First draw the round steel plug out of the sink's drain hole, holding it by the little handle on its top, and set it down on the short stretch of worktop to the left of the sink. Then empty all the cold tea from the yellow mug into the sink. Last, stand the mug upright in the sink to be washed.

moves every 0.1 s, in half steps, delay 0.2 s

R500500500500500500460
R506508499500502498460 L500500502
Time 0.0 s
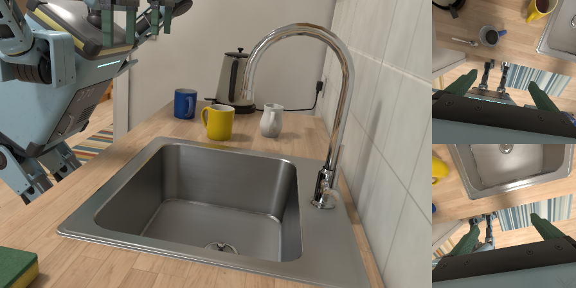C519 R448524472499600500483500402110e374487460 L459521559500600499483499401110e462493631

R515522495499502496460 L501500504
R531544493497506494460 L501500506
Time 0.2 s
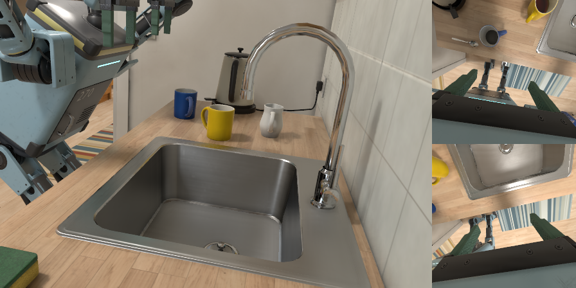C519 R448524472500600500483500402100e374487460 L459521559500600499483499401110e462493631

R547566488497510492465 L501500508
R558580484496512490500 L502500514
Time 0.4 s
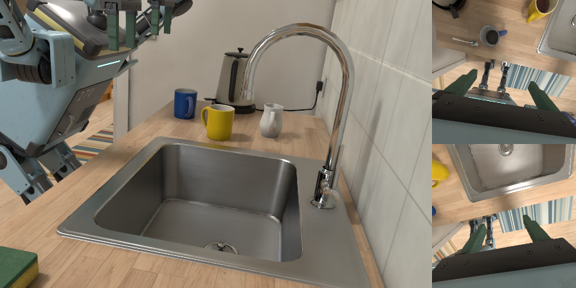C519 R450527471502600500481500402072e374488460 L459521559500600499483499401110e462493632

R562588484496512488500 L503500518
R564590485494512487500 L504500522
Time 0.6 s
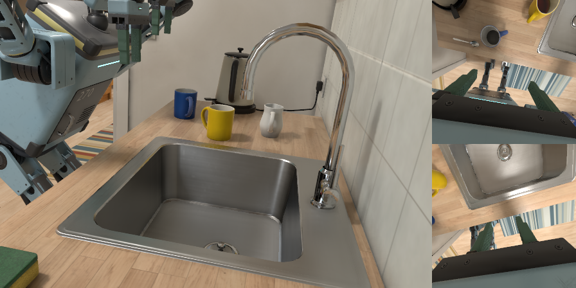C519 R456536470504600498477499403044e377489458 L460521560500600499483499401110e462493633

R566592483494514487500 L504500526
R566590483496514487500 L505500530
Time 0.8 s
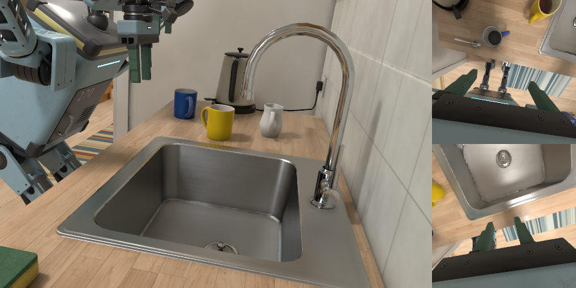C519 R463545468508600496472499404044e381490457 L460521563500600499483499401110e463494634

R564590483496512487500e551524489 L505500532
R564590481494512487500e557532487 L506500534
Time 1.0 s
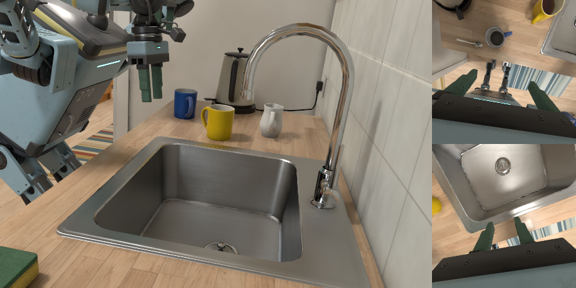C519 R470555466512599493467498406044e386492456 L461521566500600499483499401110e463494637

R565590479494514487500e560528494 L506500536
R567586475496514487500e561526500 L506500536
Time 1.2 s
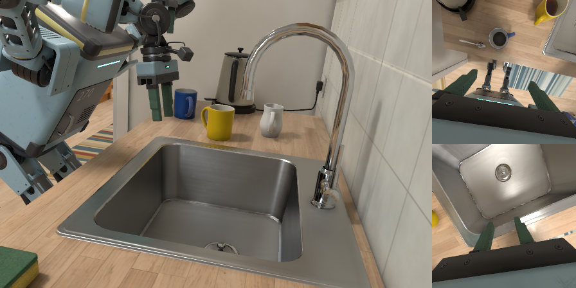C519 R477566464516598491463498407044e392494455 L461521569500600499483499401110e464495640

R567584466496512487500e560542492 L506500537
R568578458493512485500e558546492 L508500535
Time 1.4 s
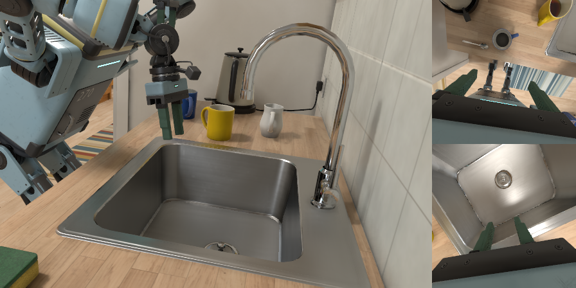C519 R484575462520597488458498409044e398497454 L462521573500600499483499401110e464495644

R567578454493514485500e559546498 L506500534
R567576454494514487500e558556496 L505500532
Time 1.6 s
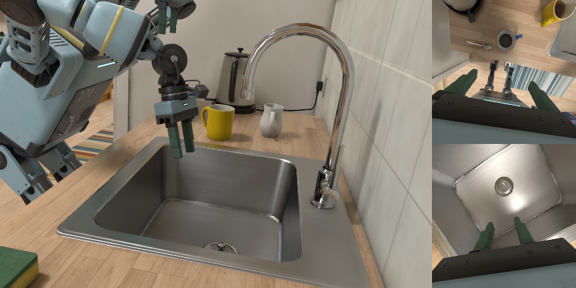C519 R491585458524596485453498412044e405502454 L463521577500600499483499401110e464496648

R565576455496512487500e556562497 L505500530
R560578456496510488500e550568496 L504500524
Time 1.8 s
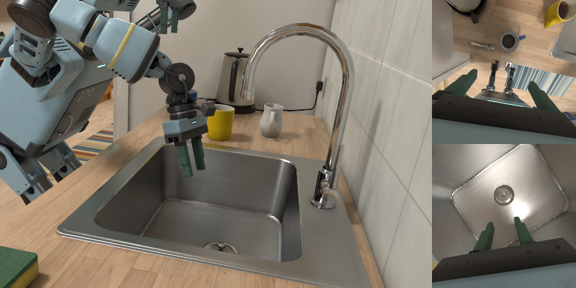C519 R498593453528594482449498414044e412507454 L463521581500600499483499401110e465497651

R551578463497508492500e549566502 L504500522
R540578471497506494500e544556509 L503500518
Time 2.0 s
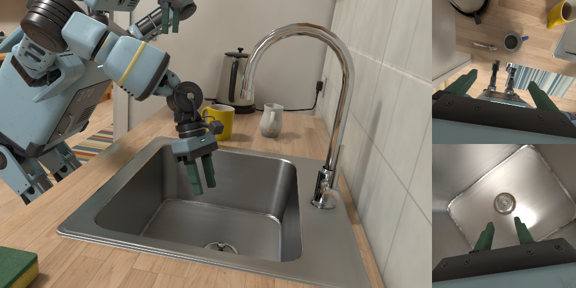C519 R505602448531593479445500416044e418513453 L464521584500600499483499401110e465497654

R531576479e535562504 L502500514
R522564484e522556500 L502500510
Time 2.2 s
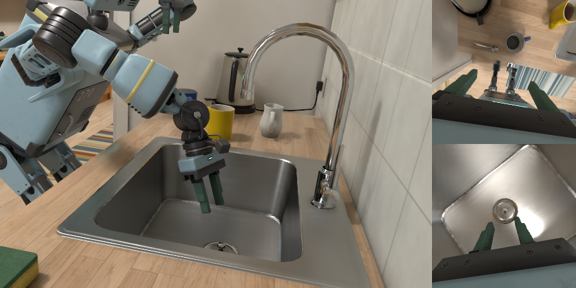C519 R510611444532592477443500418044e423521453 L464521586500600499483499401110e465498656

R512544488 L501500506
R509522494 L501500504
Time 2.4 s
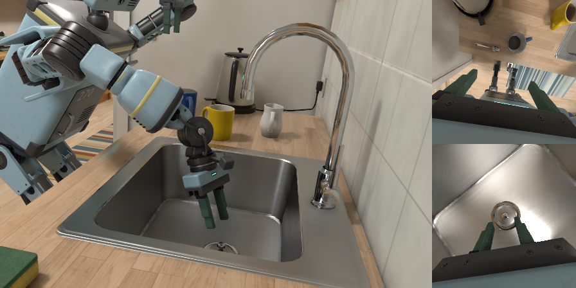C519 R513619442532592477442500418044e428528454 L464521588500600499483499401110e465498658

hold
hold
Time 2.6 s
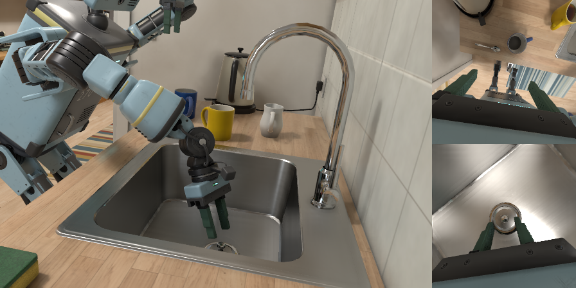C519 R514623441533592477442500418044e429532454 L465521588500600499483499401110e465498659

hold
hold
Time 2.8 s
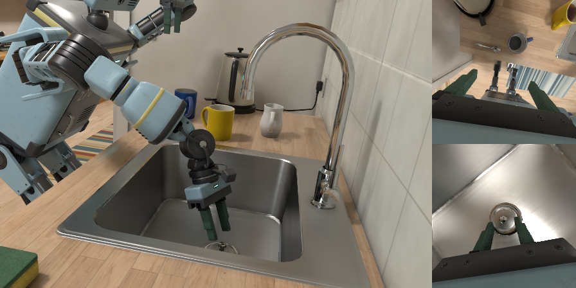C519 R514623441533591477442500418044e430533454 L465521588500600499483499401110e465498659

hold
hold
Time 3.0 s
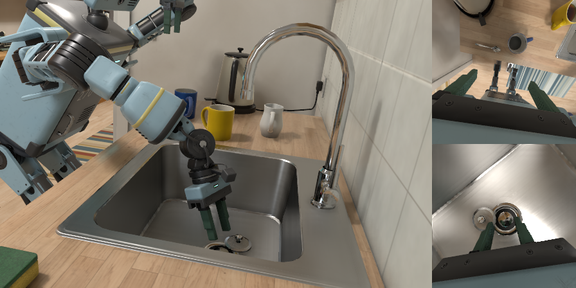C519 R514623441533591477442500418044e430533454 L465521588500600499483499401110e465498659

R507500503500496500500
R514498510500492500500
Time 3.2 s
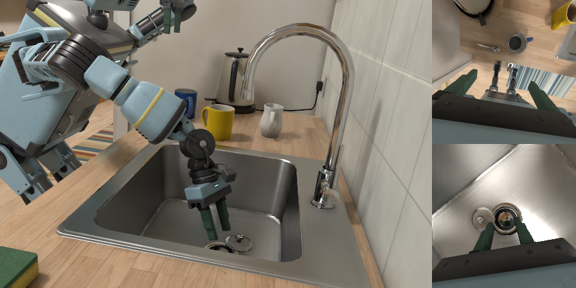C519 R514623441533591477442500418044e430533454 L465521588500600499483499401110e465498659

R526496520500486502500
R535496527503482504500
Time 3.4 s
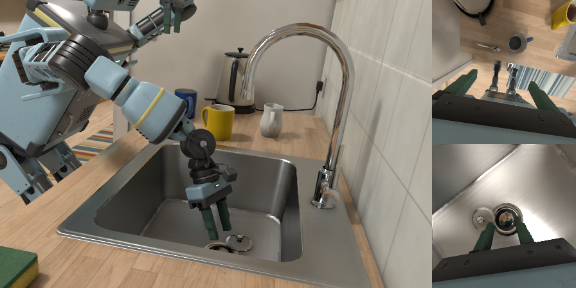C519 R515623442534591477444500417044e430533454 L465521588500600499483499401110e465498659

R539496528503480504500
R539496528503480504500
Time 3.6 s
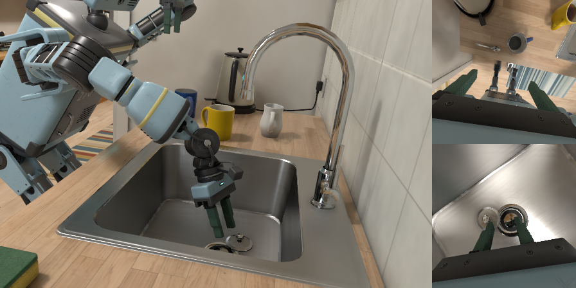C519 R519623444534592480449500414044e432534456 L465521588500600499483499401110e465498659

R530496521500486502500
R519498515500492502500
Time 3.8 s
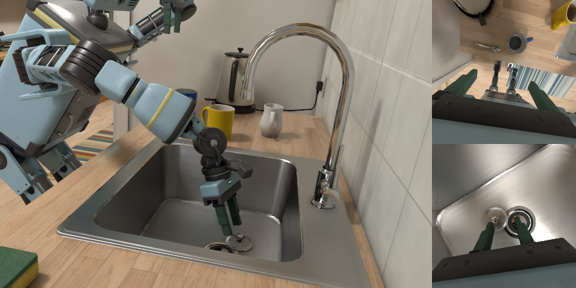C519 R523622447534592483456500410044e434536458 L465521588500600499483499401110e465498659

R507500507500496500500
hold
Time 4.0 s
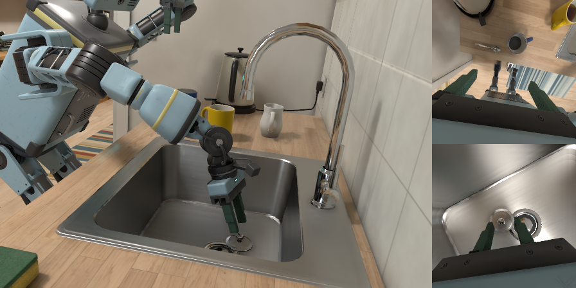C519 R526622450534593485460500408044e437538460 L465521588500600499483499401110e465498659

hold
hold
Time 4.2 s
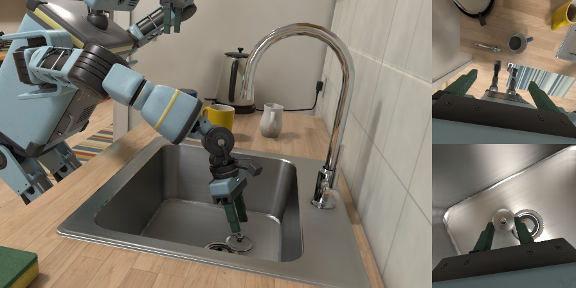C519 R526622450534593486461500408044e438538460 L465521588500600499483499401110e465498659

R502504500
R504508501
R506514501
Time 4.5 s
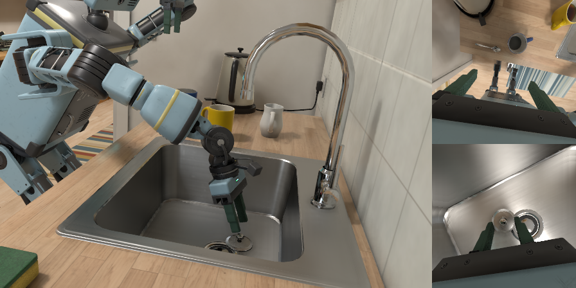C519 R526622450534593486461500408044e437538460 L465521588500600499483499401110e465498659

R506520501500500500492
R504526501
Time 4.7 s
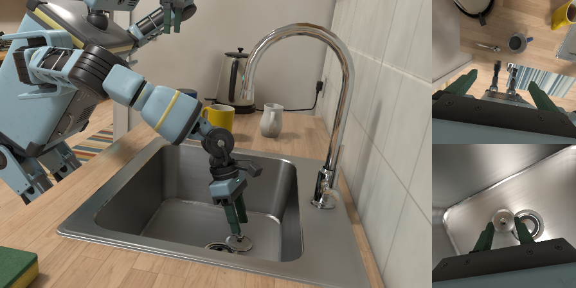C519 R527623450534593486461500408044e438539460 L465521588500600499483499401110e465498659

R502528502
R502524500
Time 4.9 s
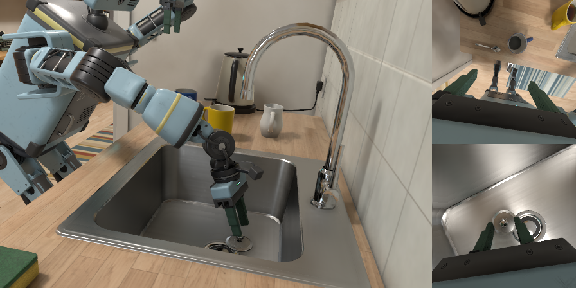C519 R528625450534593486461500408044e439541461 L465521588500600499483499401110e465498659

R500520500
R500514500
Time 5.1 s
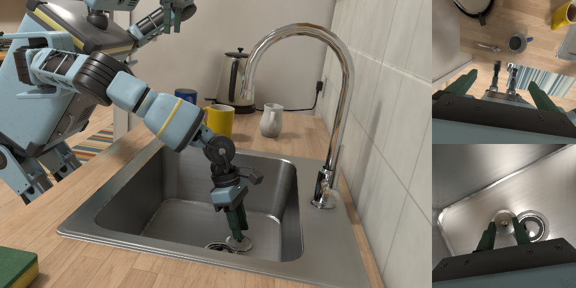C519 R528628450534593486461500408036e440543462 L465521588500600499483499401110e465498659

R500510500
hold
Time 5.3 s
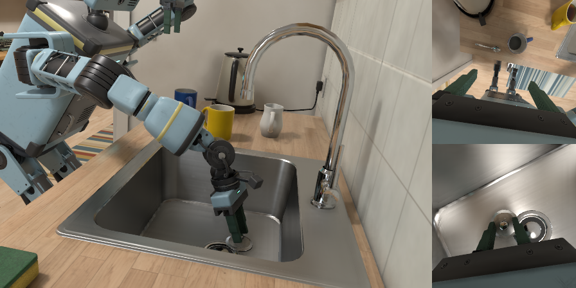C519 R528630450534593486461500408036e440544462 L465521588500600499483499401110e465498659

hold
hold
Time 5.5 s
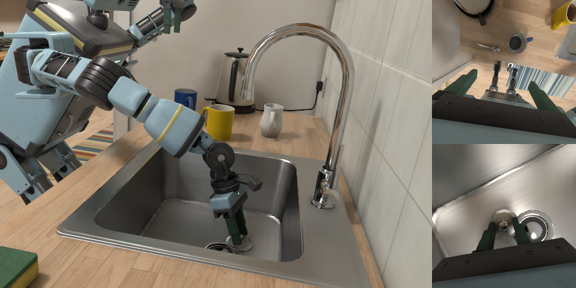C519 R528632450534593486461500408036e440545463 L465521588500600499483499401110e465498659

R500500500500500500464
hold
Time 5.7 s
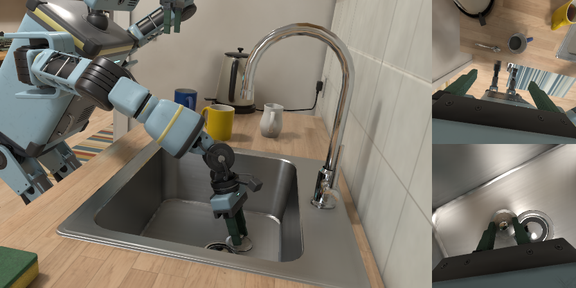C519 R528632450534593486461500408036e441545463 L465521588500600499483499401110e465498659

hold
hold
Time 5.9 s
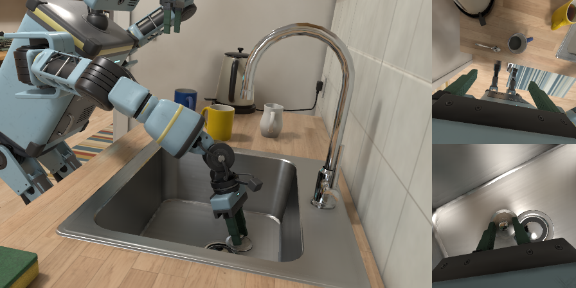C519 R528632450534593486461500408036e441545463 L465521588500600499483499401110e465498659

hold
hold
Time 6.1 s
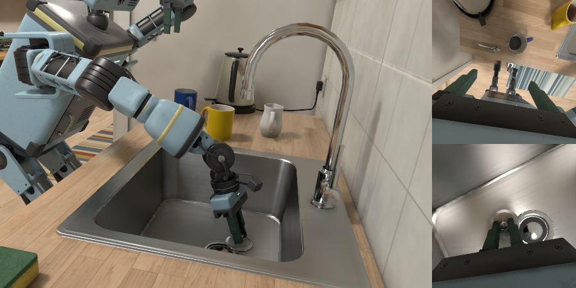C519 R528632450534593486461500408019e441545463 L465521588500600499483499401110e465498659

R500496500
R500490500
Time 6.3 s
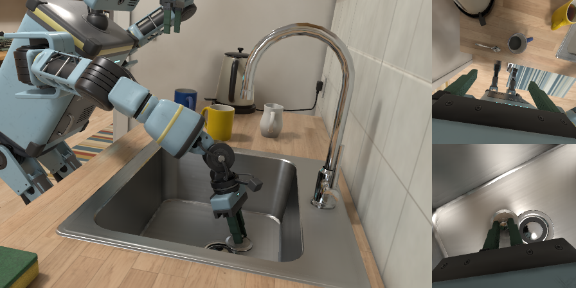C519 R528632450534593486461500408019e441545463 L465521588500600499483499401110e465498659

R498476500500498500500
R492458503500496500500
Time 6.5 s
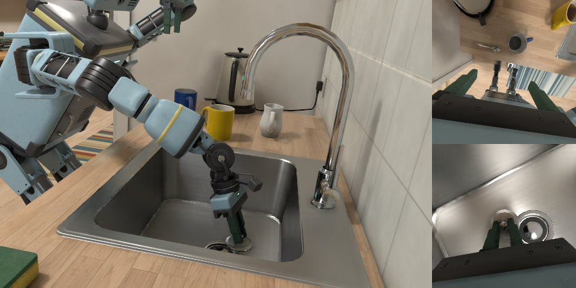C519 R528631451534593486461500408019e440545463 L465521588500600499483499401110e465498659

R485436507500494502500
R476418512500490502500
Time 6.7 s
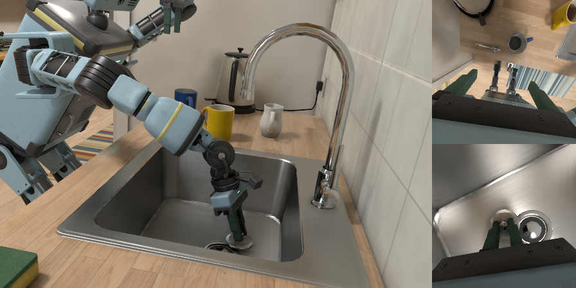C519 R528629451535593486461500408019e440543462 L465521588500600499483499401110e465498659

R467414524500486500500
R459416535500486500500
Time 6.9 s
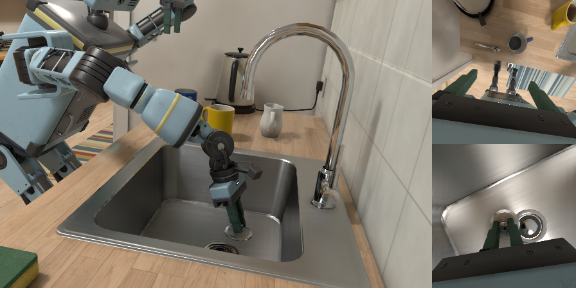C519 R526622451535593486464500407019e437538460 L465521588500600499483499401110e465498659

R453424548500486500500
R447432561500486502500
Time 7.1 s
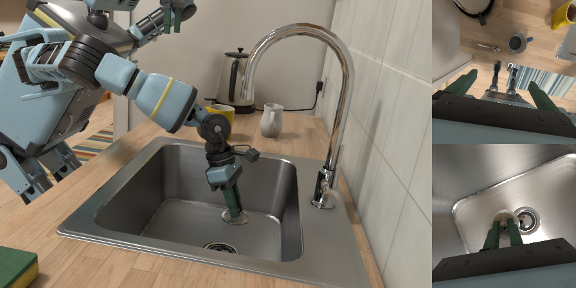C519 R523613454535593488469500405019e432531457 L465521588500600499483499401110e465498659

R444438568502484502500
R443438570502484502500
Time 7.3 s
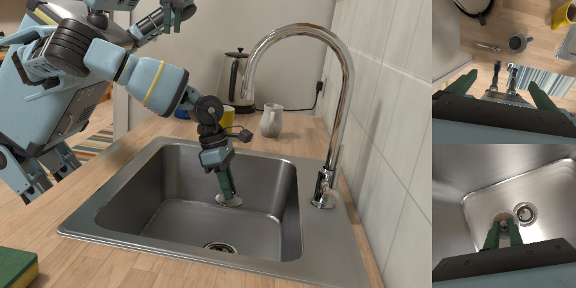C519 R518604459536593490474500404019e427524454 L465521588500600499483499401110e465498659

R443438570500484502500
R445438570500484500500
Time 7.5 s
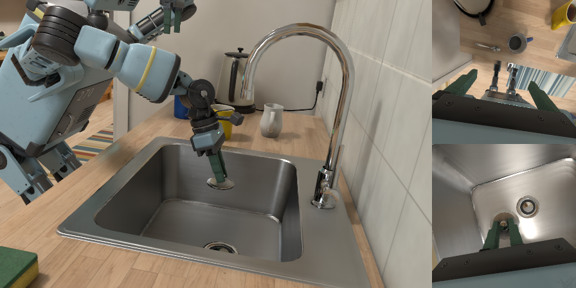C519 R512597466537593492479500402019e421519452 L465521588500600499483499401110e465498659

R445446574500486500500
R444458578500486502500
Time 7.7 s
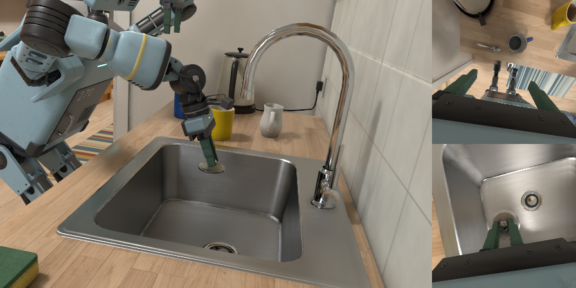C519 R505590474537593495485500401019e416515451 L465521588500600499483499401110e465498659

R445472584500484502500
R448486590502484502500
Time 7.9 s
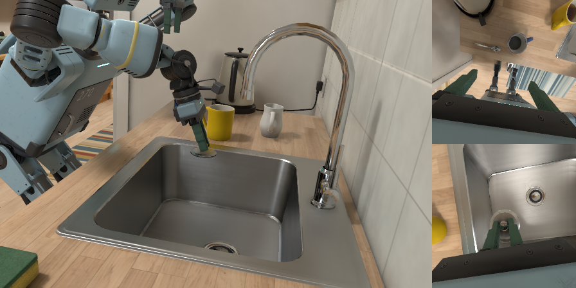C519 R499583482538593496491500400019e412511451 L465521588500600499483499401110e465498659

R449494596502484500500
R447498596500484500500
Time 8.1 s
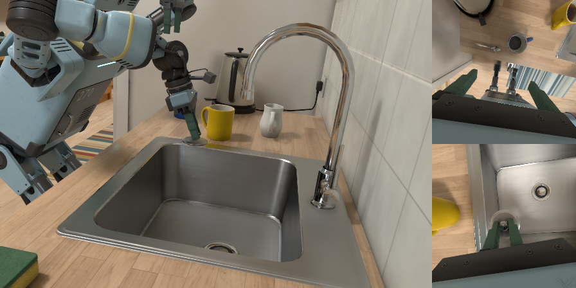C519 R493580491537593498497500400019e410508451 L465521588500600499483499401110e465498659

R445500596500484500500e516478526
R447500596502486502500e523482527
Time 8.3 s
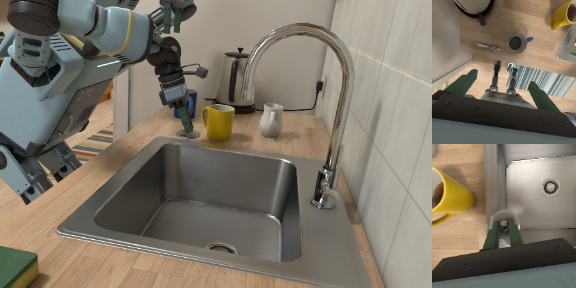C519 R488579501537593501503500400019e410506453 L465521588500600499483499401110e465498659

R447506594502486502500e532498523
R450512589500486500500e543516517
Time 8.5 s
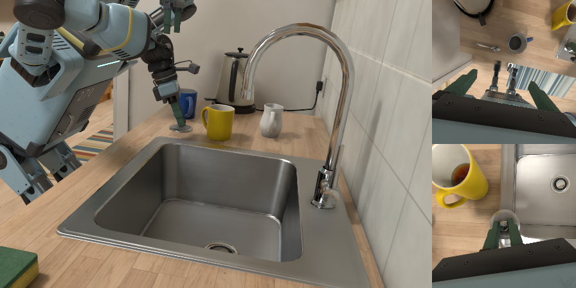C519 R481579512537593503509500400019e412503456 L465521588500600499483499401110e465498659

R458522574500490500500e550524518
R467534556e551532514
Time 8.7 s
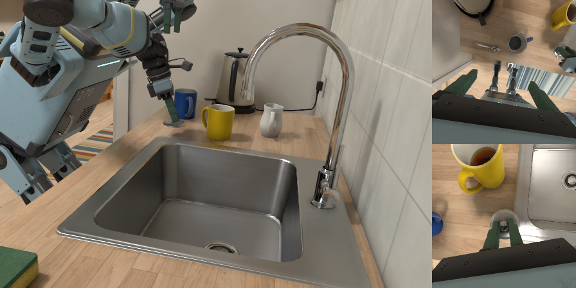C519 R476580522537593505514500401019e415502459 L465521588500600499483499401110e465498659

R476538538502496500500e544538509 L500500500
R487530520e529534503
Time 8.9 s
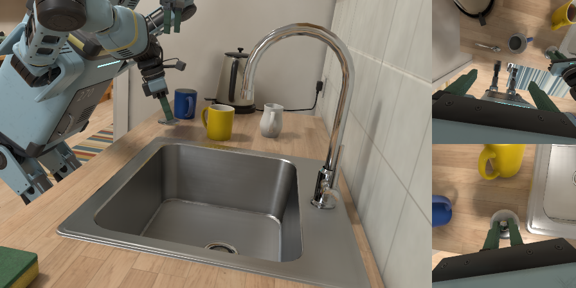C519 R471582530537593506518500402019e421504461 L465521588500600499483499401110e465498659

R495520507e516524501
R498514502
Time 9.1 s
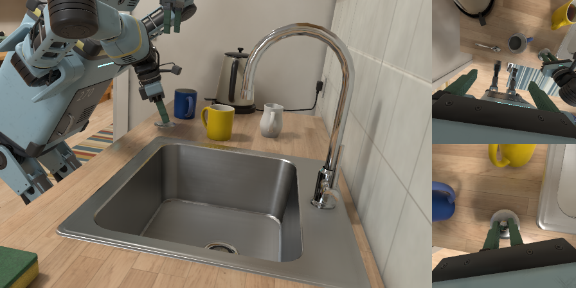C519 R468586535537593507519500402019e426508462 L465521588500600499483499401110e465498659

R500506500
hold
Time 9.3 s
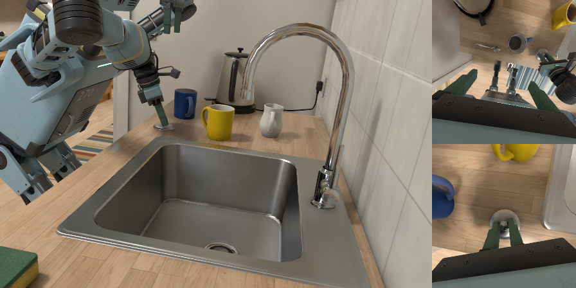C519 R467589536537593508519500402019e428511462 L465521588500600499483499401110e465498659

hold
R500500500
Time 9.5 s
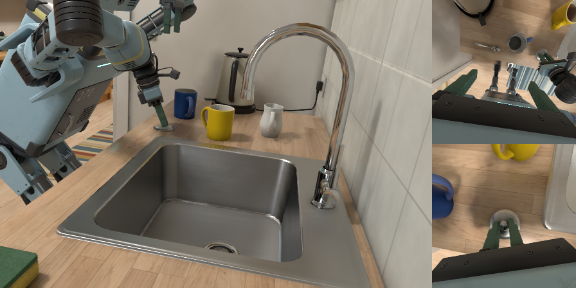C519 R467589536537593508519500402019e428511462 L465521588500600499483499401110e465498659

hold
hold
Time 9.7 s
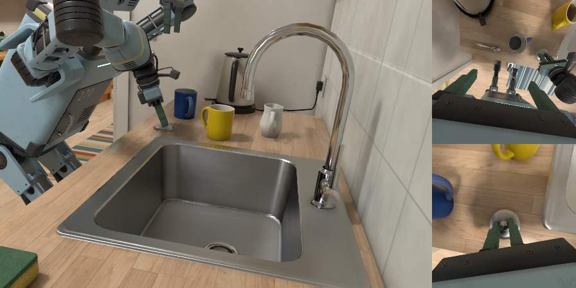C519 R467589536537593508519500402019e428511462 L465521588500600499483499401110e465498659

hold
R502500500500500500523
hold
R500500500
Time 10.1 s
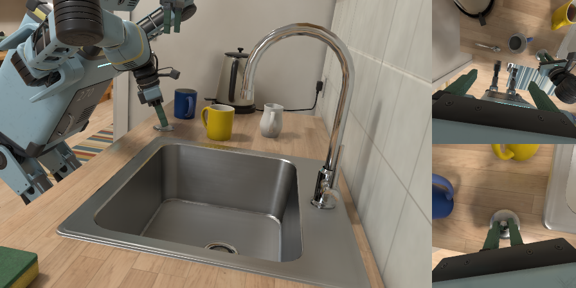C519 R467589536537593508519500402019e428511462 L465521588500600499483499401110e465498659

hold
R500496500
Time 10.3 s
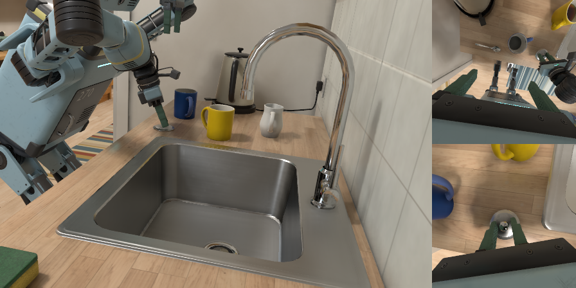C519 R467589536537593508519500402036e428511462 L465521588500600499483499401110e465498659

R500488500
R506472497500502500500
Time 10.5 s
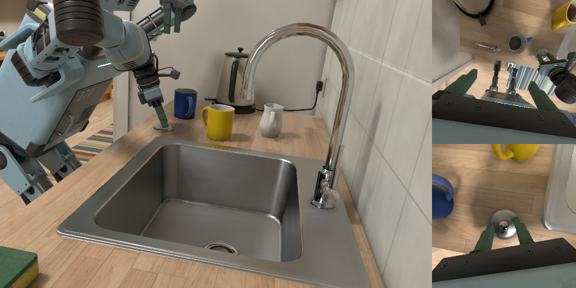C519 R467589536537593508519500402042e428511462 L465521588500600499483499401110e465498659

R517452495500502498500
R535436492501504494540
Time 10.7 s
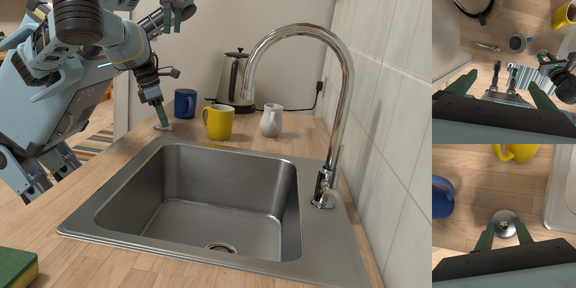C519 R467588536537593508519500402042e427510462 L465521588500600499483499401110e465498659

R558432484500508490540e483484497
R576436479502510486540e491494497
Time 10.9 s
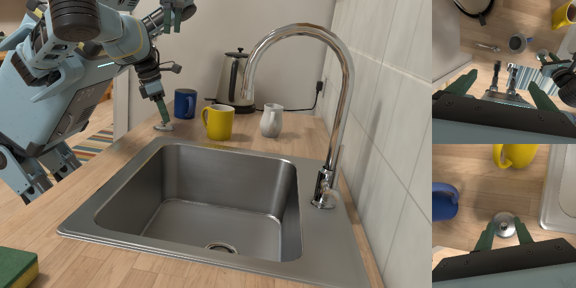C519 R469583535537592507518500402042e425508462 L465521588500600499483499401110e465498659

R589446477501510484540e500498502
R595460474501510484532e509502507
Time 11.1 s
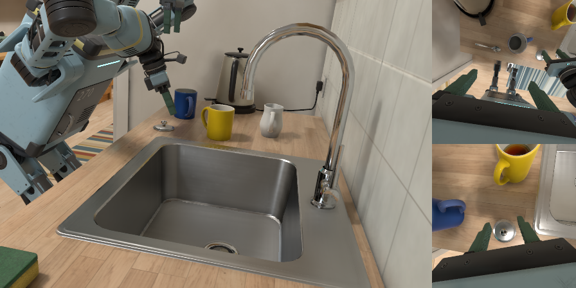C519 R475575534541591506516500401063e423506461 L465521588500600499483499401110e465498659

R597478474501510484500e518508509
R587490477502508486500
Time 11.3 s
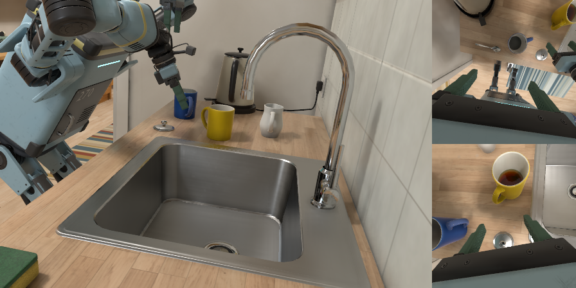C519 R485569531547588505512500401082e423506461 L465521588500600499483499401110e465498659

R564498483500506490500
R539500489501504492500
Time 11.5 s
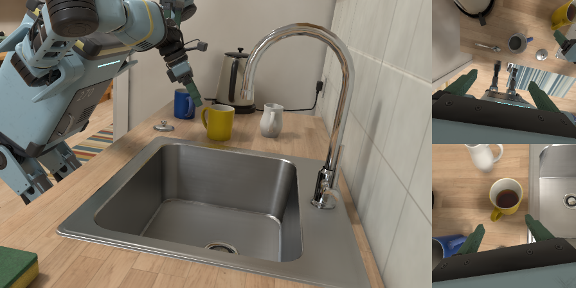C519 R495566529552585504508500400095e425507462 L465521588500600499483499401110e464498659

R515498495
hold
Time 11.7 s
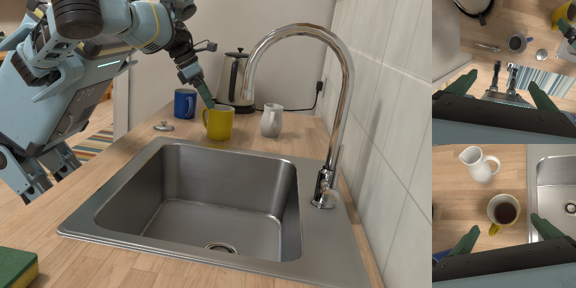C519 R503566526555583503506500400110e427508464 L465521588500600499483499401110e465498659

R500500500
hold
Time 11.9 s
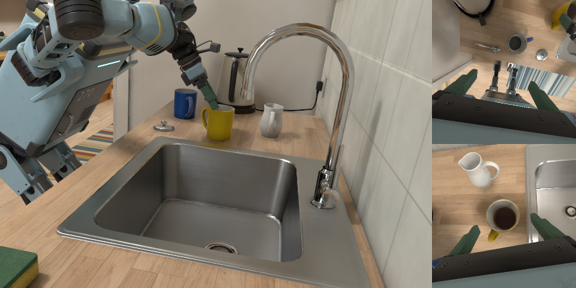C519 R505566526557582503505500400110e427508464 L465521588500600499483499401110e465498659

hold
R502508502
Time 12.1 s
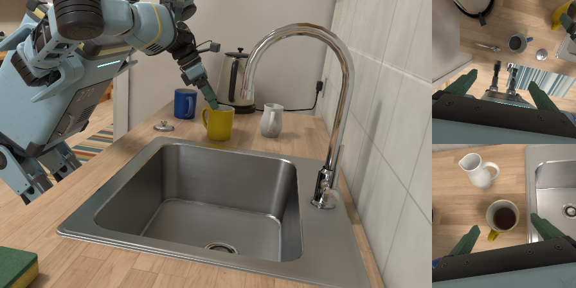C519 R505566526557582503505500400110e427508464 L465521588500600499483499401110e465498659

R506516501
R512528502
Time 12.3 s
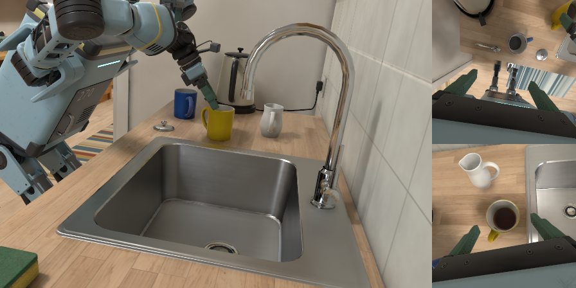C519 R505566526557582503505500400110e427508464 L465521588500600499483499401110e465498659

R518540501e522532500
R523546502e528546497
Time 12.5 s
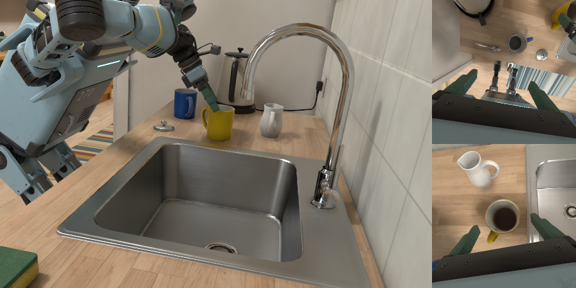C519 R506568526557582503505500400110e428509464 L465521588500600499483499401110e465498659

R522546500e527542502
R518536501
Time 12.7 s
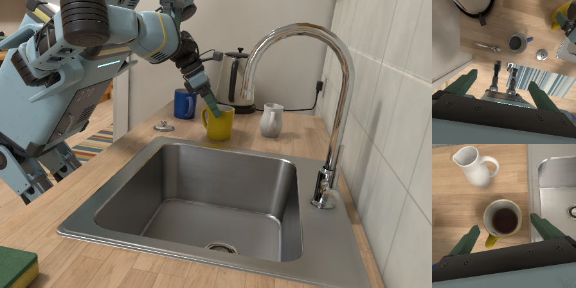C519 R508573526557582503505500400110e431511464 L465521588500600499483499401110e465498659

R514528502
R511518502
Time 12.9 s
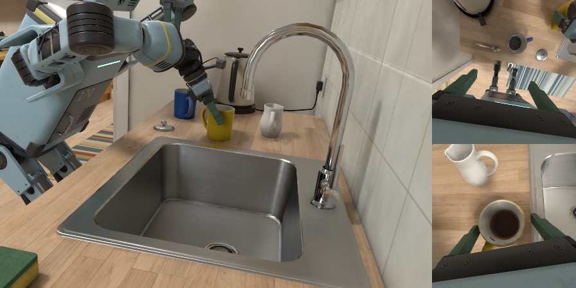C519 R511578526557582503505500400110e433516464 L465521588500600499483499401110e465498659

R506512501e508516501
Re504512497
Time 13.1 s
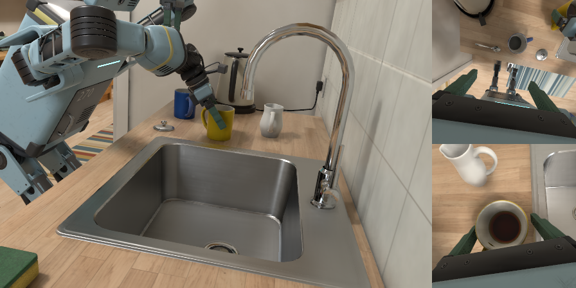C519 R512581527557582503505500400110e435518465 L465521588500600499483499401110e465498659

hold
hold
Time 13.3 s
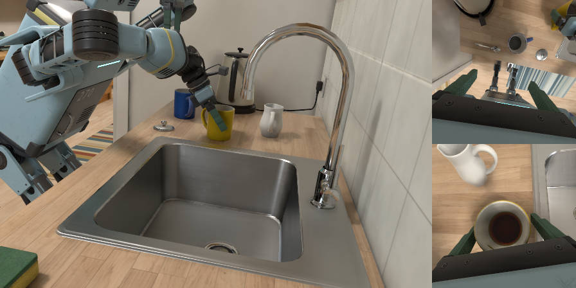C519 R513582527557582503505500400110e436519465 L465521588500600499483499401110e465498659

hold
R502500500498500500460
R502500500498500500460
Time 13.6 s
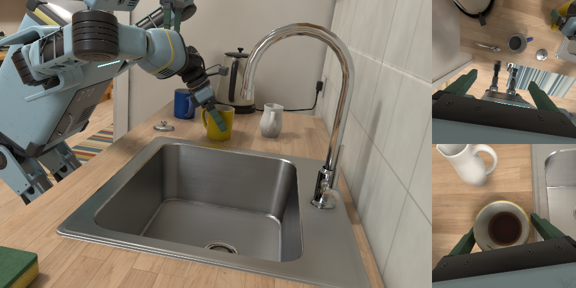C519 R513581527557582503505500400110e436520465 L465521588500600499483499401110e465498659

R500500500500500500460
R498500500502500500460
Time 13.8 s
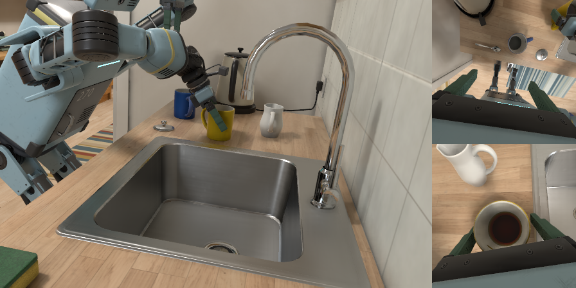C519 R513581527557582503505500400101e436520465 L465521588500600499483499401110e465498659

R498500500500500500490
R500500500500500500490
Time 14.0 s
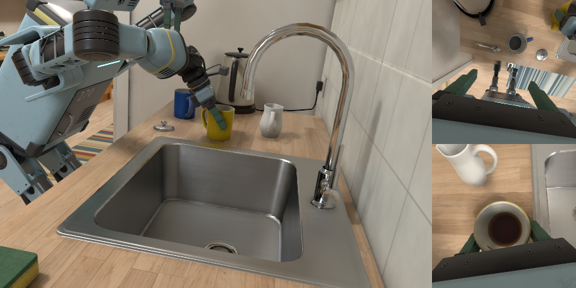C519 R513581527557582502505499400079e436520465 L465521588500600499483499401110e465498659

R500500500500500500490
R500496500
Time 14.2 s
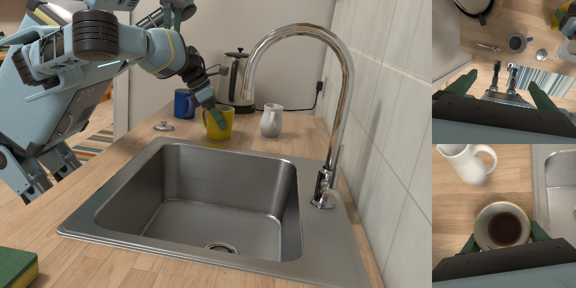C519 R513581527557582503505499400079e436520465 L465521588500600499483499401110e465498659

R500490500
R499478496
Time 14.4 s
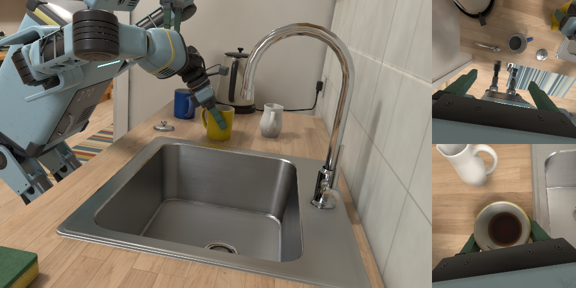C519 R513581527557582502505499400079e436520465 L465521588500600499483499401110e465498659

R499466492
R495456483
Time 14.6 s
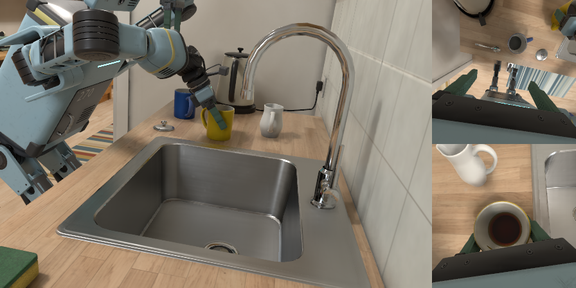C519 R513581527557582502505499400079e436519465 L465521588500600499483499401110e465498659

R491454471e474494476
R488460453e464498465
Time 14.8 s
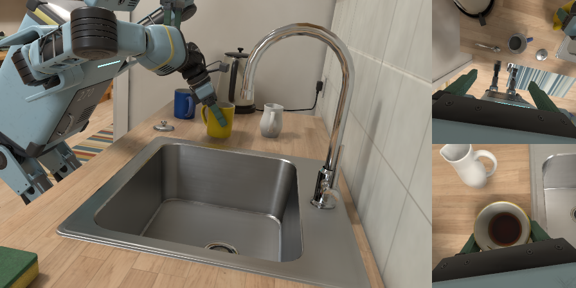C519 R513578526557582502505499400079e435518465 L465521588500600499483499401110e465498659

R485470436e457504459
R483480424
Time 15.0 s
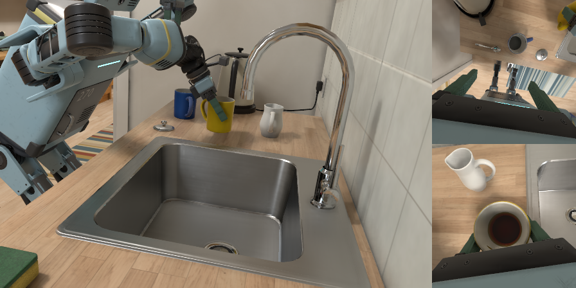C519 R512573523557582502505499400079e432517462 L465521588500600499483499401110e465498659

R482490414
R481496410
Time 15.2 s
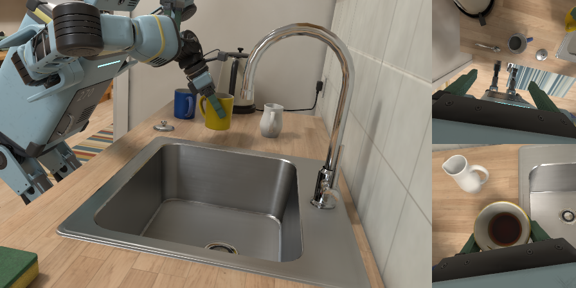C519 R510570516557582503505499400079e427517458 L465521588500600499483499401110e465498659

R479498410500502500500
R481498412
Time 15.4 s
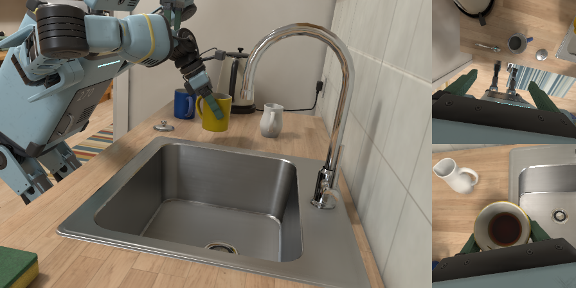C519 R508569507557582503505499400079e421519452 L465521588500600499483499401110e465498659

R481498410e443530463
R479500408e446536466
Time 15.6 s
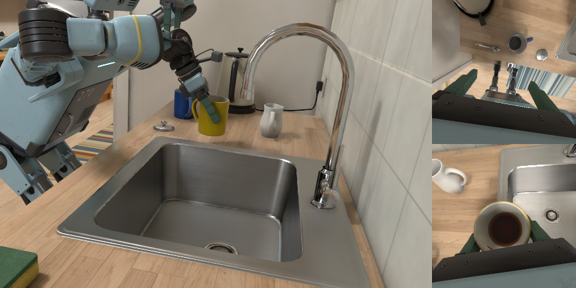C519 R506569497557582502505500400079e414521447 L465521588500600499483499401110e465498659

R479500408
R481502412
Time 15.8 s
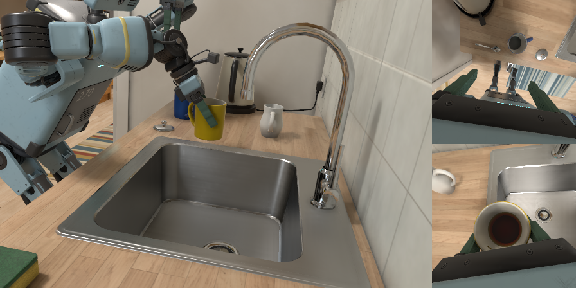C519 R504569487557582502505500400079e408524443 L465521588500600499483499401110e465498659

R481504410
R479508410
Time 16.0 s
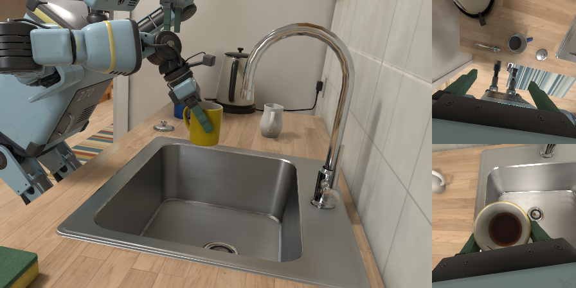C519 R502569477557582502505500400079e402528440 L465521588500600499483499401110e465498659

R479510412500502500500
R481512412
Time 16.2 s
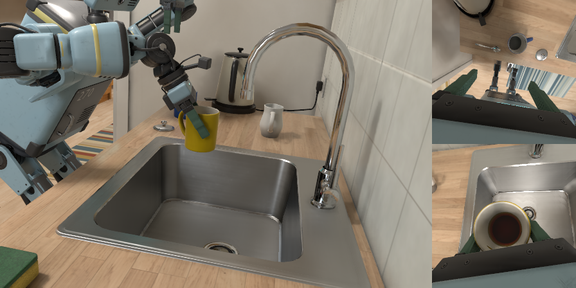C519 R500570467557582502505500400079e396531438 L465521588500600499483499401110e465498659

R481512412
R479512412
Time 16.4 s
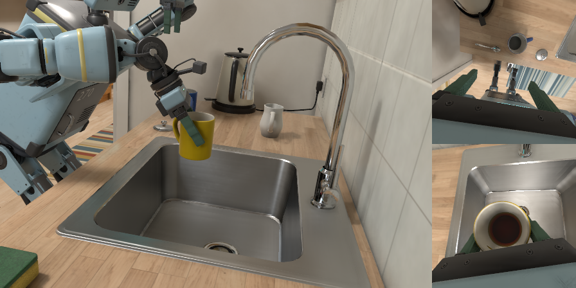C519 R498571457557582502504500400079e391533436 L465521588500600499483499401110e465498659

R480512418
R484510430
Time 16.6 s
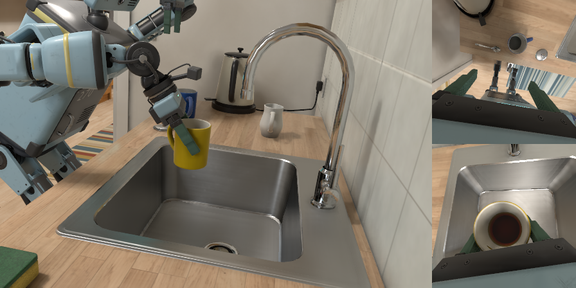C519 R496573447557582502504500400079e388536436 L465521588500600499483499401110e465498659

R487508443
R492504463
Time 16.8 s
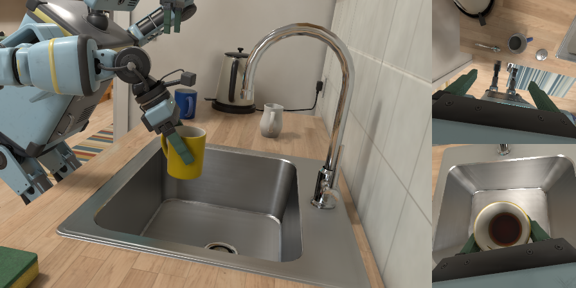C519 R494574438558582502504500400079e385537435 L465521588500600499483499401110e465498659

R494502477
R496500488
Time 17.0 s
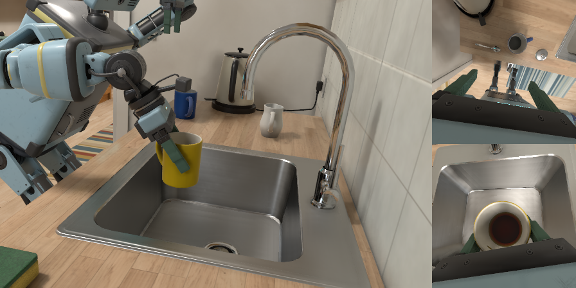C519 R492575431558582502504500400079e384538435 L465521588500600499483499401110e465498659

hold
R500496500
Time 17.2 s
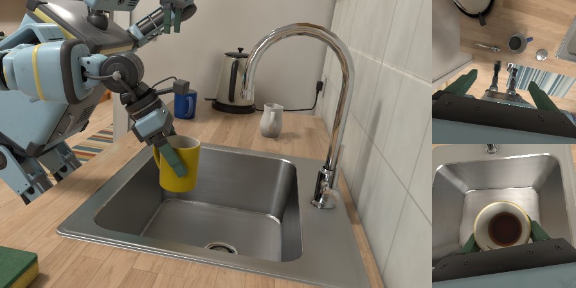C519 R492576428558582502504500400079e383539435 L465521588500600499483499401110e465498659

hold
R500496502500500502500
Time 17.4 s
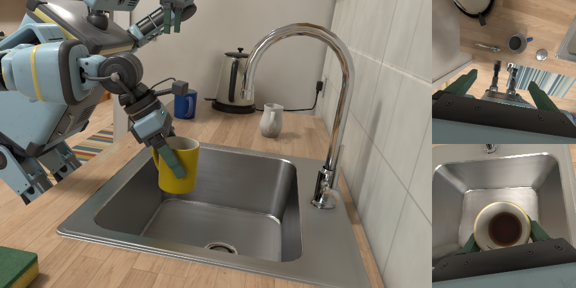C519 R491576428558582502504500400079e383539435 L465521588500600499483499401110e465498659

R500498500497498505500
R500500500493496507500
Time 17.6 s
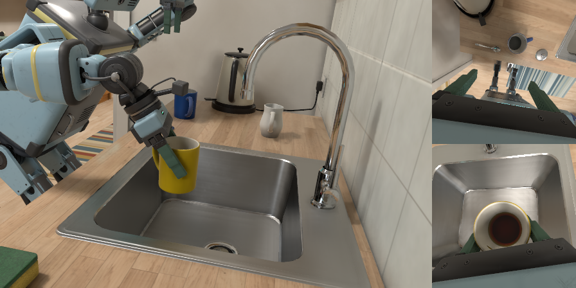C519 R491576428557582502504500400079e383539435 L465521588500600499483499401110e465498659

R500504498488494514500e523496502
R501508496483490521500
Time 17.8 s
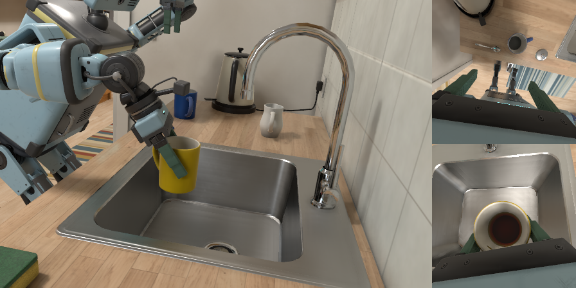C519 R492576428556583502505499400079e384538435 L465521588500600499483499401110e465498659

R501512496480486524500
R501508496478486524500
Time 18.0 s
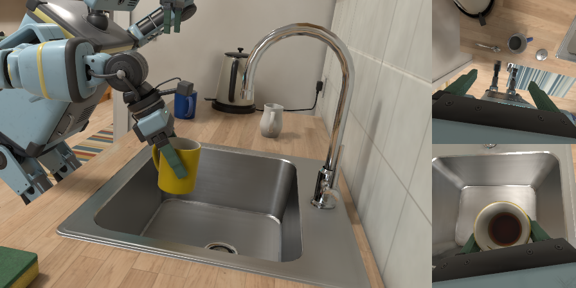C519 R492577427552585499507495400079e386538435 L465521588500600499483499401110e465498659

R503506495476486524500
R506506497476486524500
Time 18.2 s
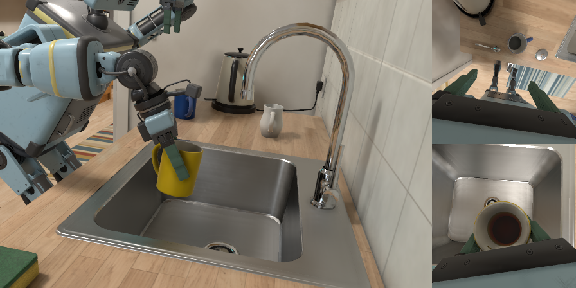C519 R492578427544590495513488402079e391536436 L465521588500600499483499401110e465498659

R506506497475486522500
R508506497473486523500
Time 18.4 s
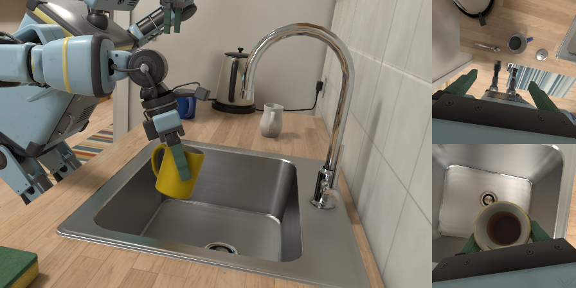C519 R492579426536593489520481404079e395533437 L465521588500600499483499401110e465498659

R508506497473486521500
R510504498473486521500
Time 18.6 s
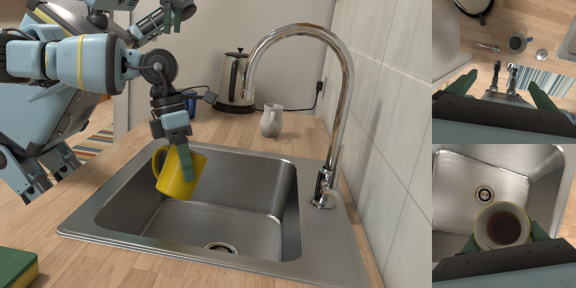C519 R493581426529594482527474407079e400531439 L465521588500600499483499401110e465498659

R510504500473486519500
R510502500473486519500
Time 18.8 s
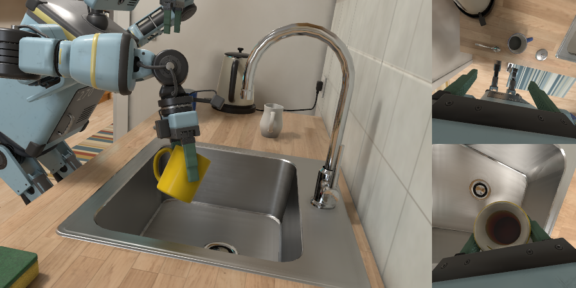C519 R494582425522594474534467412079e404530441 L465521588500600499483499401110e465498659

R510502500474486516500
R512502502474486514500
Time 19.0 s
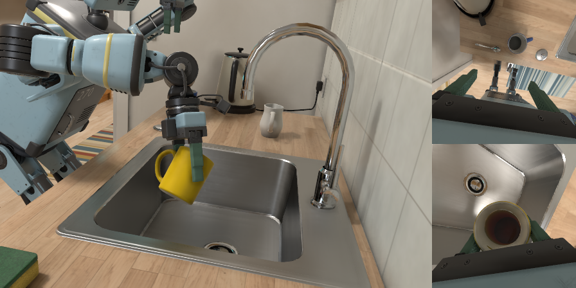C519 R495582425517592465542461418079e409528443 L465521588500600499483499401110e465498659

R511502504476488514500
R511502504476488514500
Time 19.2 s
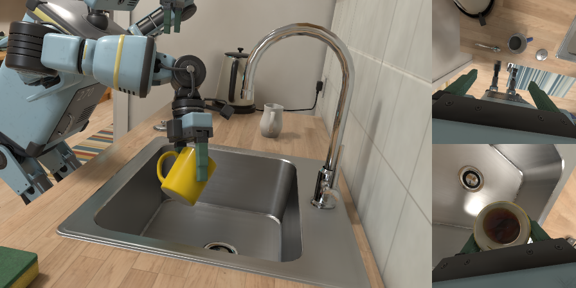C519 R496583425513589457549457424079e412527444 L465521588500600499483499401110e465498659

R513502504476488512500
R513502504475488510500
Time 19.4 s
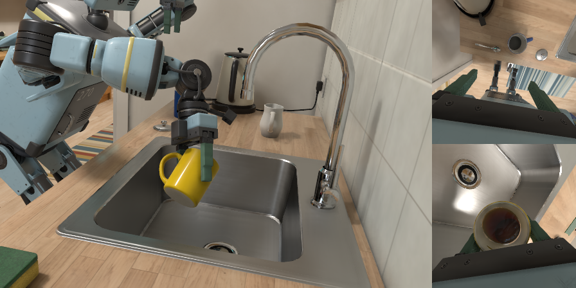C519 R498584425510586449555453431079e416526446 L465521588500600499483499401110e465498659

R511500504475490510500
R509498507475490510500
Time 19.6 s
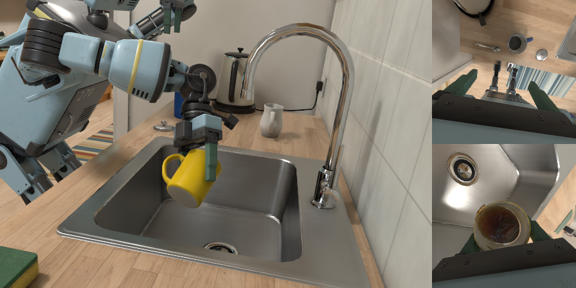C519 R499584426509581442561450438079e419525448 L465521588500600499483499401110e465498659

R512498508475488510500
R511496506475488510500
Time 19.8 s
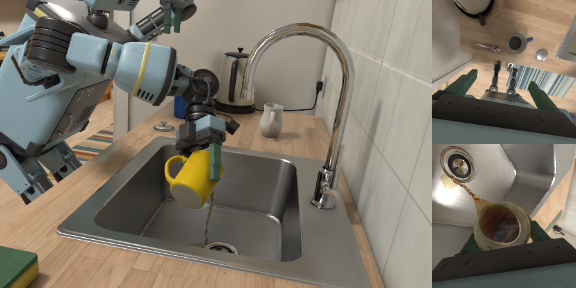C519 R500585426508576435565447446079e421525450 L465521588500600499483499401110e465498659

R509494507473488511500
R510492509473488509500
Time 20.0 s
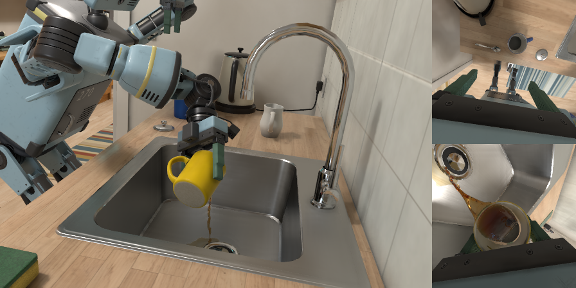C519 R502585427509570429569444454079e424524452 L465521588500600499483499401110e465498659

R510490509471486507500
R510486509469486507500e514502512
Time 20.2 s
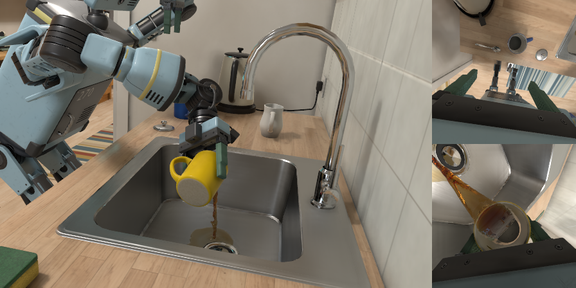C519 R503584427509563423573443463079e426524454 L465521588500600499483499401110e465498659

R508484509467486508500e513514506
R508484511467486508500e513518504
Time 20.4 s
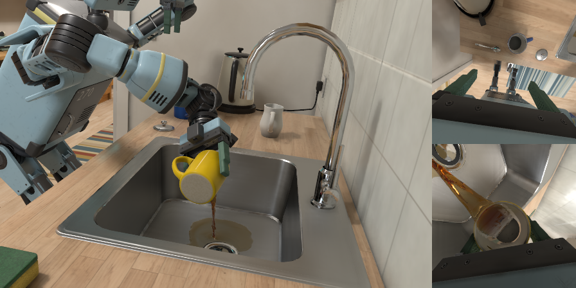C519 R504584428512554417577442473079e428524456 L465521588500600499483499401110e465498659

R508486511466486506500e511514504
R506486513466486506500e509516503
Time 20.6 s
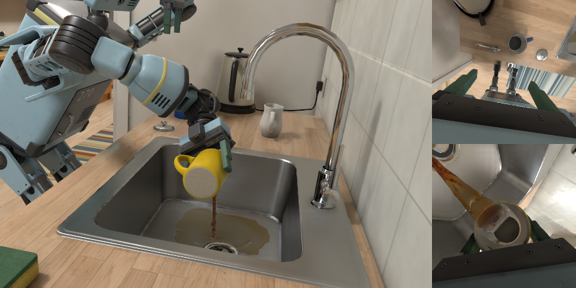C519 R505582429515544411580441485079e430525456 L465521588500600499483499401110e465498659

R506488513468486505500e511516504
R506490513472488503500
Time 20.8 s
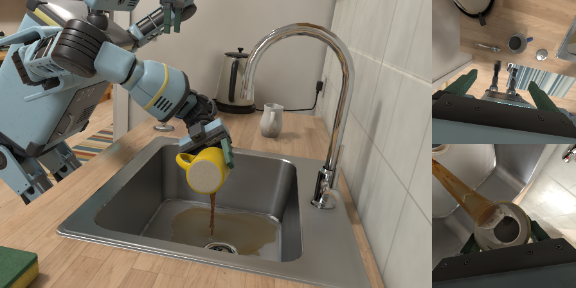C519 R506581430520533408581442497079e431526457 L465521588500600499483499401110e465498659

R504490510478490502500
R501494506486494502500e502506500
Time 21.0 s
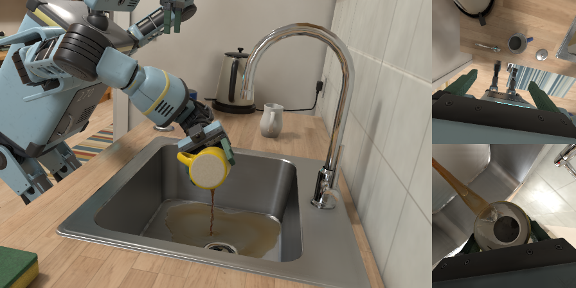C519 R506579431524522405583444508079e432528457 L465521588500600499483499401110e465499659

R500496502492498501500
R500500500
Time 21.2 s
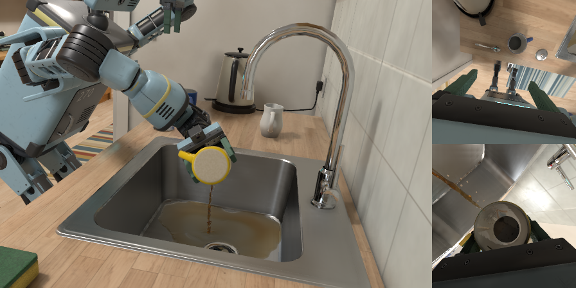C519 R507579432528514405582446516079e433528458 L465521588500600499483499401110e465498659

hold
hold
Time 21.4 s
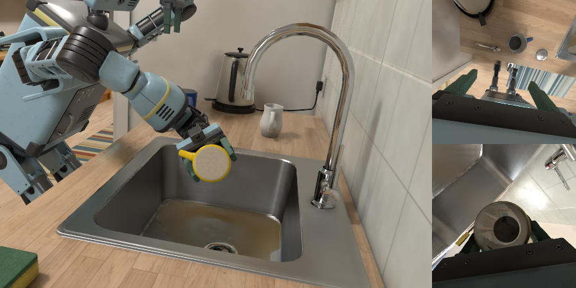C519 R507578433529511405583447519079e433529458 L465521588500600499483499401110e465498659

R500500502506500497500
R501504506512502496500
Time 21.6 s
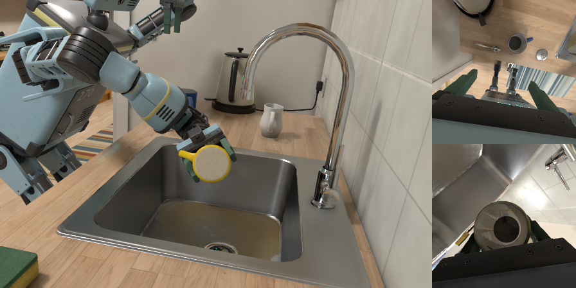C519 R507578433529511405583447519079e433529458 L465521588500600499483499401110e465498659

R504510510519504493500
R507516515525506490500
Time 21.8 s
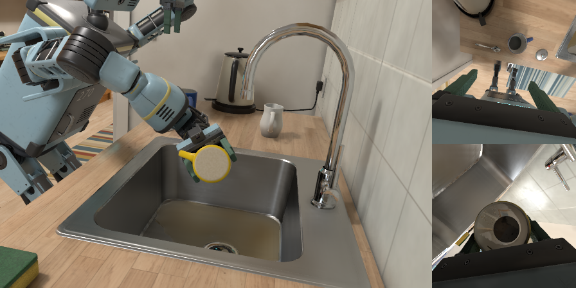C519 R507578433529512405582446518079e433529458 L465521588500600499483499401110e465498659

R505518517531506489500
R505520519533506489500
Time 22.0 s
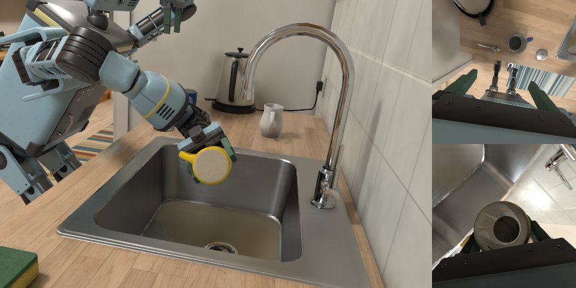C519 R508580434528518406581443513079e433530457 L465521588500600499483499401110e465498659

R507520519533506489500
R508520521532508487500
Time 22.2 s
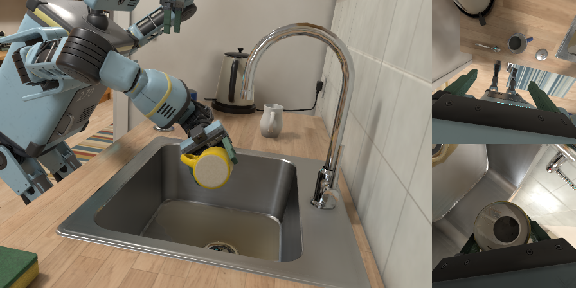C519 R508582436526528408578438504079e432530457 L465521588500600499483499401110e465498659

R508518521532508487500
R508518521533506489500
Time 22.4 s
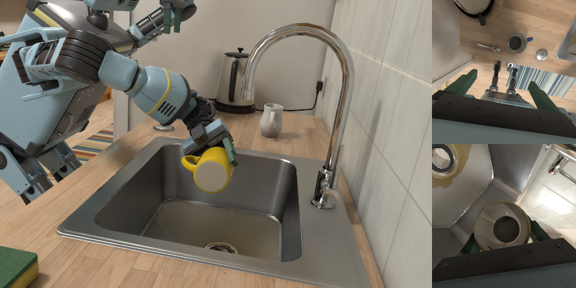C519 R509584438525538411576435494079e432531456 L465521588500600499483499401110e465498659

R506518521535506488500e492512489
R508518523534506486500e490514488
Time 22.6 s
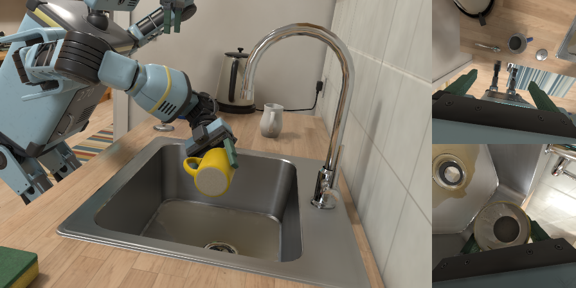C519 R510586440525548416572432483079e431531456 L465521588500600499483499401110e465498659

R508518521532506487500
R508516523533506489500
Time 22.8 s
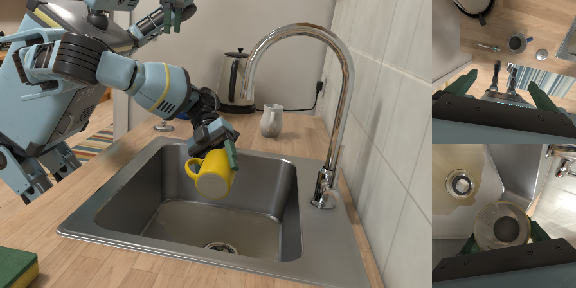C519 R511589443525558422568432472079e430532455 L465521588500600499483499401110e465498659

R508516523533508489500
R508516523533508489500
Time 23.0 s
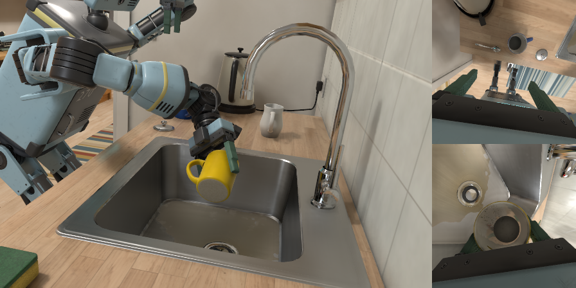C519 R512591445527566429563433462079e429534453 L465521588500600499483499401110e465498659

R508516523533506489500
R508514523532506487500
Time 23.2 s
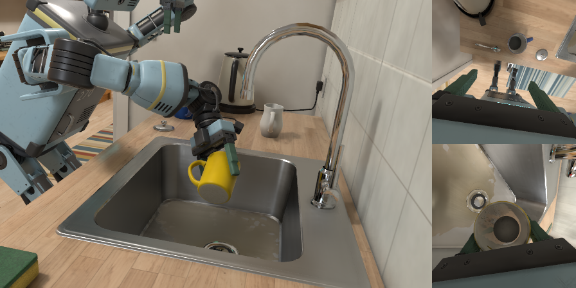C519 R513593448527573437559436451079e428534453 L465521588500600499483499401110e465498659

R510514525534506486500
R510516525534506486500
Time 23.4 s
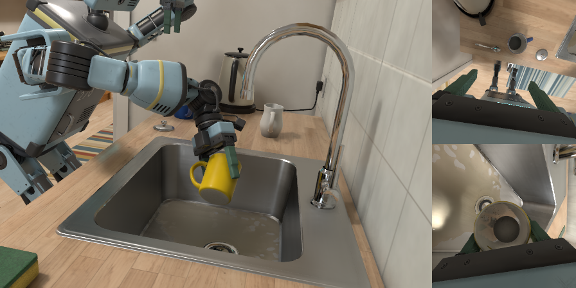C519 R513595450529579446555440442079e427535451 L465521588500600499483499401110e465498659

R510514523533508489500
R508514525533508489500e486522488 Le500500500
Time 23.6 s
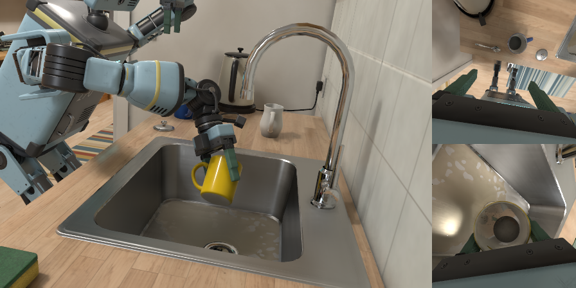C519 R515596453532584456550446433079e426537450 L465521588500600499483499401110e465498659

R508514525535506488500
R508514523532506487500e482510487
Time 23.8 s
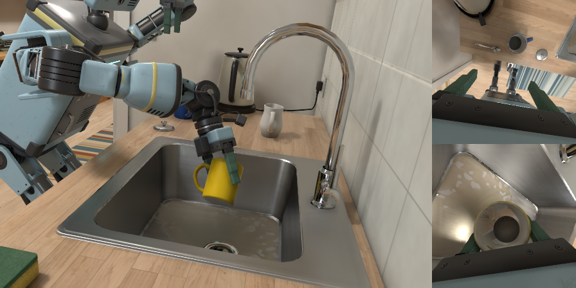C519 R516598456535587466546452425079e424538449 L465521588500600499483499401110e465498659

R510510525532508487500e484500490
R510512525533506489500e487502492
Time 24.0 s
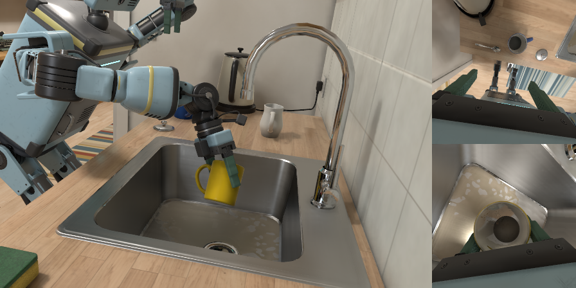C519 R517600458539589477541461418079e422541447 L465521588500600499483499401110e465498659

R512518522533506489500e487506492
R513532520535508488500e493508495
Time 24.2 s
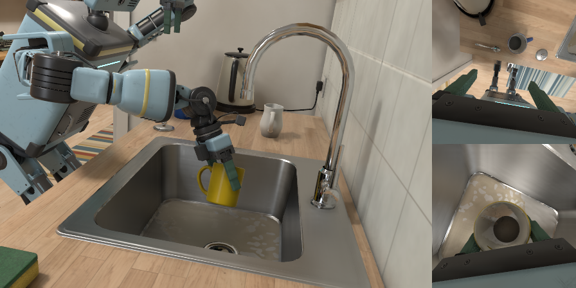C519 R518602461543589487537470412079e421541446 L465521588500600499483499401110e465499659

R517548517533506489500e500506500
R519556515528506487500e511512504
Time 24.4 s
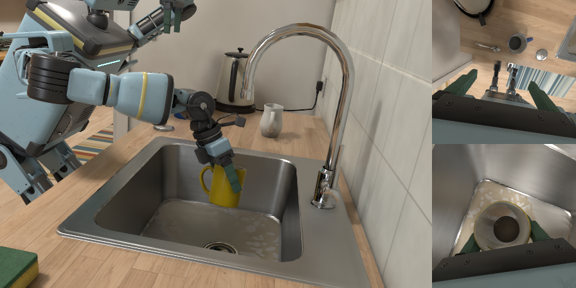C519 R519603464547588497534479408079e420542446 L465521588500600499483499401110e465498659

R516560510521504490500e515516508
R509560505515502495500e518518509
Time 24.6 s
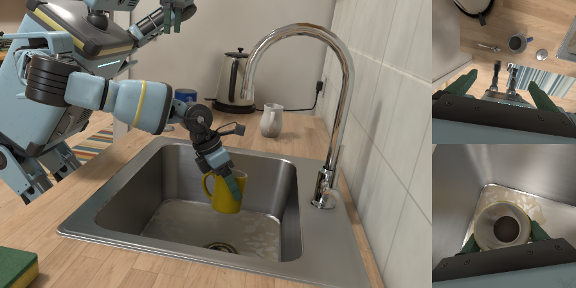C519 R521609466551586507530490405079e420543446 L465521588500600499483499401110e465498659

R505546503e516510510
R500534500e512502508
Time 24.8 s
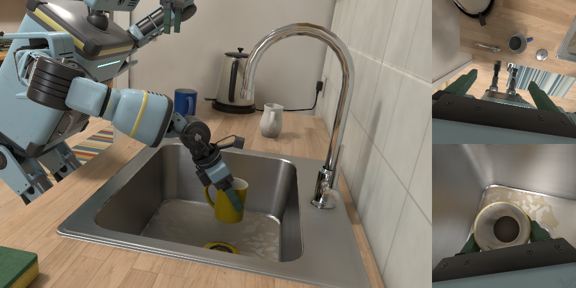C519 R523616467554583513528497404079e422544447 L465521588500600499483499401110e465498659

R500516500500500498500e507496505
R498508500e504502501
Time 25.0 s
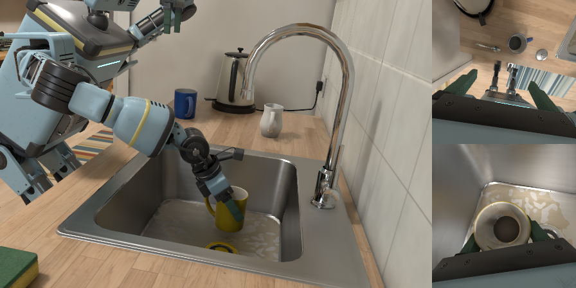C519 R524622467555582516528501404079e423546448 L465521588500600499483499401110e465499659

hold
hold
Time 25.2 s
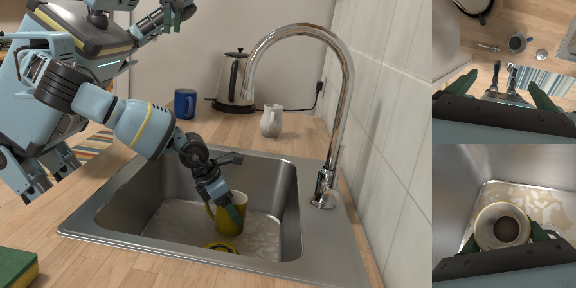C519 R524624467555582516527500404079e424546448 L465521588500600499483499401110e465498659

R498502500
hold
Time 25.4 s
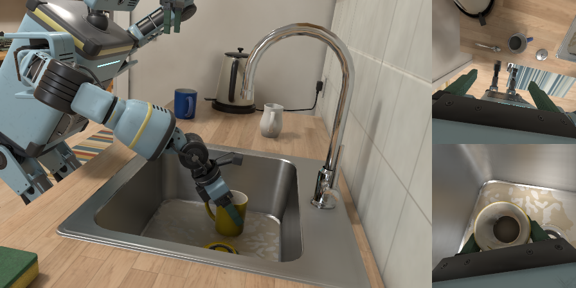C519 R524624467556582516527500404079e424546448 L465521588500600499483499401110e465498659

R500504500500500500521
R500504500
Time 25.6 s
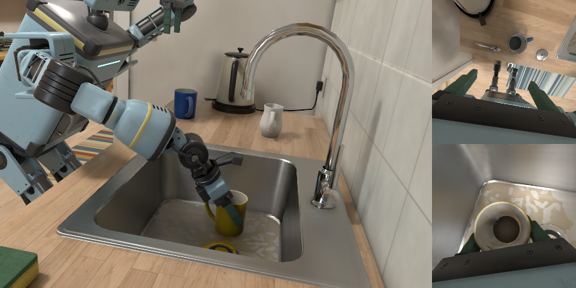C519 R524624467556582516527500404079e424546448 L465521588500600499483499401110e465498659

hold
hold
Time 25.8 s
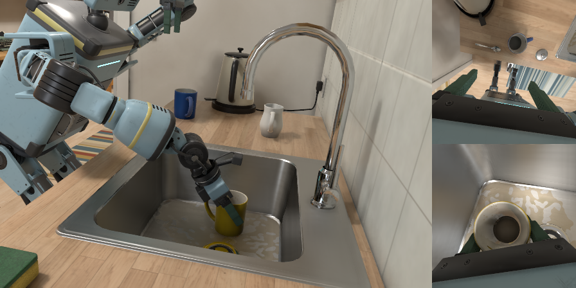C519 R524624467556582516527500404079e424546448 L465521588500600499483499401110e465498659

hold
hold
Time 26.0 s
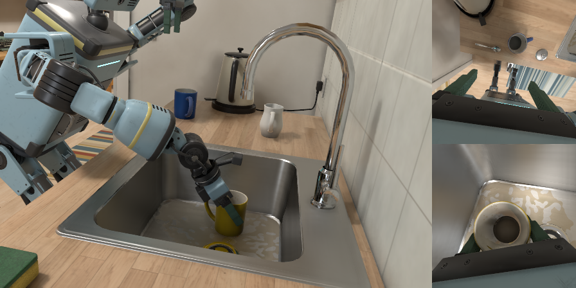C519 R524624467556582516527500404079e424546448 L465521588500600499483499401110e465498659

R500498500
R498490500
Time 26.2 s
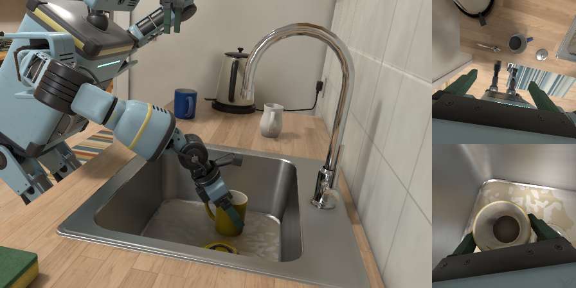C519 R524624467555582516527500404100e424546448 L465521588500600499483499401110e465498659

R498478498
R493456497
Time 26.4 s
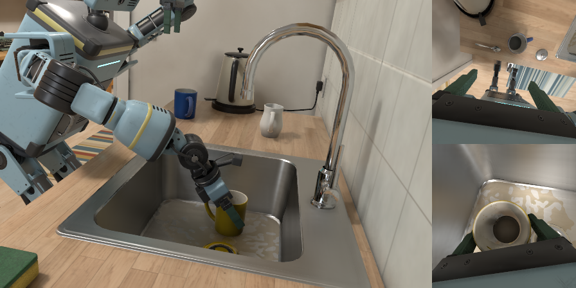C519 R524624467555582516527500404100e424546448 L465521588500600499483499401110e465498659

R487436496
R477418494
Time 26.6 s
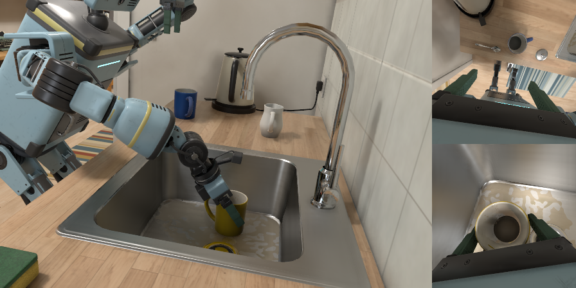C519 R523622467555582516528500404100e423545448 L465521588500600499483499401110e465498659

R468410491
R460408488
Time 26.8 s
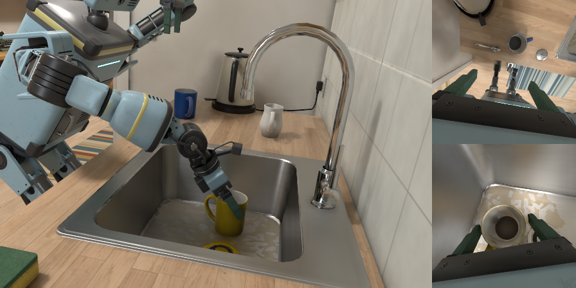C519 R522615467556582516527500404100e421541446 L465521588500600499483499401110e465498659

R451410486
R445412485502500502500
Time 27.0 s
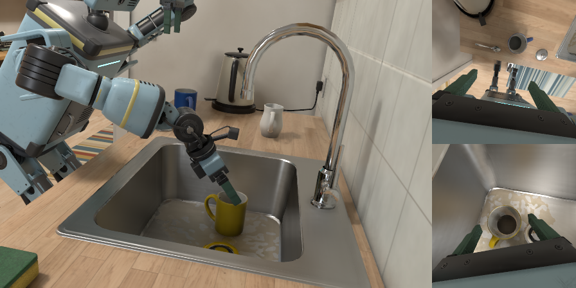C519 R519605466556582516528500404100e415537444 L465521588500600499483499401110e465498659

R442414483
R442418483
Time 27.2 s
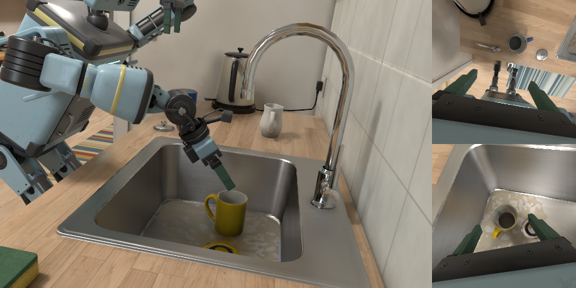C519 R513595464556582516527500404100e408534441 L465521588500600499483499401110e465498659

R447424485
R462442488
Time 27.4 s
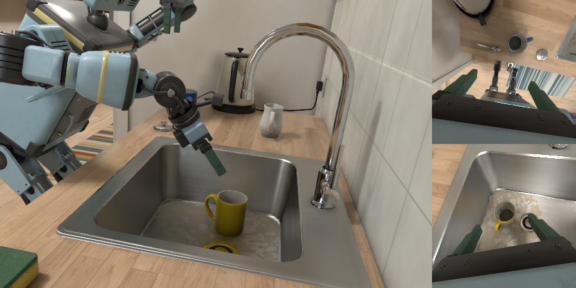C519 R507585462555582516527500404100e401532439 L465521588500600499483499401110e465498659

R477464494
R489484498
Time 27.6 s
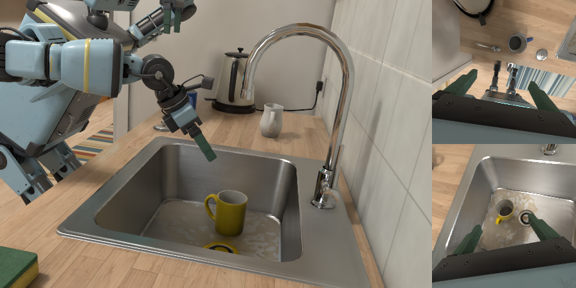C519 R501576460555582516527500404100e394531437 L465521588500600499483499401110e465498659

R498496498
hold
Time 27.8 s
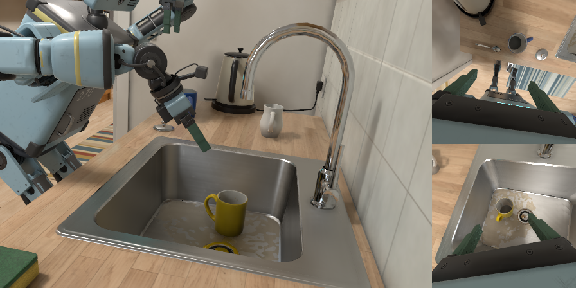C519 R498572460555582516528500404100e392531437 L465521588500600499483499401110e465498659

hold
hold
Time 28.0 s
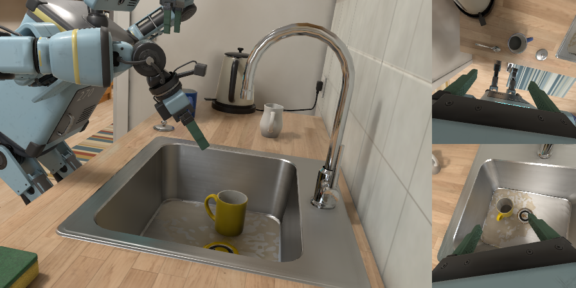C519 R498572460555582516528500404100e391531437 L465521588500600499483499401110e465498659

hold
hold
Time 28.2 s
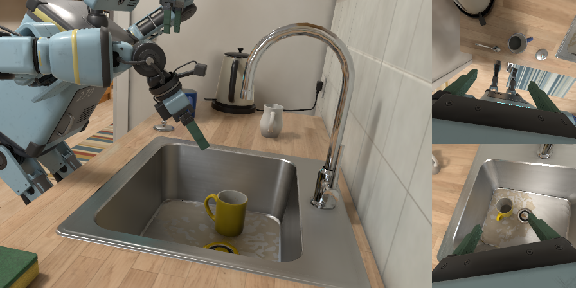C519 R498572460555582516528501404100e391531437 L465521588500600499483499401110e465498659

hold
hold
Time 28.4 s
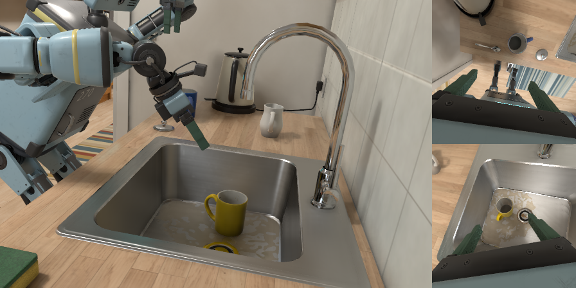C519 R498572460555582516528501404100e391531437 L465521588500600499483499401110e465498659

hold
hold
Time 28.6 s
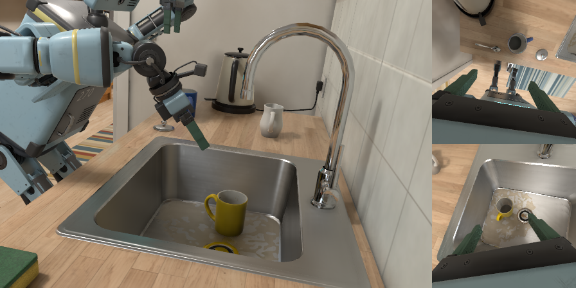C519 R498572460555582516528501404100e391531437 L465521588500600499483499401110e465498659

hold
hold
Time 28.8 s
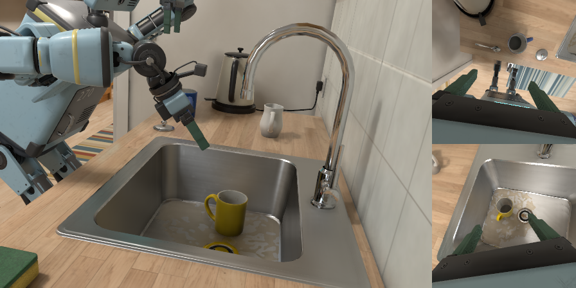C519 R498572460555582516528501404100e391531437 L465521588500600499483499401110e465498659

hold
hold
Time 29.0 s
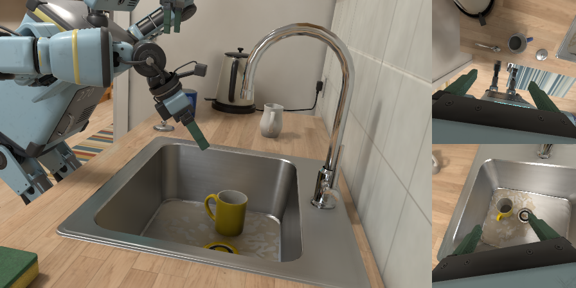C519 R498572460555582516528501404100e391531437 L465521588500600499483499401110e465498659

hold
hold
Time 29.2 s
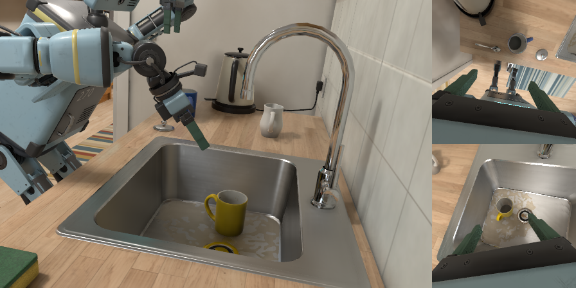C519 R498572460555582516528501404100e391531437 L465521588500600499483499401110e465498659

hold
hold
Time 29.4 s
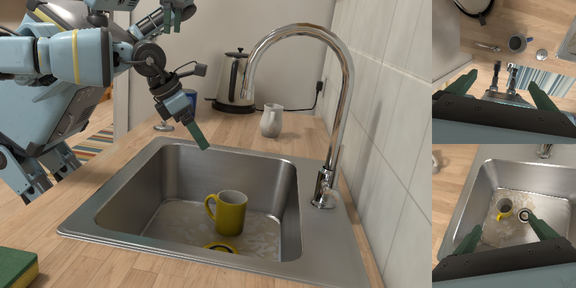C519 R498572460555582516528501404100e391531437 L465521588500600499483499401110e465498659

done
